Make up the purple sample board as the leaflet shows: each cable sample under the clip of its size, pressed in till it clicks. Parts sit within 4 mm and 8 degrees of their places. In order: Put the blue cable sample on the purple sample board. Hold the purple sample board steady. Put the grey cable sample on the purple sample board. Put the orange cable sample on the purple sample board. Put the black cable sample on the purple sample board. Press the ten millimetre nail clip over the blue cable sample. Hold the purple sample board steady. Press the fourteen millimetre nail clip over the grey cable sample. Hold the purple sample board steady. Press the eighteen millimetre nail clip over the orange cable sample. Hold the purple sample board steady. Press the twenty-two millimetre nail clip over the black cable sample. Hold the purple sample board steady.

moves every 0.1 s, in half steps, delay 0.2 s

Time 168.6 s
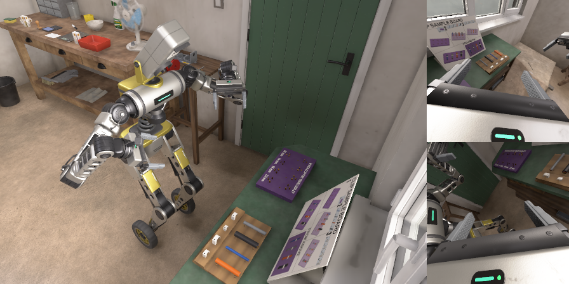C539 R445685459567554551532541415110e362707450 L512670514503538408400503498110e529708602

hold
B500500497
B501500489
B503500478
B504500468
R498500499 B505500458
L498500499 B506500448
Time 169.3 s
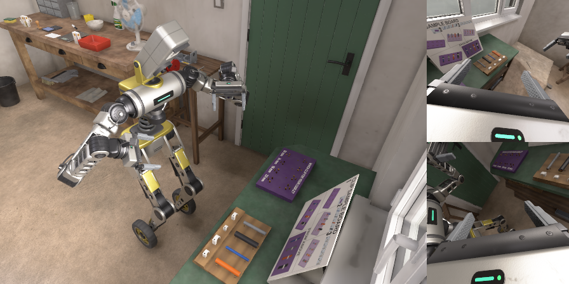C539 R441685458569554548528541414110e359707452 L511670509499538407400503502110e530708598

L499500497 B507499440
B508499434
B509500429
R498500499 B509500424
L500500500 B509499422
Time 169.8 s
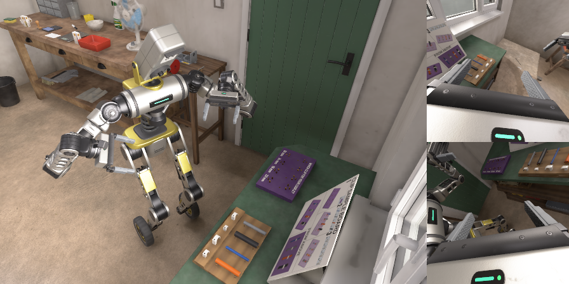C539 R420685452578554532509541409110e340707463 L499670487479538410403503524110e538708572

B510499421
B510499421
B509499423
B508499427
B508500432
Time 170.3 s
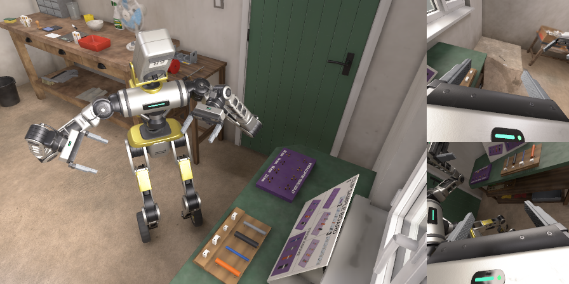C539 R391685452584554508482541411110e318707486 L477670462454538420414503551110e539708532

R502500501 B508500439
B507500446
B505500455
R500500500 B504500464
B503500475
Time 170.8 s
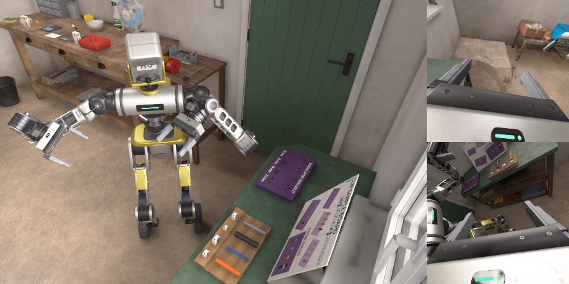C539 R369685458583554488462542418110e305707509 L454670448436538433429503570110e530708500

R503500499 L502500501 B502500486
R503500499 L504500501
hold
hold
hold
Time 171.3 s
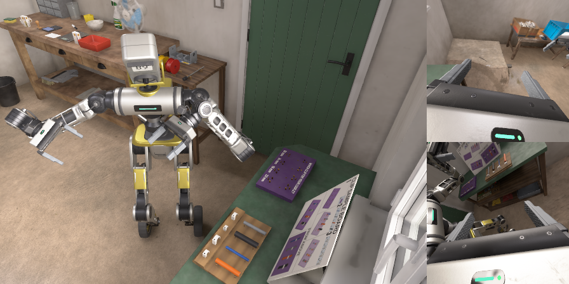C539 R363685461583554483456541420110e302707518 L448670445432538437433503574110e526708490

hold
L501502496502498501500
L504512482510492501500
L508526463520484502500e498494493
L514544444530476505500e501492496
L524564426538464506500e503490497
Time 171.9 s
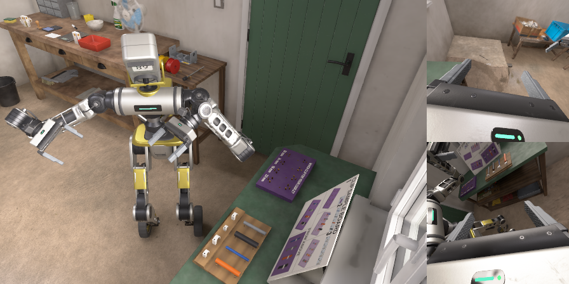C539 R363685461583554483456541420110e302707518 L449672442434541436430499572110e526708490

L534582412545452504500e499486491
L547602406548442501500e497484489
L563618407547432498500e499484489
L586628414544422495500e499482489
L606630425537416489500e499480489
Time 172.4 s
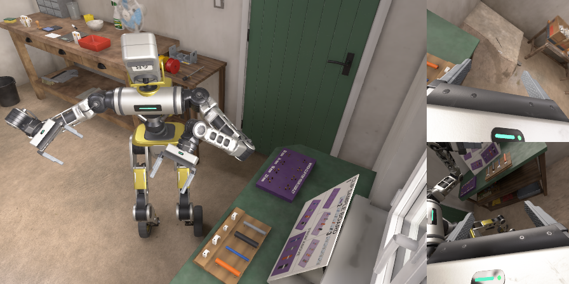C539 R363685461582554483456541420110e302707518 L458694420460564435408475531110e526705488

L623624438528414484500e499480489
L634610455517416480500e501482492
L640590469508420475500e500484494
L636568483502428473500e498484493
L623548491496440473500e498486493
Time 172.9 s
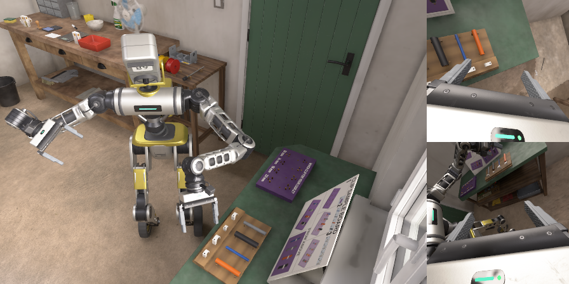C539 R363685461582554483456541420110e302707518 L489726403518582446413488452110e525700485

L603532499493452477500e501488496
L579516502493464481500e501492498
L549506503495478488500e499496497
L521502500e500498500
L506500500499498497500
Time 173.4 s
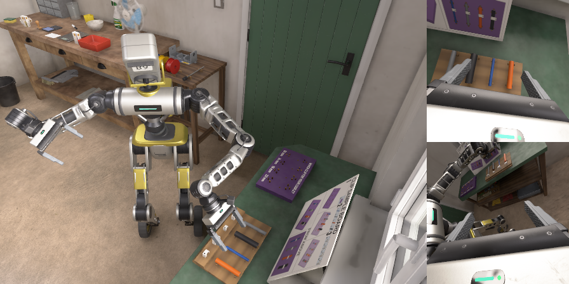C539 R363685461583554483456541420110e302707518 L517736402556573461443500418110e525696484

hold
hold
L498510499501500503460
L500524500503500503460
L503542499503500505460
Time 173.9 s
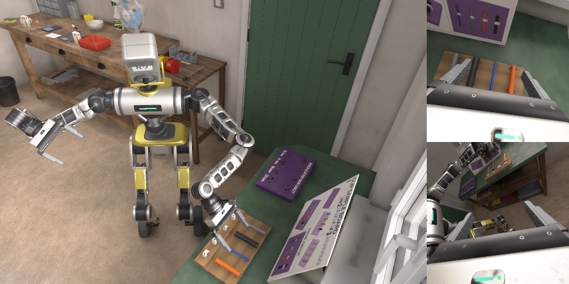C539 R363685461583554483456541420110e302707518 L518736402558572461444500417105e525696484

L505558497504502508462
L505568497506502508500
L505570497506500508500
L505560497504500508500
L507548498503500505500
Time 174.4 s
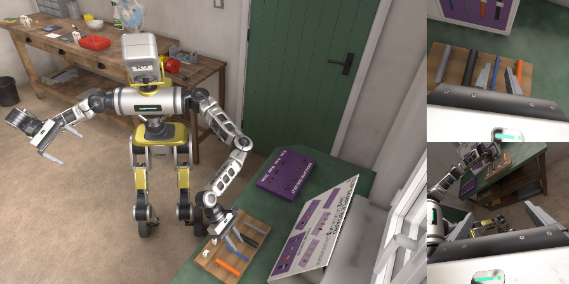C539 R363685461583554483456541420110e302707518 L519750401553577464444500417032e524700485

L507534498
L505524497
L503512497
hold
hold
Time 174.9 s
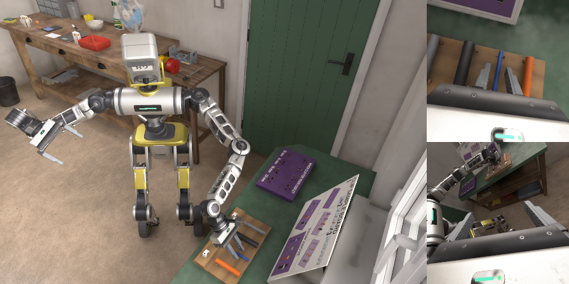C539 R363685461583554483456541420110e302707518 L521761401551579466444500417032e521704485

L500500500500502500468
hold
hold
hold
L500500500
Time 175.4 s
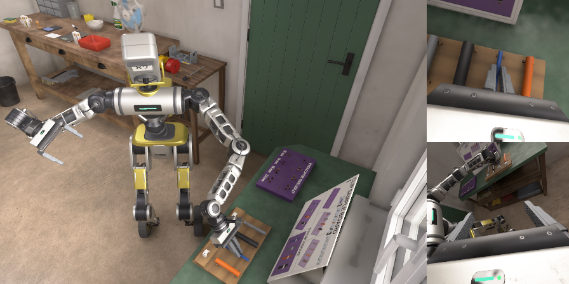C539 R363685461583554483456541420110e302707518 L521761400551579465444500417009e521705485

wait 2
L500486500
L501470503
L507448511
L515438526
L534454553502498501500
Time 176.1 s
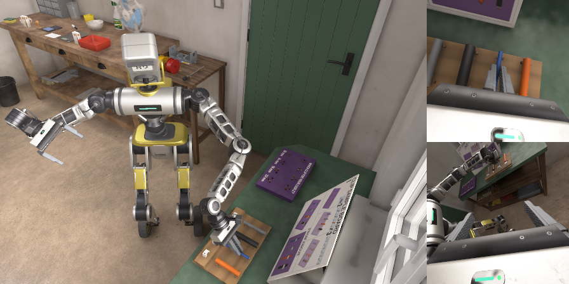C539 R363685461583554483456541420110e302707518 L521757401551579465443500418009e522703485

L548478578
L557494592
L556496594
L557498592
L557500592
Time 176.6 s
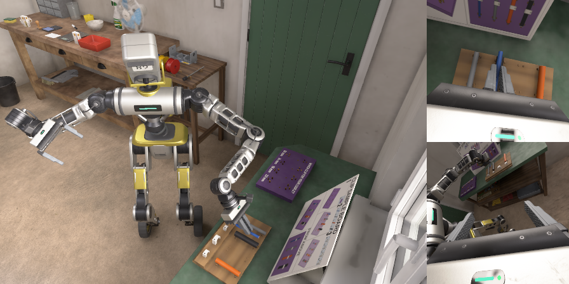C539 R363685461583554483457542420110e302707518 L532748419551579465444500417009e537698498

L556502594
L556502594
L557500592
L557500592
L555500591
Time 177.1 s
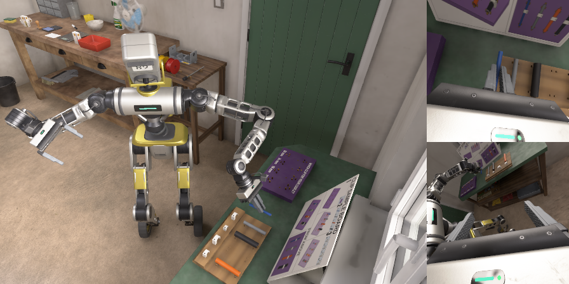C539 R363685461583554483457542420110e302707518 L547748444551579466444500417009e551689523

L555500591
L556500594e495434582
L556500594
L555500591499498502500
L555502591
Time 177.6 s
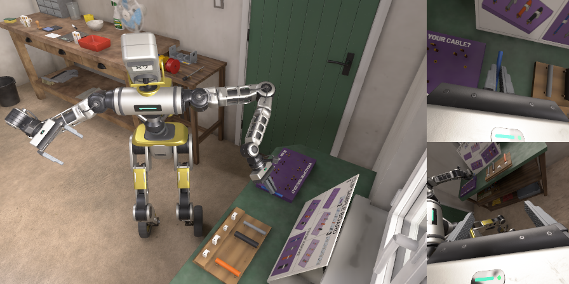C539 R363685461583554483457542420110e302707518 L562748469551579466444500417009e553671546

L557500592
L557500592
L556502594
L557502592
L555504591
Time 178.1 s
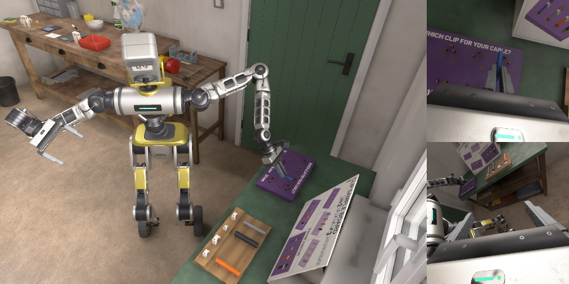C539 R363685461583554483457541420110e302707518 L578748494551579466444500417009e546656564

L555506591e470500553
L557508592e470514560
L555510591e477518547
L550512585
L543514575
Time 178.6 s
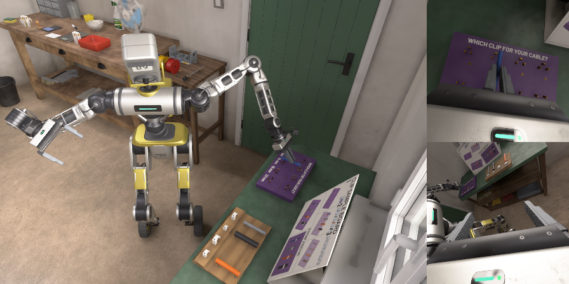C539 R363685461583554483457542420110e302707518 L593749519551579466445500417009e538653577

L533512555
L521510534
L510506516
hold
hold
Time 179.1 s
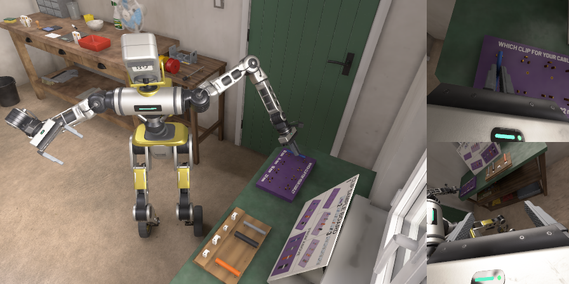C539 R363685461583554483456541420110e302707518 L602753535551579466445500417009e536654581

hold
L504506493
L508512488499500497500
L506516489
L501518496500500500500
L500518500
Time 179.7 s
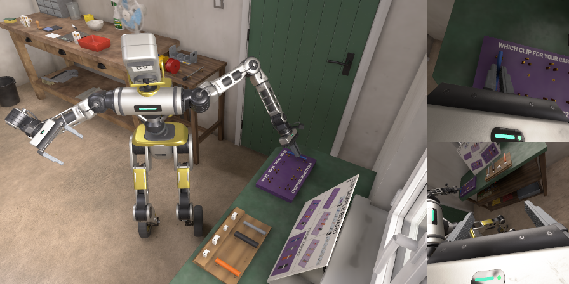C539 R363685461583554483456541420110e302707518 L603754533552579466445500417009e537656581

L500516500500500500514
L500510500
hold
hold
hold
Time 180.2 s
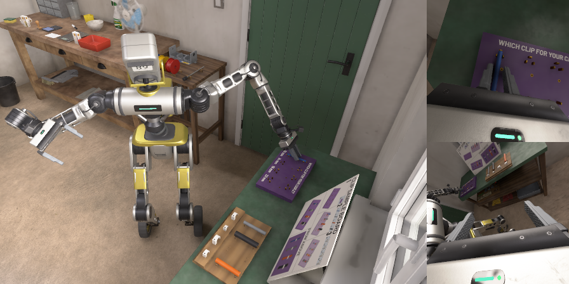C539 R363685461583554483457541420110e302707518 L603758533552579466445500417023e538661582

hold
L500486500
L500470500500500500513
L496454492
L487446481
L470458455
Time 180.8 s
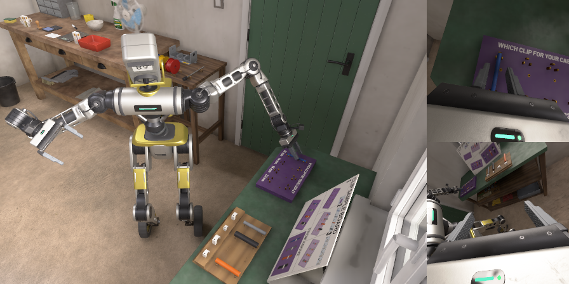C539 R363685461583554483456541420110e302707518 L603754533552579466445500417036e537658581

L454476428501500503500
L446490413
L441496410
L439498407
L441498410
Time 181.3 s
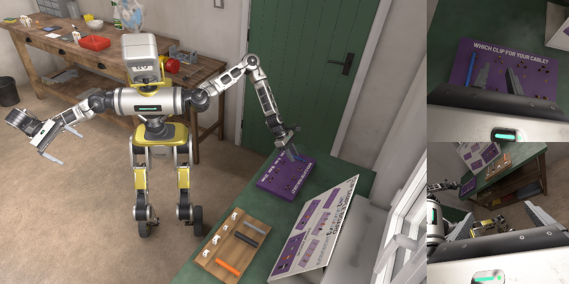C539 R363685461582554483456541420110e302707518 L592746516551579466445500417036e537651579

L441500408
L441500408
L441500408
L439500409
L439500409
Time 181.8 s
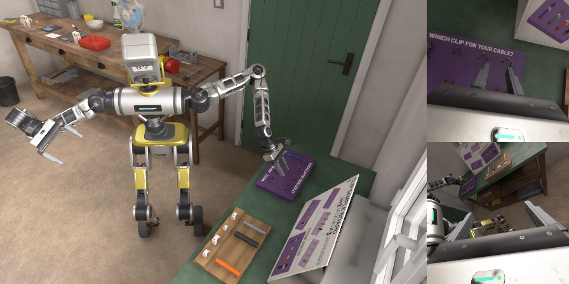C539 R363685461582554483456541420110e302707518 L576745491551579466445500417036e544661572

L441500410
L441502408
L441504408502502501500
L439504409
L439504409
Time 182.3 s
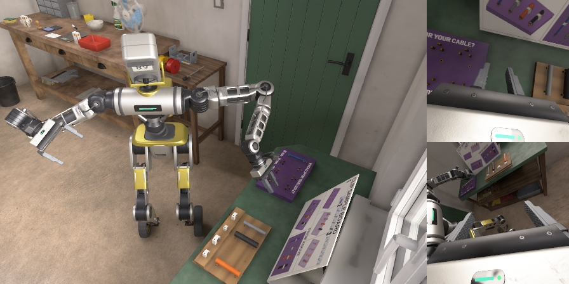C539 R363685461582554483456541420110e302707518 L560746466551579466445500417036e553673551

L441506410
L441508410499500502500
L445510415
L450512425
L463510446
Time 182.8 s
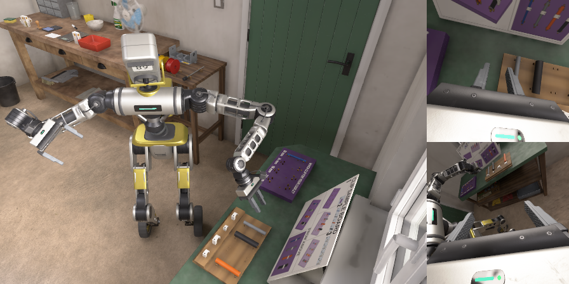C539 R363685461582554483456541420110e302707518 L543747442549580467444500417036e551685523

L477506465
L490502484
L497502495
hold
L500500500
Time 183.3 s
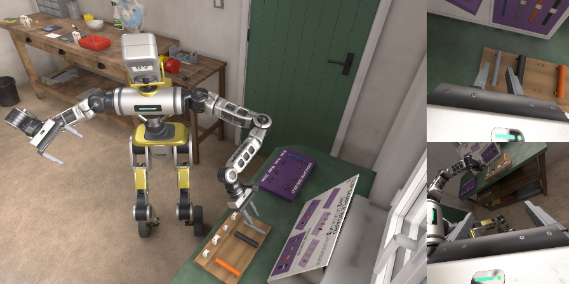C539 R363685461582554483456541420110e302707518 L536749431550580467444500417036e546690510

L500502500
L503512497
L508524494
L511536491
L511544491e493508489
L510540495
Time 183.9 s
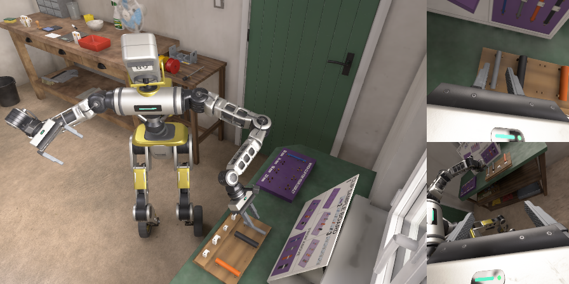C539 R363685461583554483456541420110e302707518 L537753430550580467444500417036e546691509

L508528496
L503518499
hold
hold
L500498500500500500464
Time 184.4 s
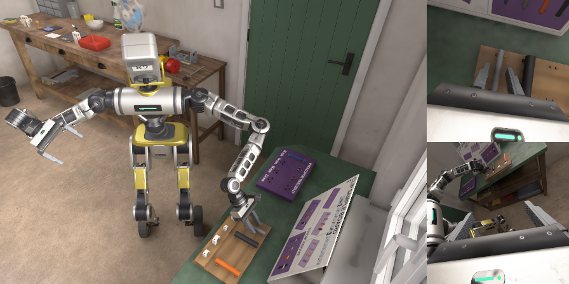C539 R363685461583554483456541420110e302707518 L539761429550580467444500417036e544693507

hold
hold
L500500500
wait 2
L500488500
L500472500
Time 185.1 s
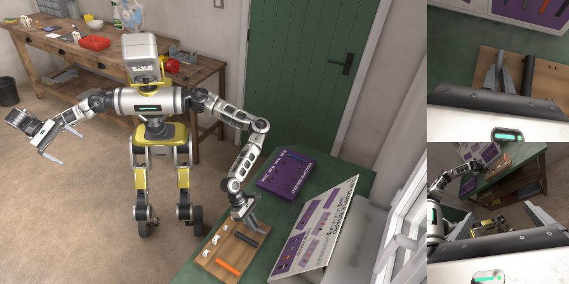C539 R363685461583554483456541420110e302707518 L539761429550580467444500417013e544693507

L504450508
L512438521
L528452549
L545476575
L554492589
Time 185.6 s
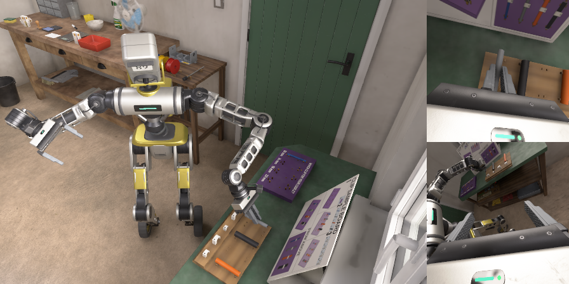C539 R363685461583554483456541420110e302707518 L541750432549580466444500417013e547690511

L552496588
L552498588
L553498590
L553498590
L552500588e493458588
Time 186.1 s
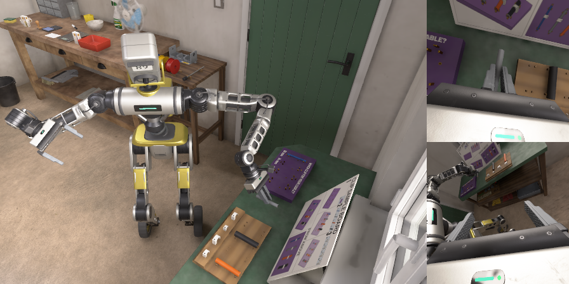C539 R363685461583554483457542420110e302707518 L555748456550580466444500417013e553680535

L552500588
L551500590
L551502590
L554502589
L553504590502498501500
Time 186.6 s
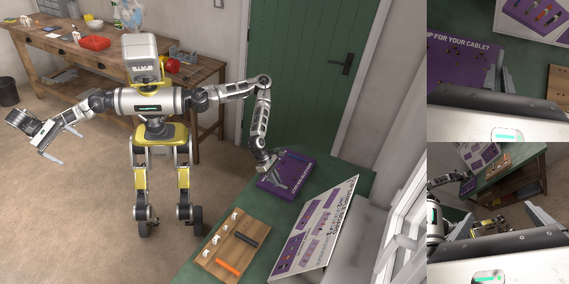C539 R363685461583554483457542420110e302707518 L569748480549580466444500417013e551668558

L553506590
L552508588
L552510588
L547512582
L540514572
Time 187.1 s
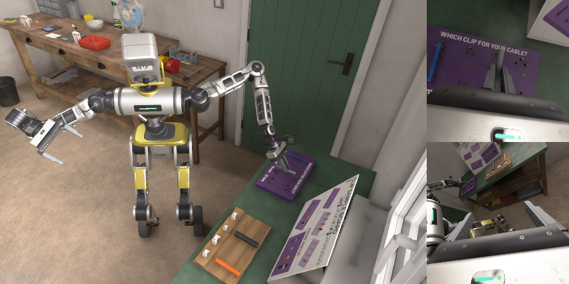C539 R363685461583554483456541420110e302707518 L583749504549581467445500417013e543658573

L530512550
L518508529
L508504515
L503500505
hold
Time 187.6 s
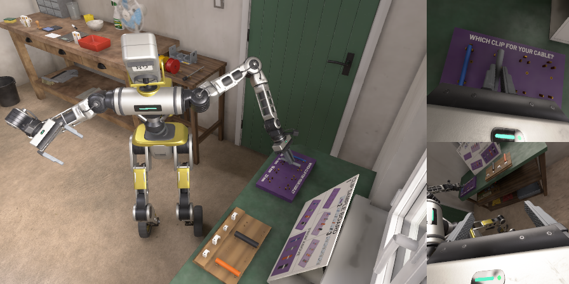C539 R363685461583554483456541420110e302707518 L592752519549581467445500417013e539655578

hold
L505506497
L508512496498500499500
L506518496
L501520498
L500518500
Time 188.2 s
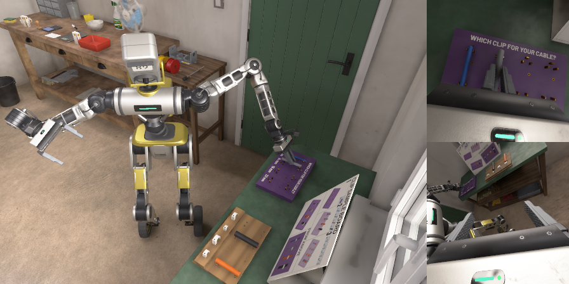C539 R363685461583554483456541420110e302707518 L593753519550580467445500417013e539657578

L500514500500500500514
L500508500
hold
hold
hold
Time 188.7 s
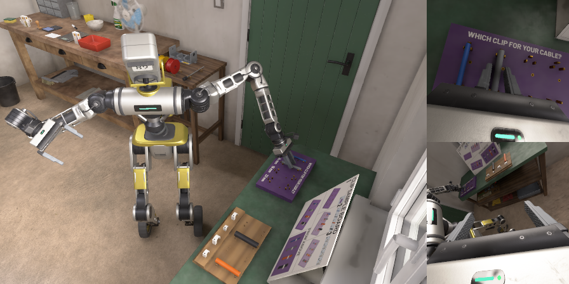C539 R363685461583554483456541420110e302707518 L593758518550580467445500417027e540661579

hold
L500488500
L499472497500500500513
L494454494
L488446484
L472458455
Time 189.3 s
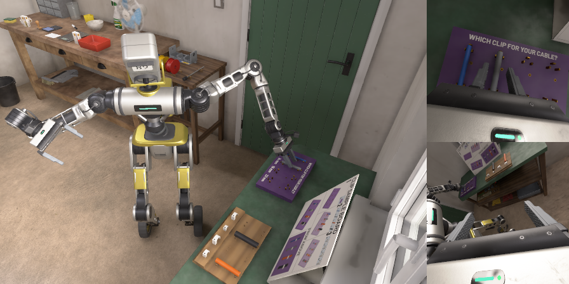C539 R363685461583554483456541420110e302707518 L593754518550580467445500417040e539658579

L455476431e510498482
L443490415e521514475
L442494412
L441496410
L441498410
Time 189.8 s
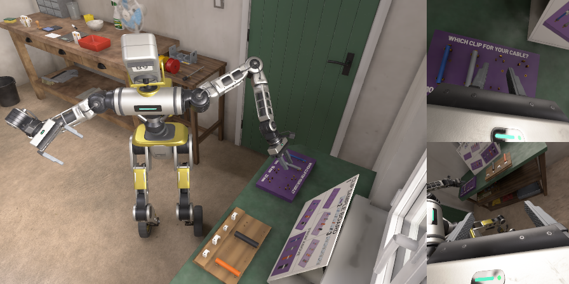C539 R363685461582554483456541420110e302707518 L582745502550580467445500417040e540654575

L441500410
L441500410
L439500409
L439500409499500497500
L441500410
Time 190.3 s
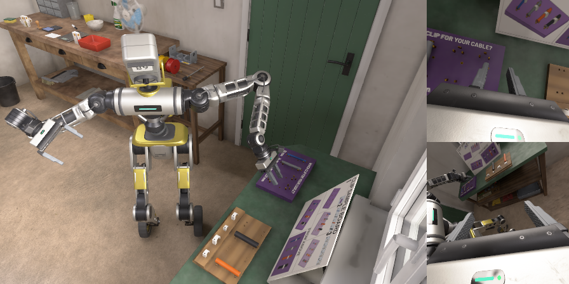C539 R363685461582554483456541420110e302707518 L566745478550580467445500417040e549665560

L441500410
L441500410
L441500410
L440500412
L440500412e475538402
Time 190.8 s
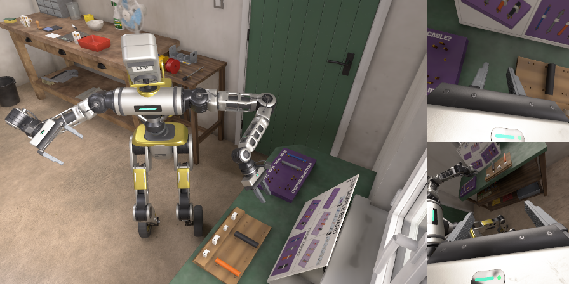C539 R363685461582554483456541420110e302707518 L549745453551580467445500417040e553680536

L441500410e468530404
L441500410
L438502411
L438502411
L440502412498502499500
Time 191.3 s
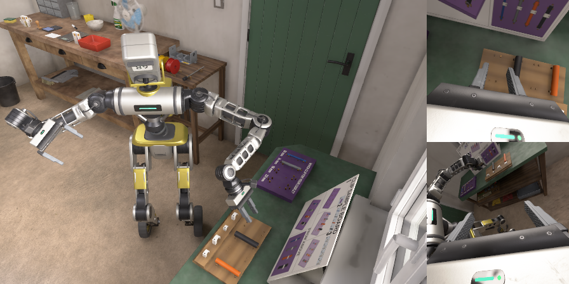C539 R363685461582554483456541420110e302707518 L533745429551580467445500417040e546691509

L441504410
L441508410
L440510412
L444512419
L452512426
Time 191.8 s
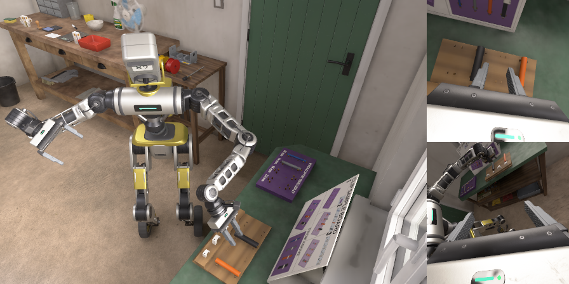C539 R363685461582554483456541420110e302707518 L517747404551579466444500417040e528696487

L465512447
L479508466
L492504485
L497502495
hold
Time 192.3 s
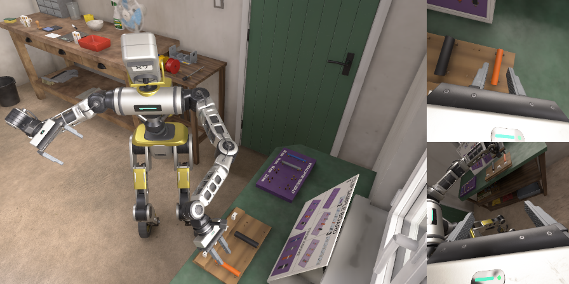C539 R363685461582554483456541420110e302707518 L507749390551579466444500417040e508697474

hold
L509512497
L516526490
L518538489
L516542490
L513538494
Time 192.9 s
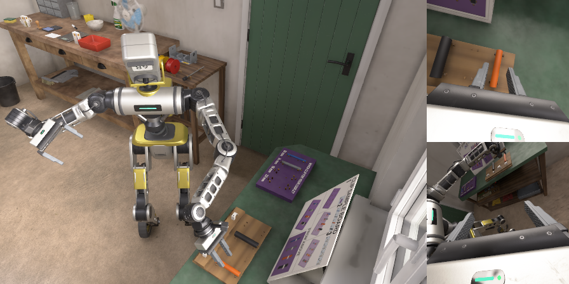C539 R363685461583554483456541420110e302707518 L508752388551579466444500417040e507698473

L508530496
L503516497499502497500
L501506498
L500500500500500500500
L499500502500500500460
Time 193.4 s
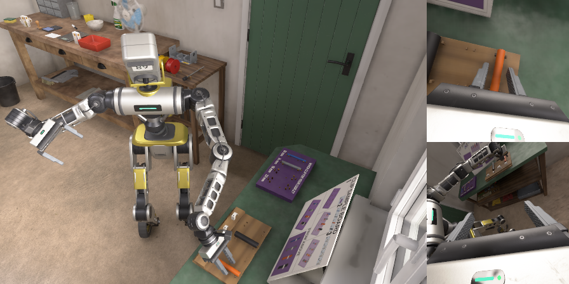C539 R363685461583554483456541420110e302707518 L511761387551579465444500417040e503701473

L500500500500500500500
hold
hold
hold
hold
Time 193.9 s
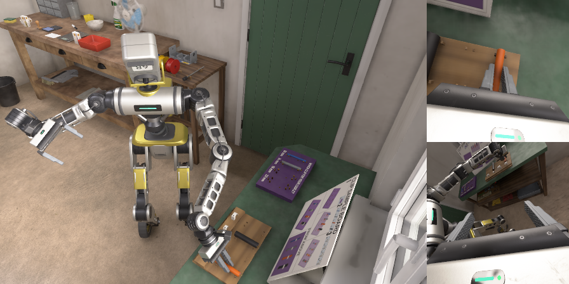C539 R363685461583554483456541420110e302707518 L511761387551579465444500417017e503701473

L500486500
L501470503
L508446513
L518436529
L535452555
L550476581
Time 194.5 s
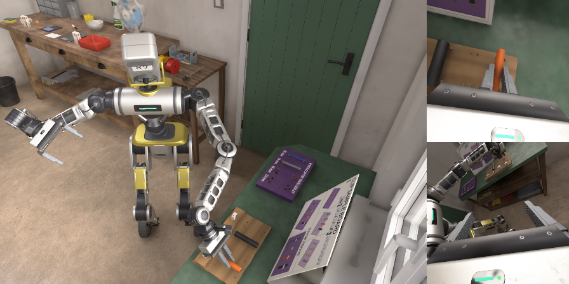C539 R363685461583554483457542420110e302707518 L512753388551579465443500418017e507699474

L558492594
L559498597502498501500e588488574
L559500597e578484577
L559500597e572482584
L559500597
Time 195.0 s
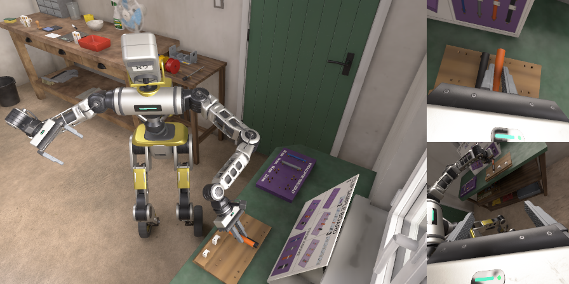C539 R363685461583554483457542420110e302707518 L526747411551579465444500417017e531696490

L557502596
L557502596
L558500594
L558500594
L558500594500498500500
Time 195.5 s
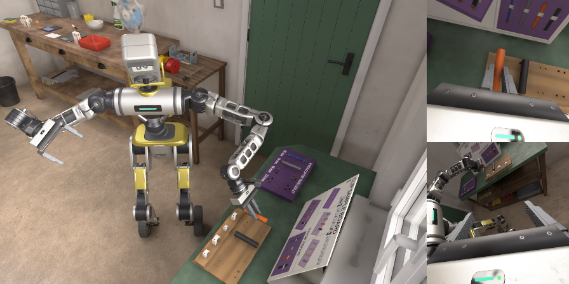C539 R363685461583554483457542420110e302707518 L541747437551579465444500417017e548690514

L557500596
L558500594
L558502594
L558502594
L558504594
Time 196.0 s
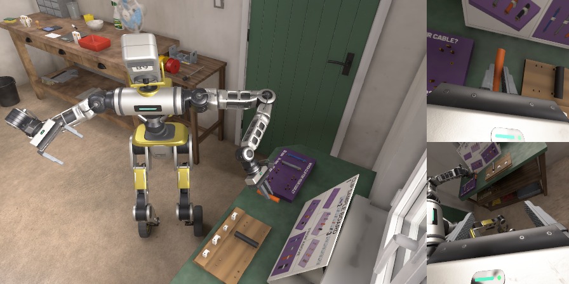C539 R363685461583554483457542420110e302707518 L557747462551579466444500417017e554677540

L556504594e477452579
L556508594
L556510594
L554512589
L546514578
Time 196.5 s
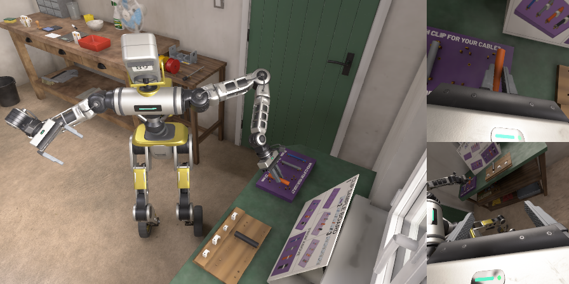C539 R363685461583554483456541420110e302707518 L573749488551579466444500417017e549663562

L536512558
L523508535
L510504516
L503502505
hold
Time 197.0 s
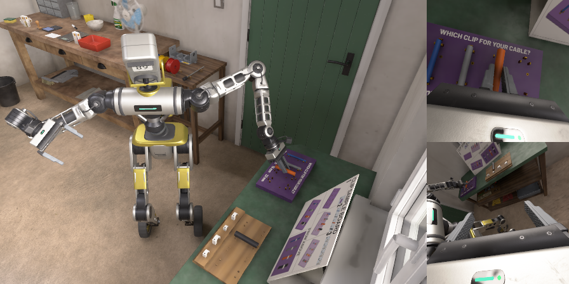C539 R363685461583554483456541420110e302707518 L582752504551579466445500417017e543657572

hold
L503506497
L506514496
L503520497
L501520498
L500518500
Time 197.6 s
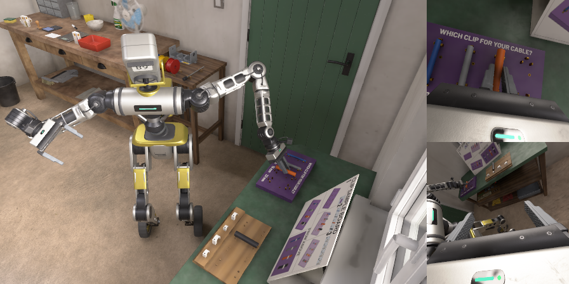C539 R363685461583554483456541420110e302707518 L583754503551579466445500417017e544658571

L500516500500500500514
L500508500
hold
hold
hold
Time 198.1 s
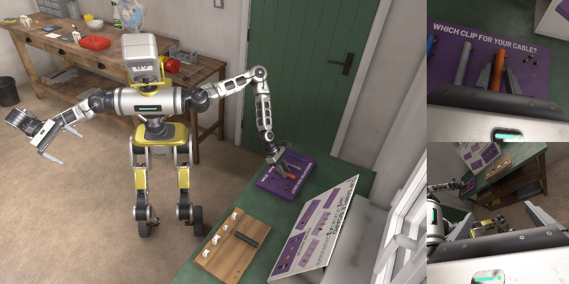C539 R363685461583554483456541420110e302707518 L583758503551579466444500417031e545661570

hold
L500488500
L498472499500500500513
L496456494
L490448484
L475458460
L457474436
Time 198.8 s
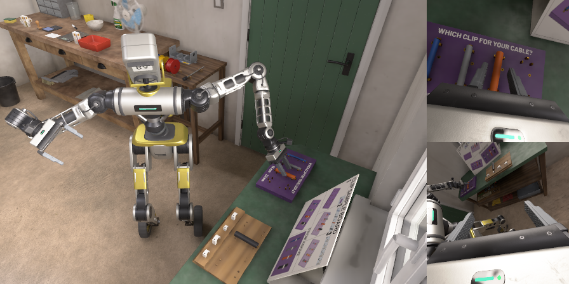C539 R363685461583554483456541420110e302707518 L583752503551579466445500417044e544658571

L448488420502500501500e527520456
L445494415
L443498415
L442498412
L442498412
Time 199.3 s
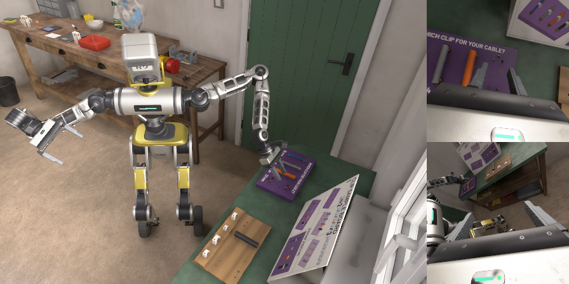C539 R363685461582554483456541420110e302707518 L572746486551579467445501417044e548660563

L442500412
L444500413
L444500413499502502500
L444502413
L441504414
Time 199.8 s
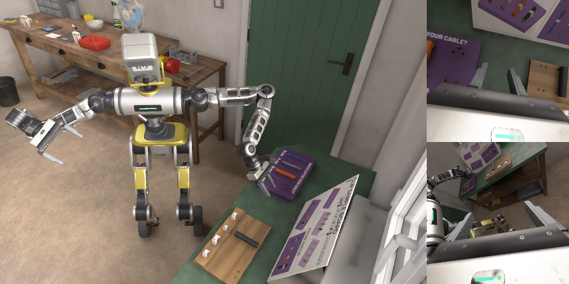C539 R363685461582554483456541420110e302707518 L556745462551579467445501417044e553675543

L441504414500500500500
L441504414
L442506412
L443508415
L448512420e456524421
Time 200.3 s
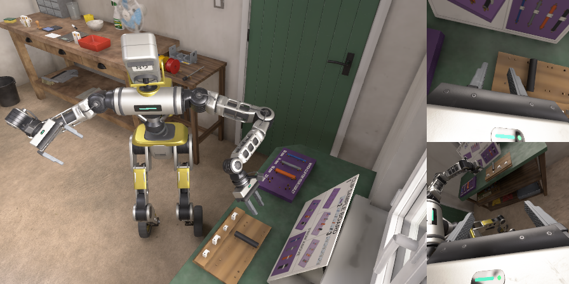C539 R363685461582554483456541420110e302707518 L540746439550580467444500417044e549690518

L455512431
L466510449499500502500
L478508470
L490504486
hold
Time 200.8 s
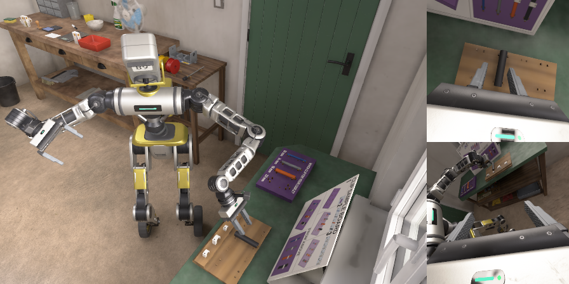C539 R363685461582554483456541420110e302707518 L527749419550580467444500417044e538697498

hold
hold
L505506497
L510514495
L513526492
L515532492
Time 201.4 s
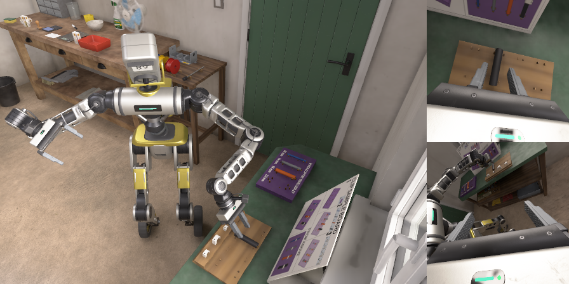C539 R363685461583554483456541420110e302707518 L526750417549580467444500417044e537698497

L513534494
L508532494
L503528497
L503520499
L503510499
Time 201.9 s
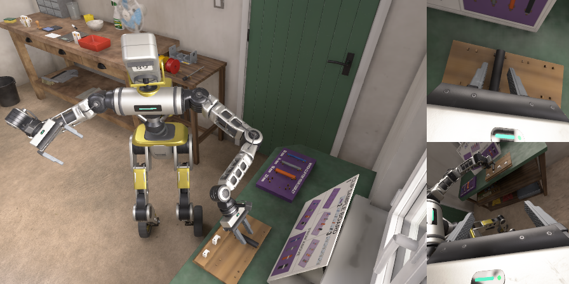C539 R363685461583554483456541420110e302707518 L530758415549580467444500417044e535701496

hold
hold
L499500502500500500460
L500500500500500500460
L500500500500500500474
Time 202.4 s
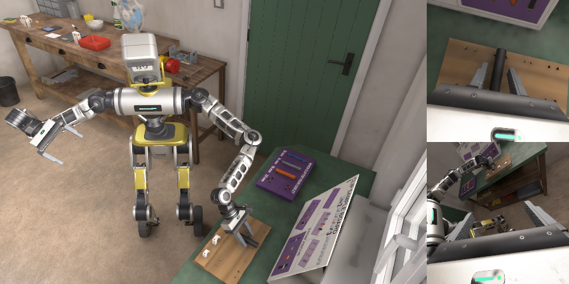C539 R363685461583554483456541420110e302707518 L530761415550580467444500417044e535702496

hold
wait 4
L500488500
L501472503
L505448510
L514436523
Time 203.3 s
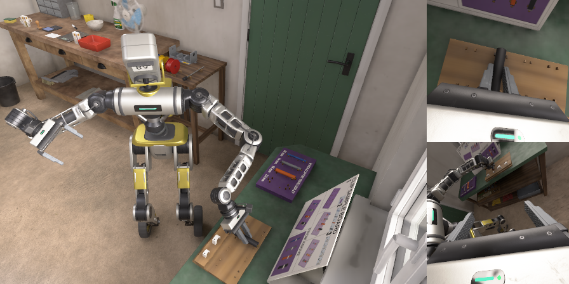C539 R363685461583554483456541420110e302707518 L530759415549580467444500417021e535701496

L530450552
L546476578
L555490591
L554496593
L552498592
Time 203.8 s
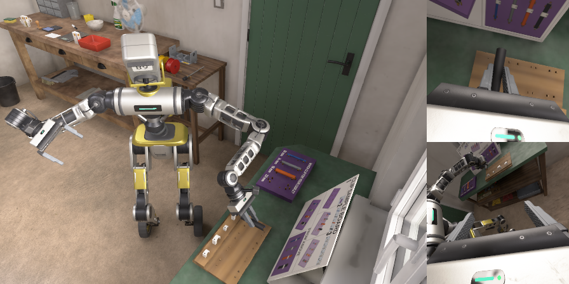C539 R363685461583554483457542420110e302707518 L538748428549580466444500417021e544695507

L552500592
L552500592
L554500593
L554502593
L552504592
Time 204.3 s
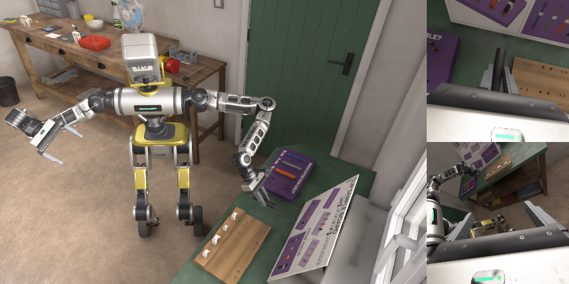C539 R363685461583554483457542420110e302707518 L552747453549580466444500417021e553683532

L552508592e488444576
L553510590
L549514583500498500500
L543516575
L531512554
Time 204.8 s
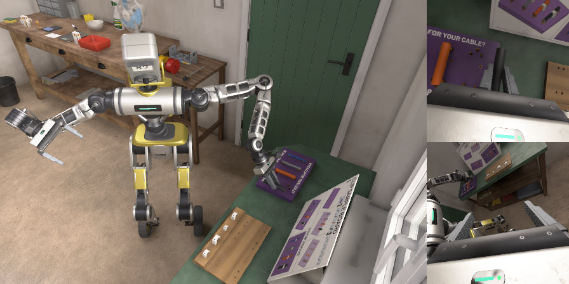C539 R363685461583554483457541420110e302707518 L567749478550580466444500417021e551666554

L520508536
L510504516
hold
L500500500
hold
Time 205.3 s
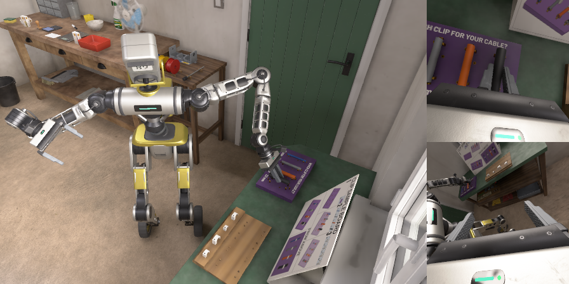C539 R363685461583554483456541420110e302707518 L573752489550580467445500417021e548660561

L500502500
L501506498
L503512497
L503516497
L501518498
L500518500
L500516500500500500514
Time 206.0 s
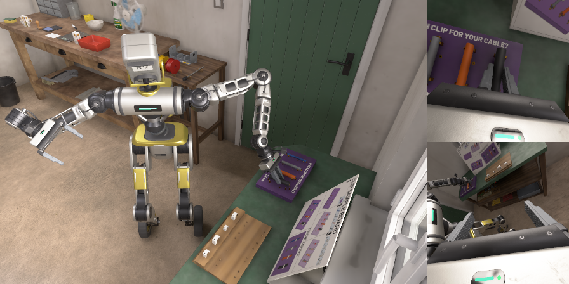C539 R363685461583554483456541420110e302707518 L573755489550580467445500417021e549661560

L500508500
hold
hold
hold
hold
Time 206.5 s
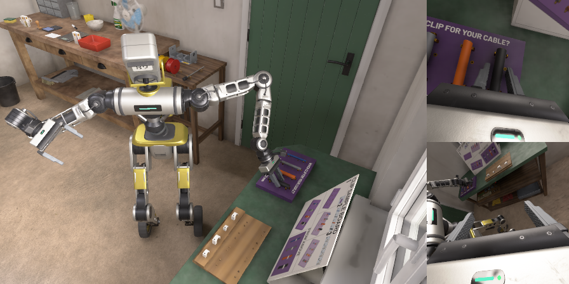C539 R363685461583554483456541420110e302707518 L573758488550580467445500417035e550663558

L500486500
L498470499500500500507
L489454494
L480446485
L457458463
L435476439
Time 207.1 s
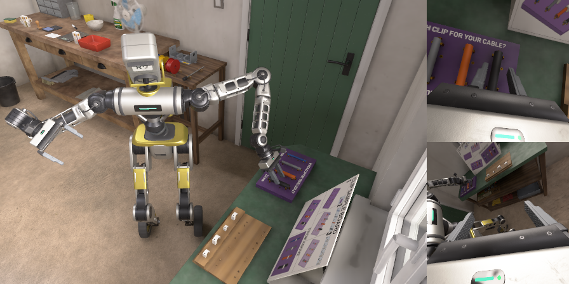C539 R363685461583554483456541420110e302707518 L571750488550580467445500417042e549660560

L423490425500502500500
L421496424
L419498424
L418498421
L420500422
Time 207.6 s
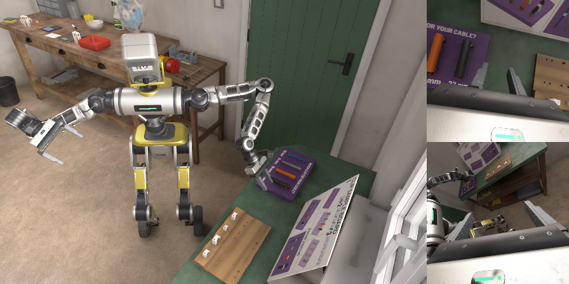C539 R363685461582554483456541420110e302707518 L553745471550580467444500417042e552668551

L419502424
L419502424
L419502424
L419502424
L421506424e451542403
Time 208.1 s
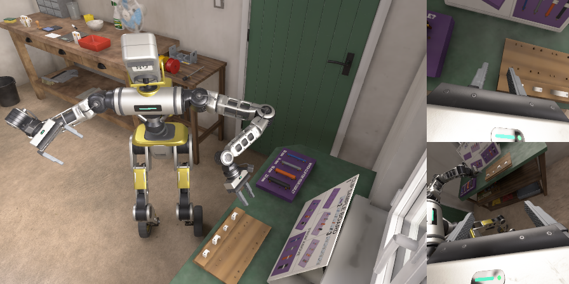C539 R363685461582554483456541420110e302707518 L531745450550580467444500417042e551688525

L424508428
L432508436
L449508454
L469506471
L486502485
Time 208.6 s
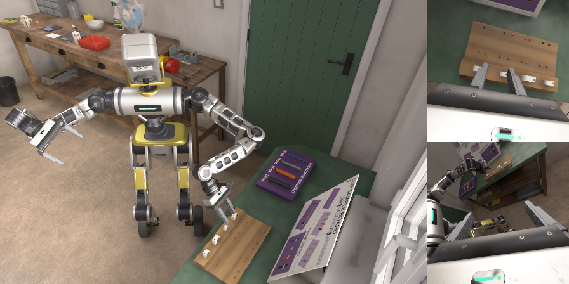C539 R363685461582554483456541420110e302707518 L511747431550580467444500417042e538699500

hold
hold
hold
hold
L503510499
L505522497
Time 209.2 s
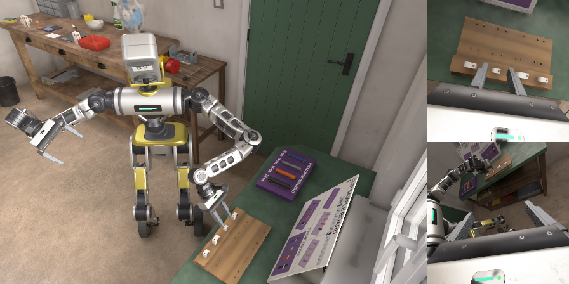C539 R363685461583554483456541420110e302707518 L508747428550580466444500417042e534701495

L508536496
L506542496
L505538497
L501528498
L500514500
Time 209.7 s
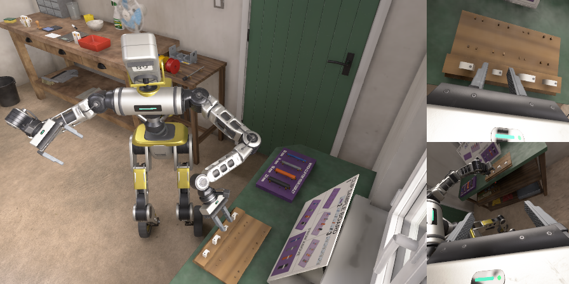C539 R363685461583554483456541420110e302707518 L510755427550580466444500417042e534703496

hold
L500500500
L500500500500500500460
L500500500500500500460
L500500500500500500466
hold
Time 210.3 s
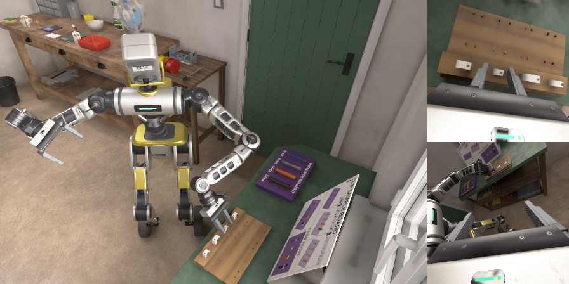C539 R363685461583554483456541420110e302707518 L510758427550580466444500417034e533705496

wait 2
L500486500
L501468503
L511446512
L524438529
L544454552
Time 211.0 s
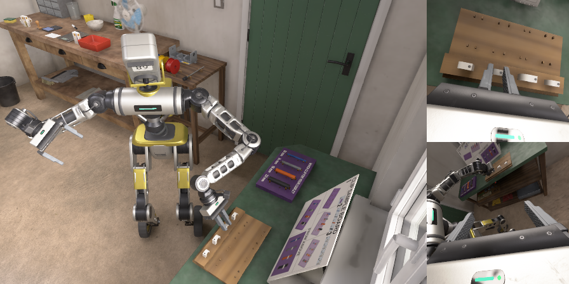C539 R363685461583554483456541420110e302707518 L510755427550580466444500417021e534704496

L562480575
L571494586
L573496586
L571498586
L571500586
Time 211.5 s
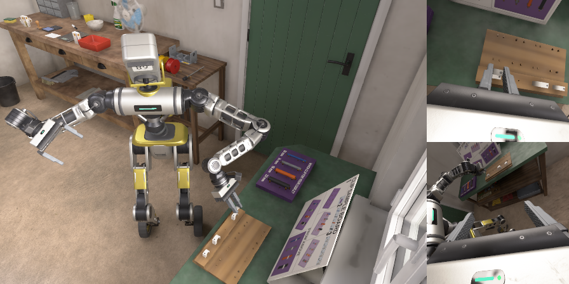C539 R363685461583554483457542420110e302707518 L523745443549580466444500417021e546695513

L571500586
L571500586
L573500586
L574500584e485420594
L571500586e475428591
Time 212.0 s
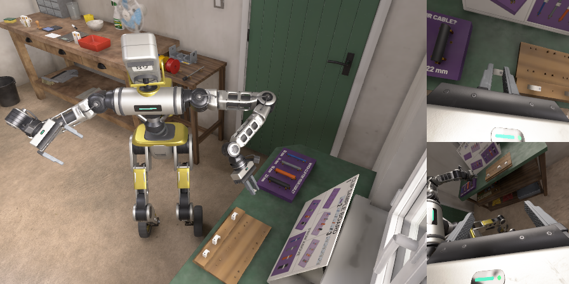C539 R363685461583554483457542420110e302707518 L542745466550580466444500417021e554676541

L571498586
L571500586
L573500586
L573500586
L571502586
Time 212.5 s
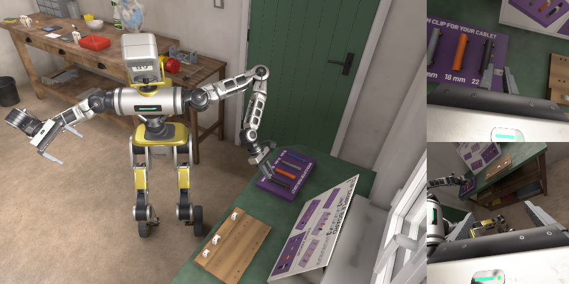C539 R363685461583554483457541420110e302707518 L562745489550580466444500417021e546656564

L572504584
L572504584e473492540
L571508586e476504543
L569512585e482504530
L565514580e491506516
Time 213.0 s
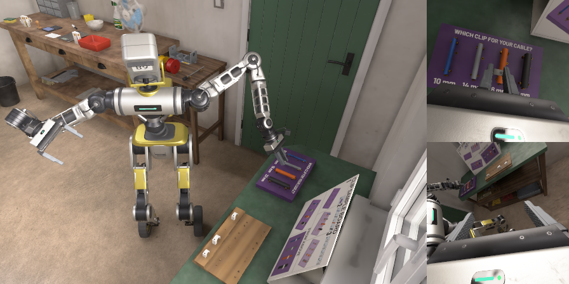C539 R363685461583554483456542420110e302707518 L582745513550580466444500417021e537648576

L559514571502498501500e500508506
L544512552
L528510532
L512506514
hold
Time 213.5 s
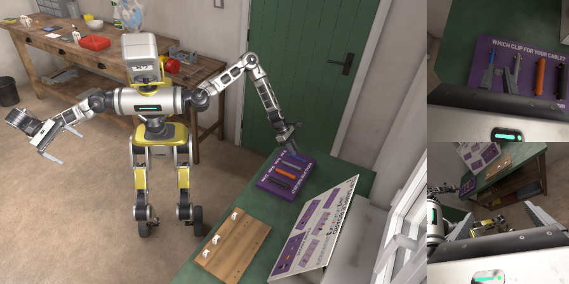C539 R363685461583554483456541420110e302707518 L598749533549580467444500417021e535649580

L500500500
hold
L503500499
L514506490498500499500
L524510483
L524516483
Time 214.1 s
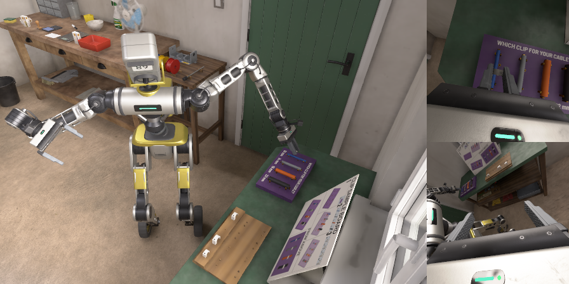C539 R363685461583554483456541420110e302707518 L600750534550580467445500417021e536650580

L518518489
L508516494
L503516497
L500516500
L500516500
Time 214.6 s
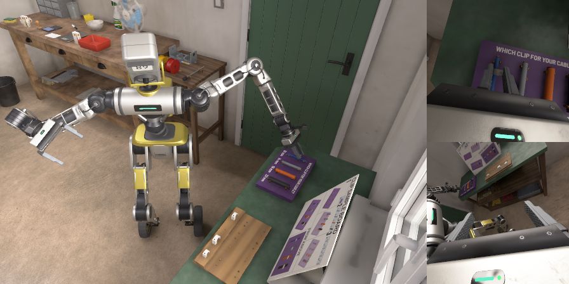C539 R363685461583554483456541420110e302707518 L605754531550580466444500417021e540654576

L500516500
L500518500
L500512500
hold
hold
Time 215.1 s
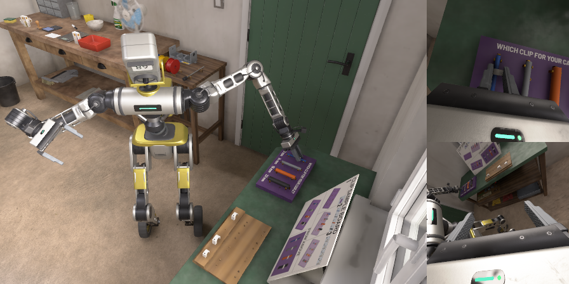C539 R363685461583554483457541420110e302707518 L605758531550580466445500417021e541659577

L500516500
L497526501
L497532501
L497536501
L497538501
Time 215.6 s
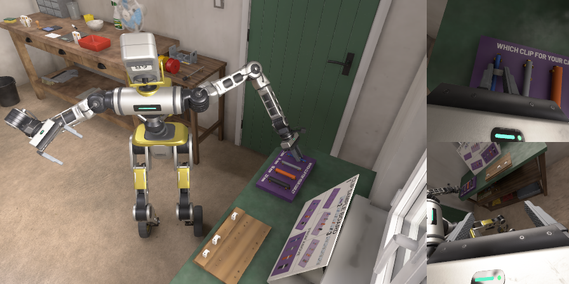C539 R363685461583554483457542420110e302707518 L605758531551579466445500417021e540661579

L499536502
L500524500
L500510500
L500502500
L500496500
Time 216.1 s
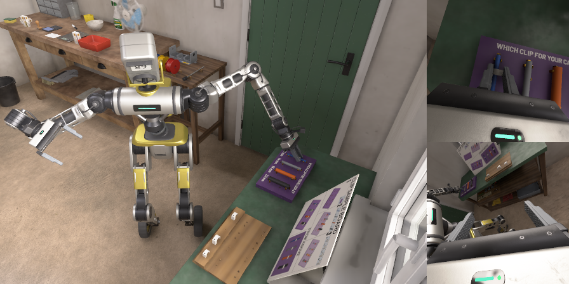C539 R363685461583554483457542420110e302707518 L605758531551579466445500417021e540661580

hold
hold
hold
L500496500500500500514
hold
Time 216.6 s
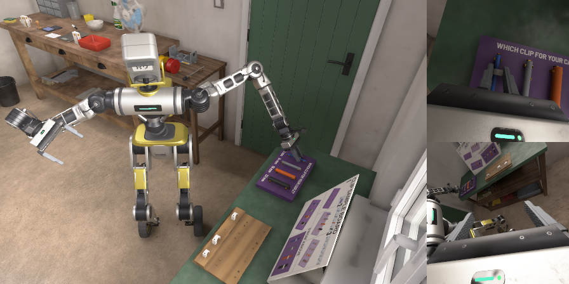C539 R364685461582554483456541420110e302707518 L605758531550580467445500417021e540659578

L497486501
L498472499500500500511
L492456493
L481446481
L461458458
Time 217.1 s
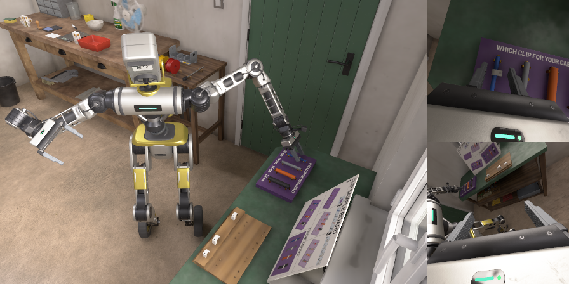C539 R363685461582554483456541420110e302707518 L605755531550580467445500417046e540655577

L442478433
L431490419
L428496416
L426498416
L426500416
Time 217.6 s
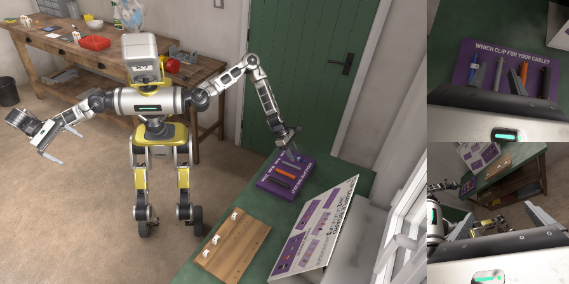C539 R363685461582554483456541420110e302707518 L593745518550580467445500417046e537651579

L426500416
L427500414
L426500416
L426500416
L426502416
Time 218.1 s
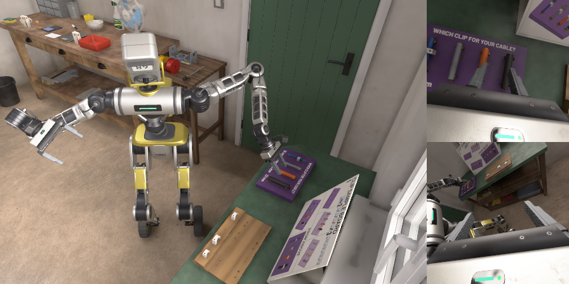C539 R363685461582554483456541420110e302707518 L573745495550580467445500417046e544662573

L426502416498502499500
L428500416
L426500416500500500500
L426502416
L426500416
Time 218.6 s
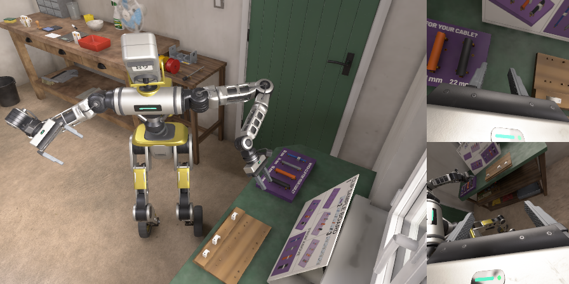C539 R363685461582554483456541420110e302707518 L553745472550579466444500417046e553673551

L426500417
L426500416
L426500416
L426500416
L426500416
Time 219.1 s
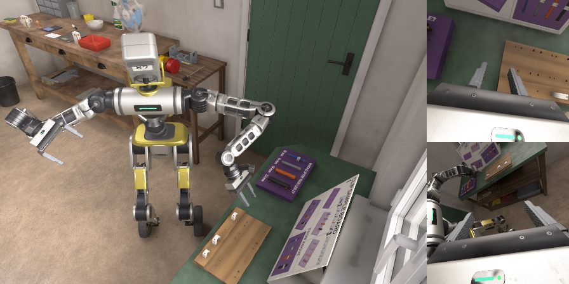C539 R363685461582554483456541420110e302707518 L532745449550580466444500417046e551685521

L426502416e444518406
L426502416e436512410
L426502417
L426504417
L428504416498502499500
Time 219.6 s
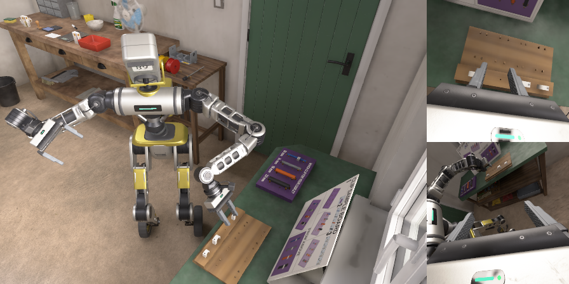C539 R363685461582554483456541420110e302707518 L512745426550580467445500417046e536692494

L431504421
L437506429
L454506447
L473504466
L488502484
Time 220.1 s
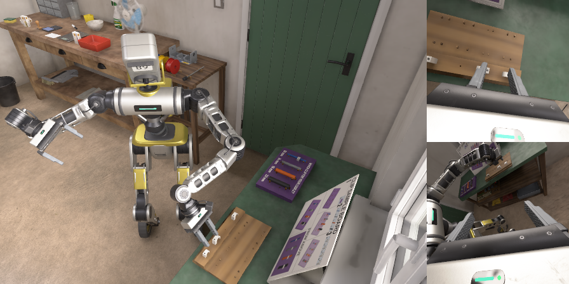C539 R363685461582554483456541420110e302707518 L493747404551579466444500417046e514694476

hold
hold
hold
hold
L505512497
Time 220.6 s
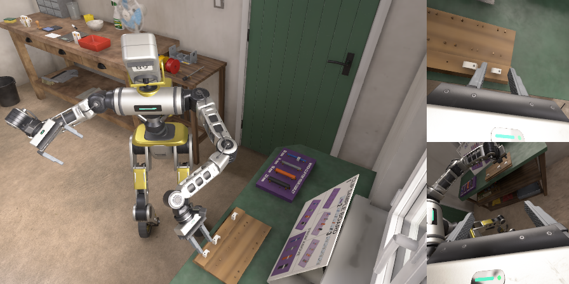C539 R363685461582554483456541420110e302707518 L489747400550579466444500417046e508695473

L508524496
L506536496
L505540497
L505536497
L503528499
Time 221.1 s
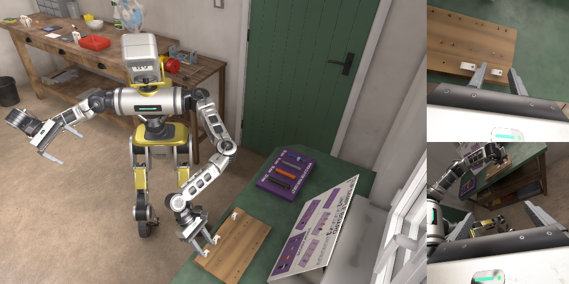C539 R363685461583554483456541420110e302707518 L491752399550579466444500417046e508697473

L500516500
hold
hold
L500500500500500500460
L500500500500500500460
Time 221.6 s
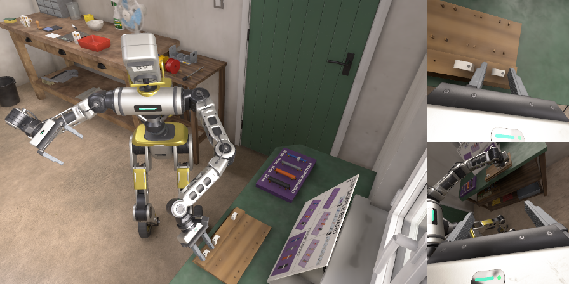C539 R363685461583554483456541420110e302707518 L491758399550579466444500417046e506699474

L500500500500500500465
hold
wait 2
L498486499
L499470502
L507448511
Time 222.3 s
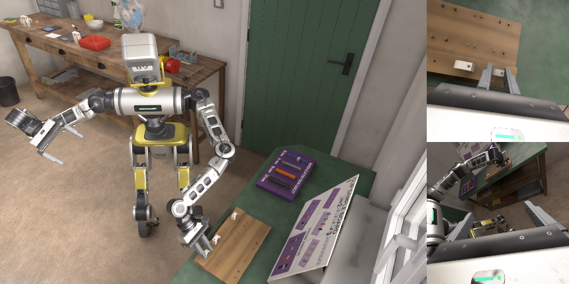C539 R363685461583554483456541420110e302707518 L491758399550579466444500417025e506699474

L520440523
L542454547
L559476571
L568492583
L570498583
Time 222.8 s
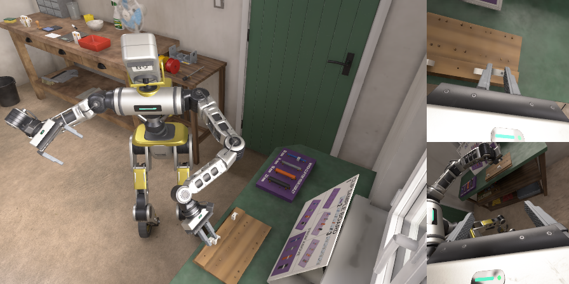C539 R363685461583554483457542420110e302707518 L497745406550579465444499417025e516694477

L568500583e573484567
L568500583
L569502585
L569502585
L568502583
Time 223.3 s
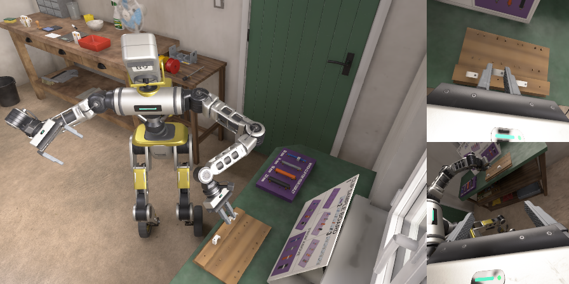C539 R363685461583554483457542420110e302707518 L516744429550579465444499417025e538691495

L568500583
L568500583
L568500583
L568502583
L568502583
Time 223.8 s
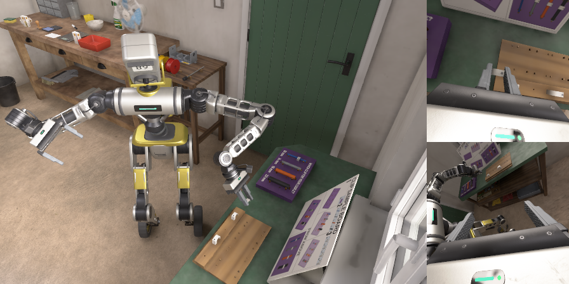C539 R363685461583554483457542420110e302707518 L534744452550579465444500417025e551685521

L568500583500498500500
L568500583
L568500583e482454603
L568500583e473456596
L568500583e466458586
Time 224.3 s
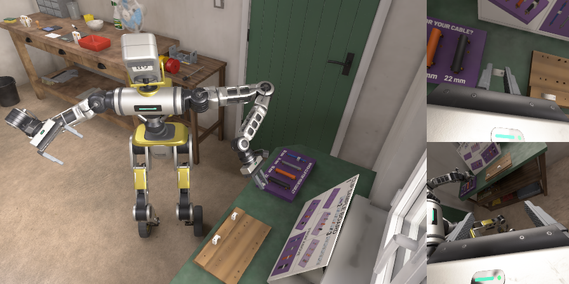C539 R363685461583554483457542420110e302707518 L553745474551579466444500417025e553673550

L568502583e462458578
L568506583
L568506583
L568508583
L566510582
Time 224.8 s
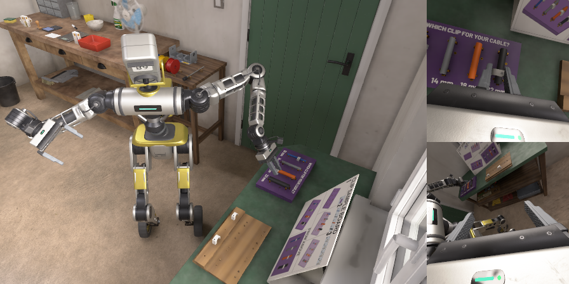C539 R363685461583554483457541420110e302707518 L571745497551579466444500417025e544661573

L562514576
L554514568
L539512548
L524510529
L512506514
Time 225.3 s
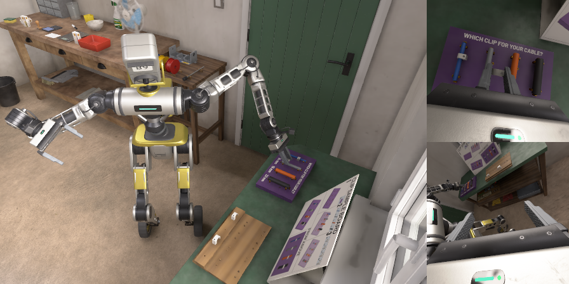C539 R363685461583554483456541420110e302707518 L588748517551579466444500417025e536655582

hold
hold
hold
L514504490
L529510482
L527516481
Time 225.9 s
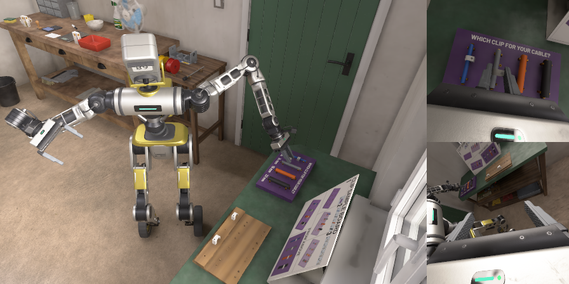C539 R363685461583554483456541420110e302707518 L590750520551579466445500417025e536655582

L517516487
L508514494
L503516499
L500516500
L500516500
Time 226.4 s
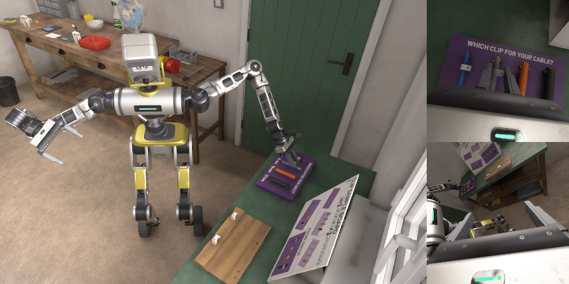C539 R363685461583554483456541420110e302707518 L595753516551579466444500417025e540658577

L500518500
L500518500
hold
hold
hold
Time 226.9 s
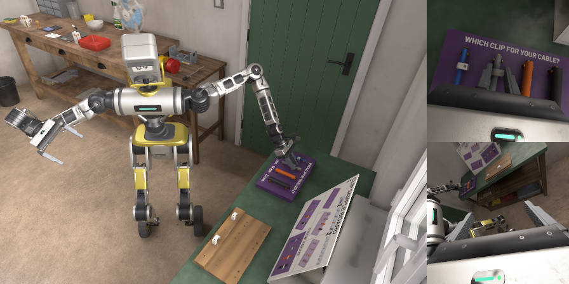C539 R363685461583554483457541420110e302707518 L595758516551579466444500417025e541663578

L499516502
L499524502
L499530502
L499536504
L499536504
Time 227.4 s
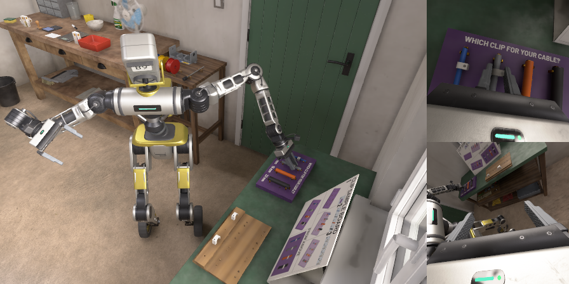C539 R363685461583554483457542420110e302707518 L595758516552578465444500417025e541664579

L499534504
L499520502
L501506503
L501498503
L502494501
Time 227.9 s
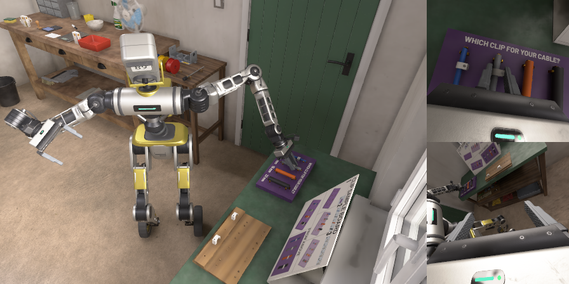C539 R363685461583554483457542420110e302707518 L595758516552578465444500417025e541665579

L502492501
hold
hold
hold
L499494502501498498514
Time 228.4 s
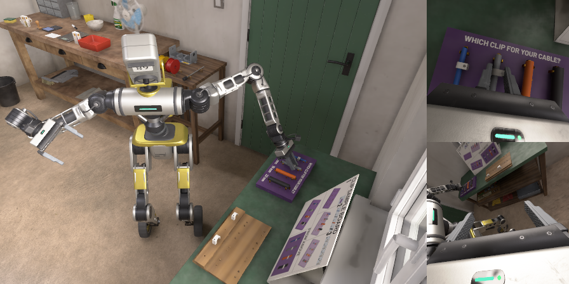C539 R364685461582554483456541420110e302707518 L595758516550579466444500417025e541663578

hold
L495488503
L496476501499500502511
L490458497
L483450488
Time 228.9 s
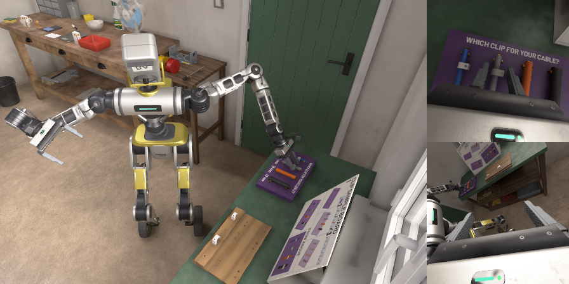C539 R363685461583554483456541420110e302707518 L595756516551579467445500416039e541662578

L463458465
L442476444
L430488431501500503500
L425494426
L424498423
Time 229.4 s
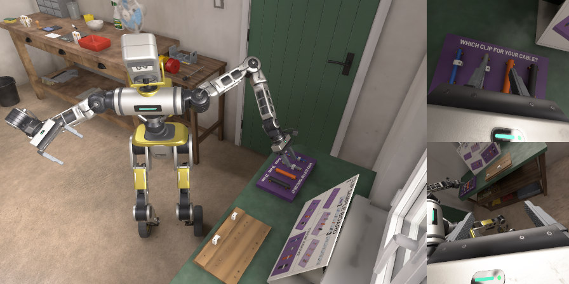C539 R363685461583554483456541420110e302707518 L587746509551579466445500417050e539656579

L424500423
L423502425
L423500425500502500500
L425500426
L425502426
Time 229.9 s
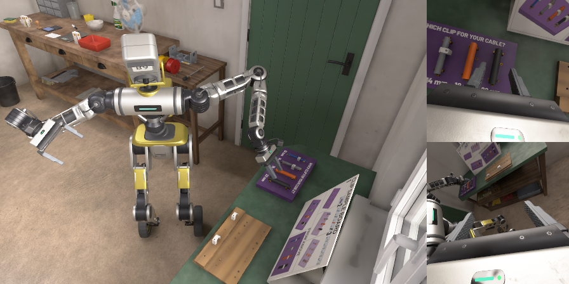C539 R363685461582554483456541420110e302707518 L567745489550580467445500416050e546664569

L423502425
L423502425
L423502425
L425504426
L425506426501500503500
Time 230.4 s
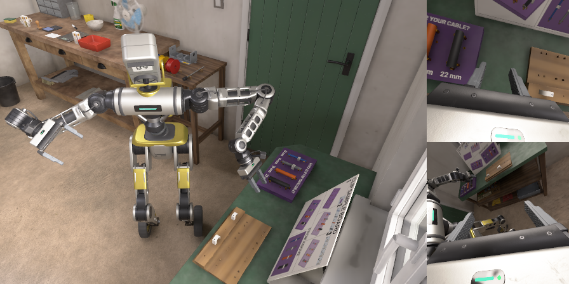C539 R363685461582554483456541420110e302707518 L546745469550580467444500417050e553676545

L425506426
L430506431e469532400
L438506438e465522411
L453506456
L471506474
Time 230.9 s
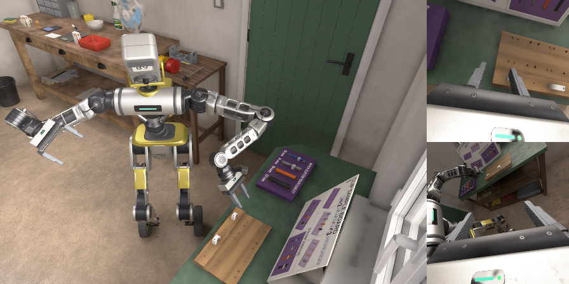C539 R363685461582554483456541420110e302707518 L526746449549581467444500417050e549687516

L487502488
hold
hold
L503510497
L504524495
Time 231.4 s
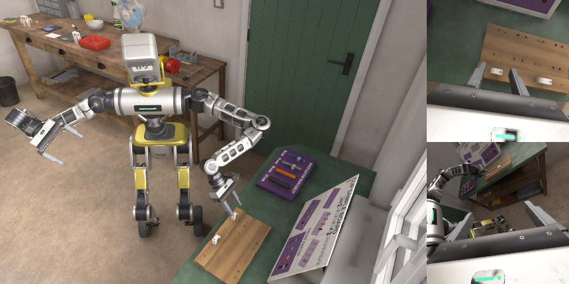C539 R363685461582554483456541420110e302707518 L518747442549581467444500417050e545690507

L504536495
L503540497
L501534498500502500500
L500528500
L500514500
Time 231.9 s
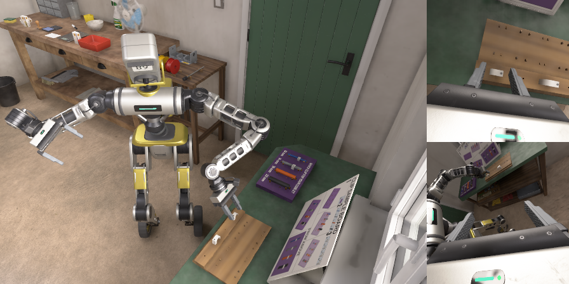C539 R363685461583554483456541420110e302707518 L519754441549581467444500417050e544692506

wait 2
L500500500500500500460
L500500500500500500460
L500500500500500500460
hold
L500500500500500500460
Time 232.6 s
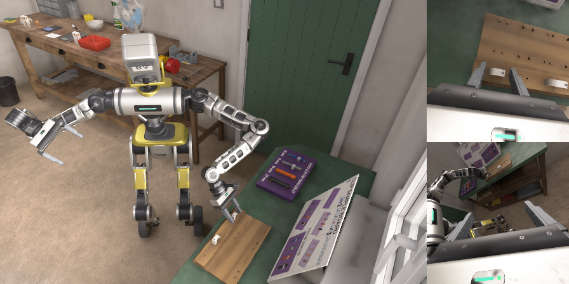C539 R363685461583554483456541420110e302707518 L519758441549581467444500417050e544694506

L500500500500500500490
L500500500500500500490
L500500500500500500490
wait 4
L500488500
L502470501
L510448509
L522438524
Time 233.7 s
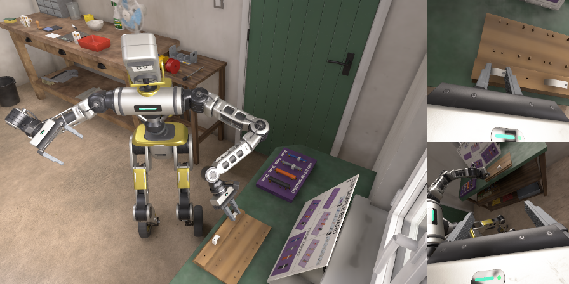C539 R363685461583554483456541420110e302707518 L519757441549581467444500417030e544693506

L545454548
L567478567
L574492576
L574496578
L575498581502498501500
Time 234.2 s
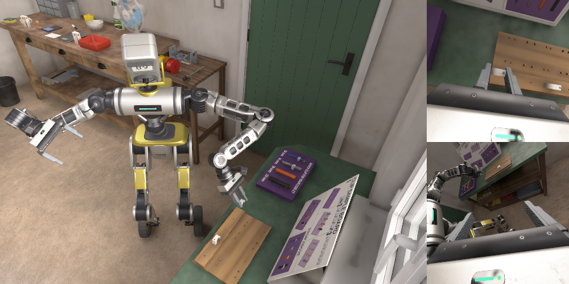C539 R363685461583554483457542420110e302707518 L529745450549581467444500417030e550686520

L576498579
L576500579
L576502579e483458606
L576502579e475460599
L574504578
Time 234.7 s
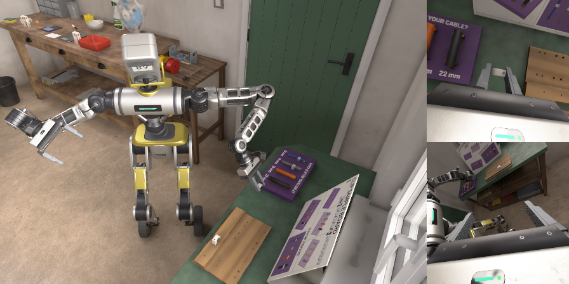C539 R363685461583554483457542420110e302707518 L549745472549581468444500417030e553673549

L575508581
L574512578
L569514573
L561516564
L545514548
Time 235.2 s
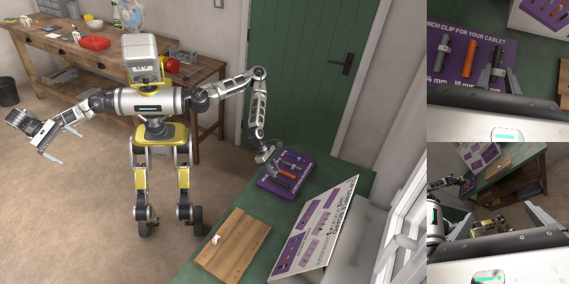C539 R363685461583554483457541420110e302707518 L569746493549581468444500417030e545662571

L528510530
L512504514
hold
hold
hold
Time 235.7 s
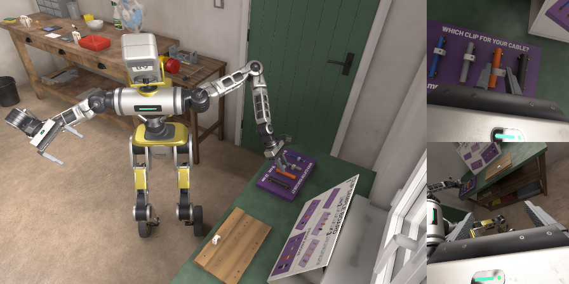C539 R363685461583554483456541420110e302707518 L580749505549581467444500417030e541659577

L514506488498500499500
L528510479
L527516481
L518516489
L510516495
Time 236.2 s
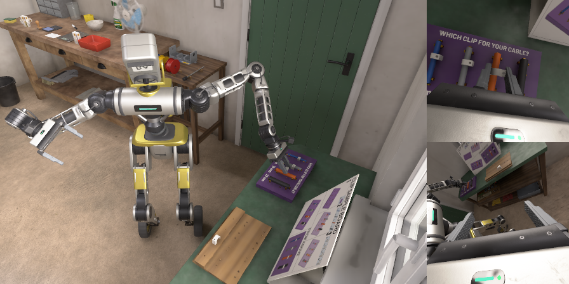C539 R363685461582554483456541420110e302707518 L584751502549581467444500417030e543660574

L503516499
L500516500
L500516500
L500516500
L500516500
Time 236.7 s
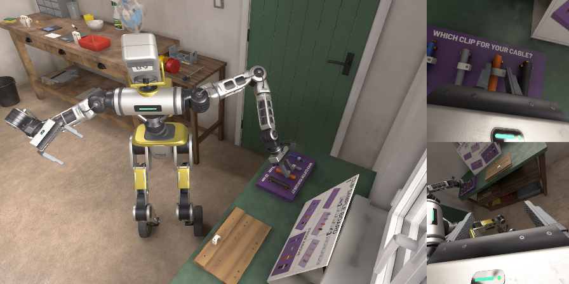C539 R363685461583554483456541420110e302707518 L585755501549581467444500417030e545663572

L500512500
hold
hold
hold
L499516502
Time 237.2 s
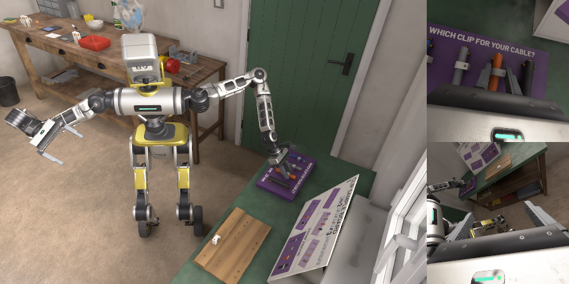C539 R363685461583554483456541420110e302707518 L585758501549580467444500417030e545665571

L499524502
L499532502
L499536502
L497536501
L499534502
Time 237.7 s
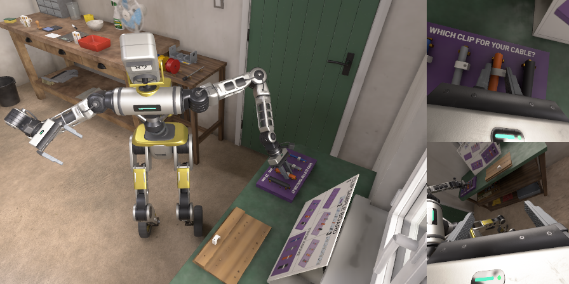C539 R363685461583554483457542420110e302707518 L585758501551579466444500417030e546666571

L499522502
L499508502
L500500500
L500494500
hold
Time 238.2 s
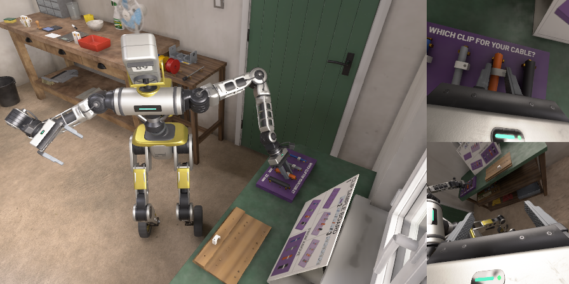C539 R363685461583554483456541420110e302707518 L585758501550580466444500417029e545666571

hold
hold
L500494500500500500514
hold
L497486503
L496474501500500500511
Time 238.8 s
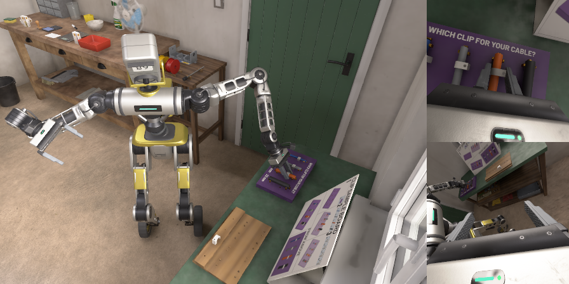C539 R364685461582554483456541420110e302707518 L586758501550580467444500417043e545665571

L491456495
L481448486
L460460462
L440476439
L428490424
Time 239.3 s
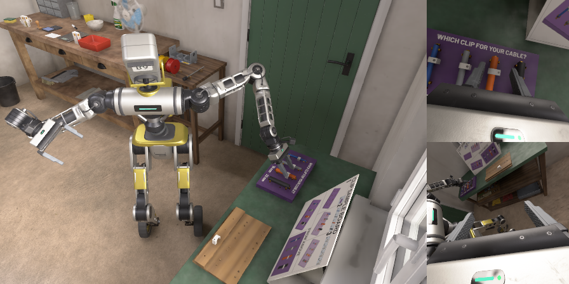C539 R363685461583554483456541420110e302707518 L583749500550580467444500417054e543660573

L424496421
L424498421
L424498421
L423500421
L423500421
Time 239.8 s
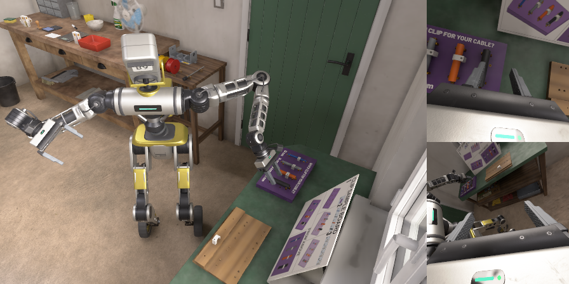C539 R363685461583554483456541420110e302707518 L565745480550580467444500417054e550667561

L423500421
L424500421
L423500421
L423500421
L423502421
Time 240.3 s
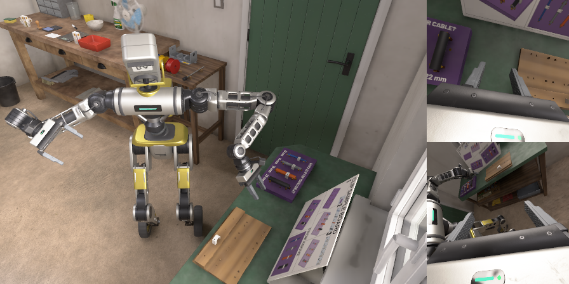C539 R363685461582554483456541420110e302707518 L544745459550580467444500417054e553680535

L424502421e465528399
L424502421
L424502423
L422504423
L424504421
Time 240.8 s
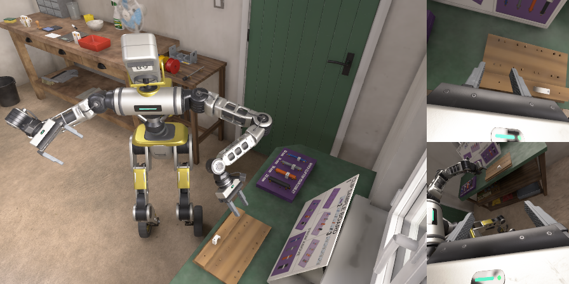C539 R363685461582554483456541420110e302707518 L523745437550580467444500417054e545689507

L427506426
L435506435
L455506452
L472504470
L488502486
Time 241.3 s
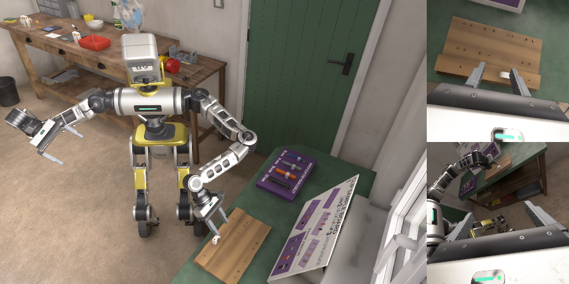C539 R363685461582554483456541420110e302707518 L503747417550580467445501417054e527695485

hold
L500500500
hold
L500502500
L504512499
L509524499500502500500
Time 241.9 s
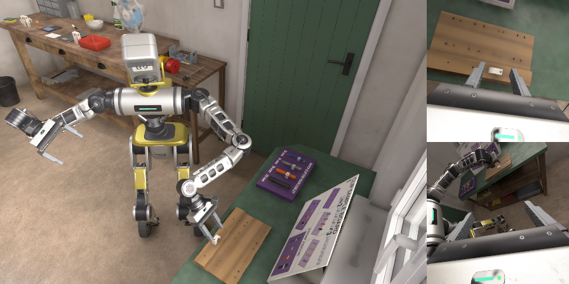C539 R363685461583554483456541420110e302707518 L499747413550580467444500417054e523696482

L507534498
L504538499
L500536500
L500528500
L500518500
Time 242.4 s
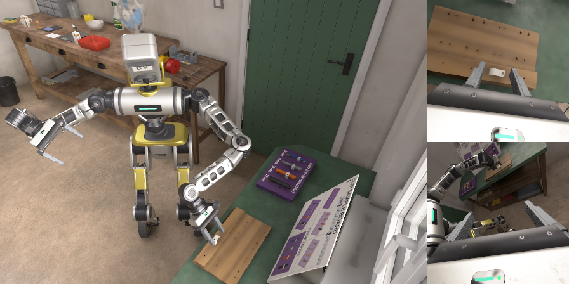C539 R363685461583554483456541420110e302707518 L500754413549580467444500417054e523698483

hold
hold
L500498500500500500460
L500498500500500500460
L500500500500500500460
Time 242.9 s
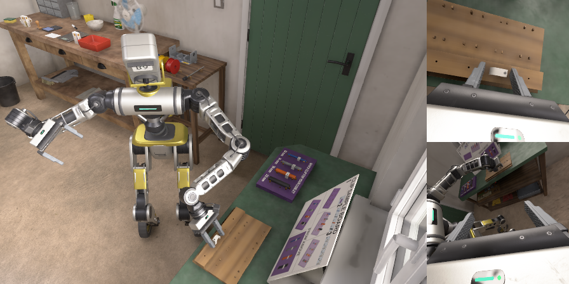C539 R363685461583554483456541420110e302707518 L500758413549580466444500417054e522700483

hold
hold
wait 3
L500484500
L502468501
L513448512
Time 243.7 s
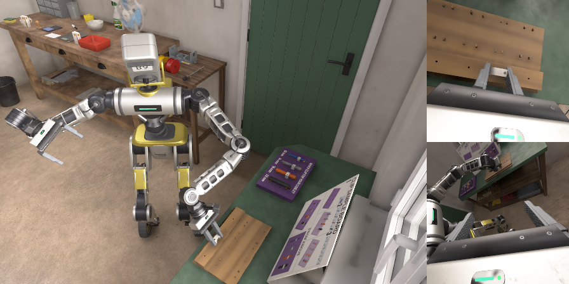C539 R363685461583554483456541420110e302707518 L500758413549580467444500417033e522700483

L524440529
L547452551
L567478572e570476564
L576494583e573476580
L576498583
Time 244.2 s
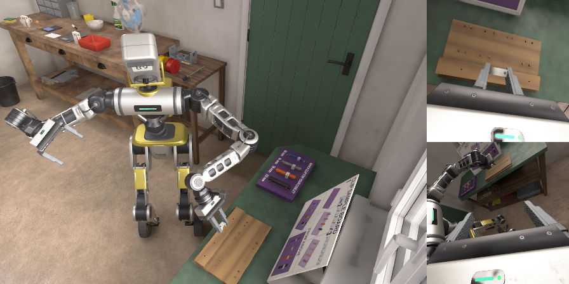C539 R363685461583554483457542420110e302707518 L508745421549580466443500418033e530695488

L574500583
L576500583500498500500
L576500583
L574500583
L574502583
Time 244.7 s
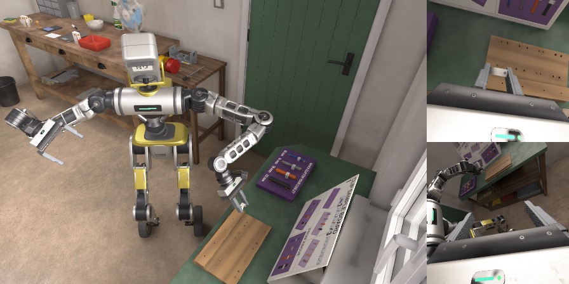C539 R363685461583554483457542420110e302707518 L529745444549580466444500417033e548688513

L576502583
L576504583
L574506583
L574508583e487452599
L574512583e480456590
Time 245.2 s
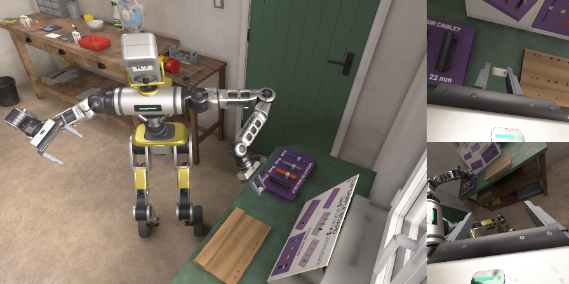C539 R363685461583554483457542420110e302707518 L549745466549580466444500417033e554677542

L570514577e477460572
L562516568e478468556
L547514551
L529510533
L513506517
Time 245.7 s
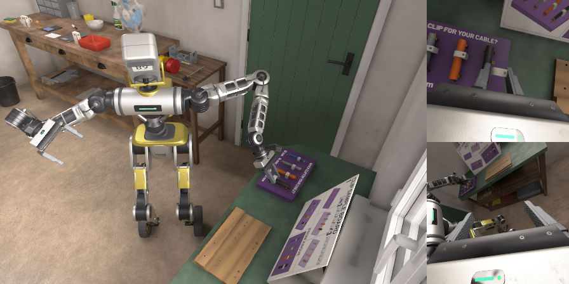C539 R363685461583554483457541420110e302707518 L568749487549580466444500417033e548665564

hold
hold
hold
L514504488
L528510479
L527514481
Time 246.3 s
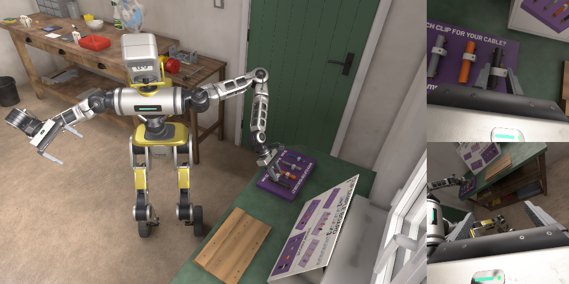C539 R363685461583554483456541420110e302707518 L570750490550580466444500417033e547663566

L518514489
L510516495
L503516499
L500516500
L500516500
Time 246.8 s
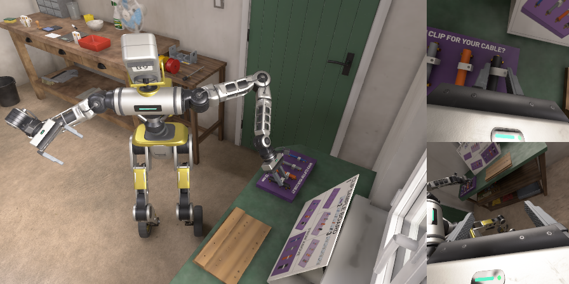C539 R363685461583554483456541420110e302707518 L575753486549580466444500417033e549666562

L500518500
L500518500
L500512500
hold
hold
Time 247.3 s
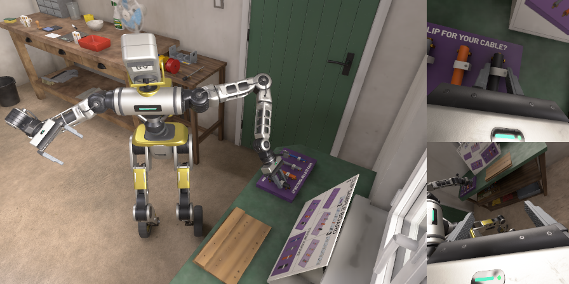C539 R363685461583554483456541420110e302707518 L575757486550580466444500417033e550667560

L499516502
L499526502
L499532502
L499538502
L499538504
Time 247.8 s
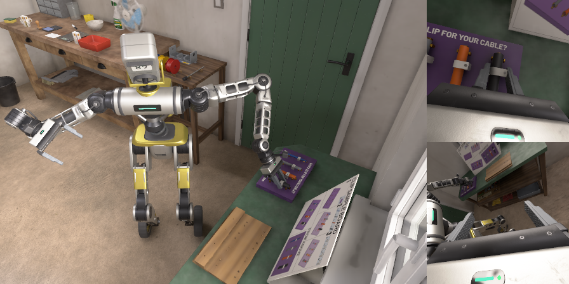C539 R363685461583554483457542420110e302707518 L575758486551579466444500417033e550668559

L499534504
L499522502
L499508502
L501500503
L502494501
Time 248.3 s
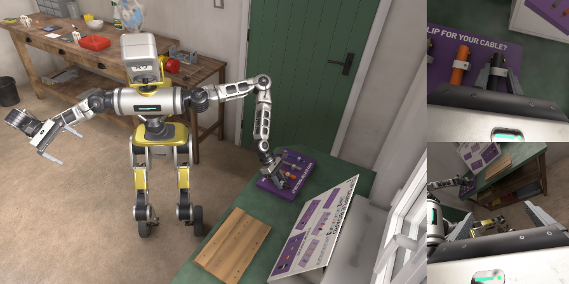C539 R363685461583554483457541420110e302707518 L575758486551579465444500417033e550668559

hold
hold
hold
L499496502500498500514
hold
L497488503
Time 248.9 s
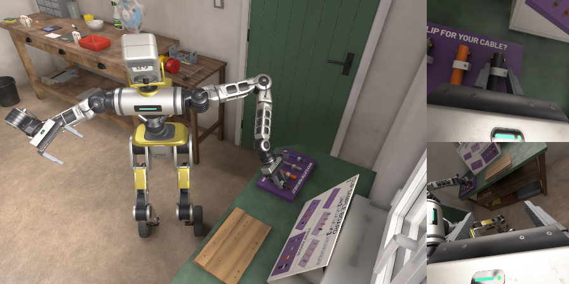C539 R363685461582554483456541420110e302707518 L575758486550580466444500417033e550668560

L494478504
L488462511
L481446519500502500533
L469442536
L462446553500500500500
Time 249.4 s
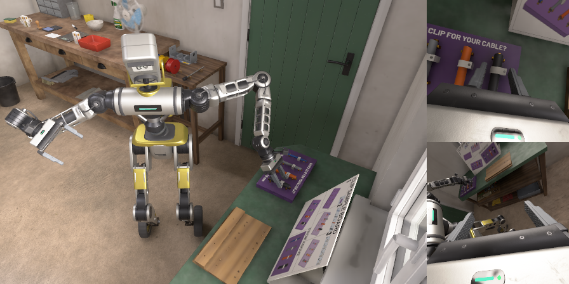C539 R363685461582554483456541420110e302707518 L574753487550580467445500417047e549665563

L457452564
L455458568
L459466562
L466472552
L478482535
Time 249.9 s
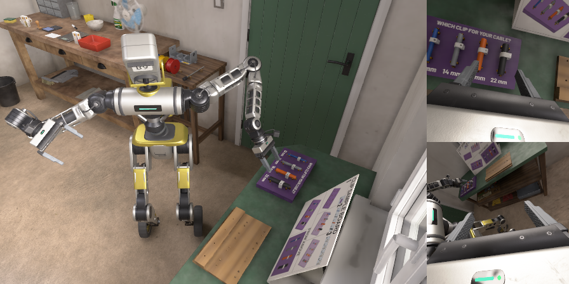C539 R363685461583554483456541420110e302707518 L564738501550580466444500417080e537654580

L489490520
L498496508
hold
L500500500
hold
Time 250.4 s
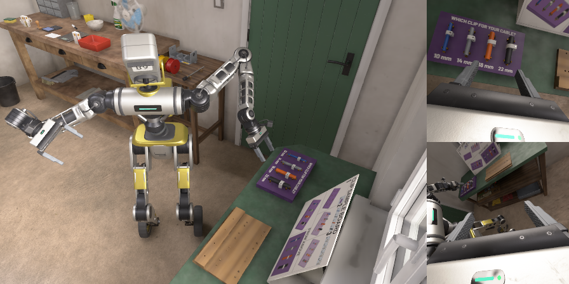C539 R363685461583554483456541420110e302707518 L559734510550580466444500417080e528648587

hold
hold
hold
hold
hold
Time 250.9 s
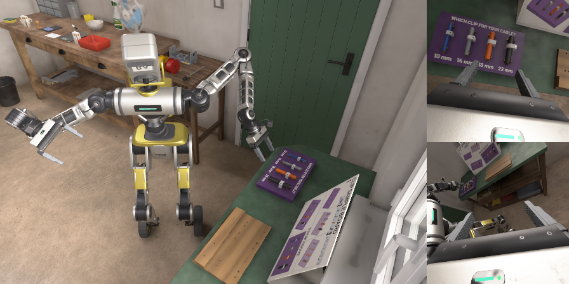C539 R363685461583554483456541420110e302707518 L559734510550580466444500417080e528648587

hold
hold
hold
hold
hold
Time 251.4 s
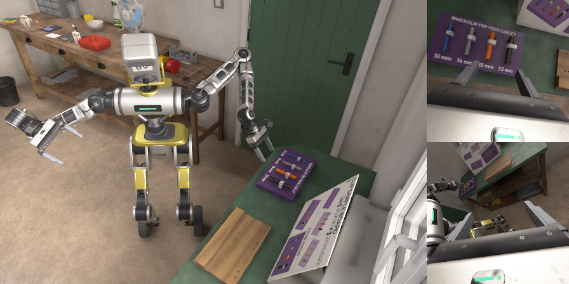C539 R363685461583554483456541420110e302707518 L559734510550580466444500417080e528648587

done
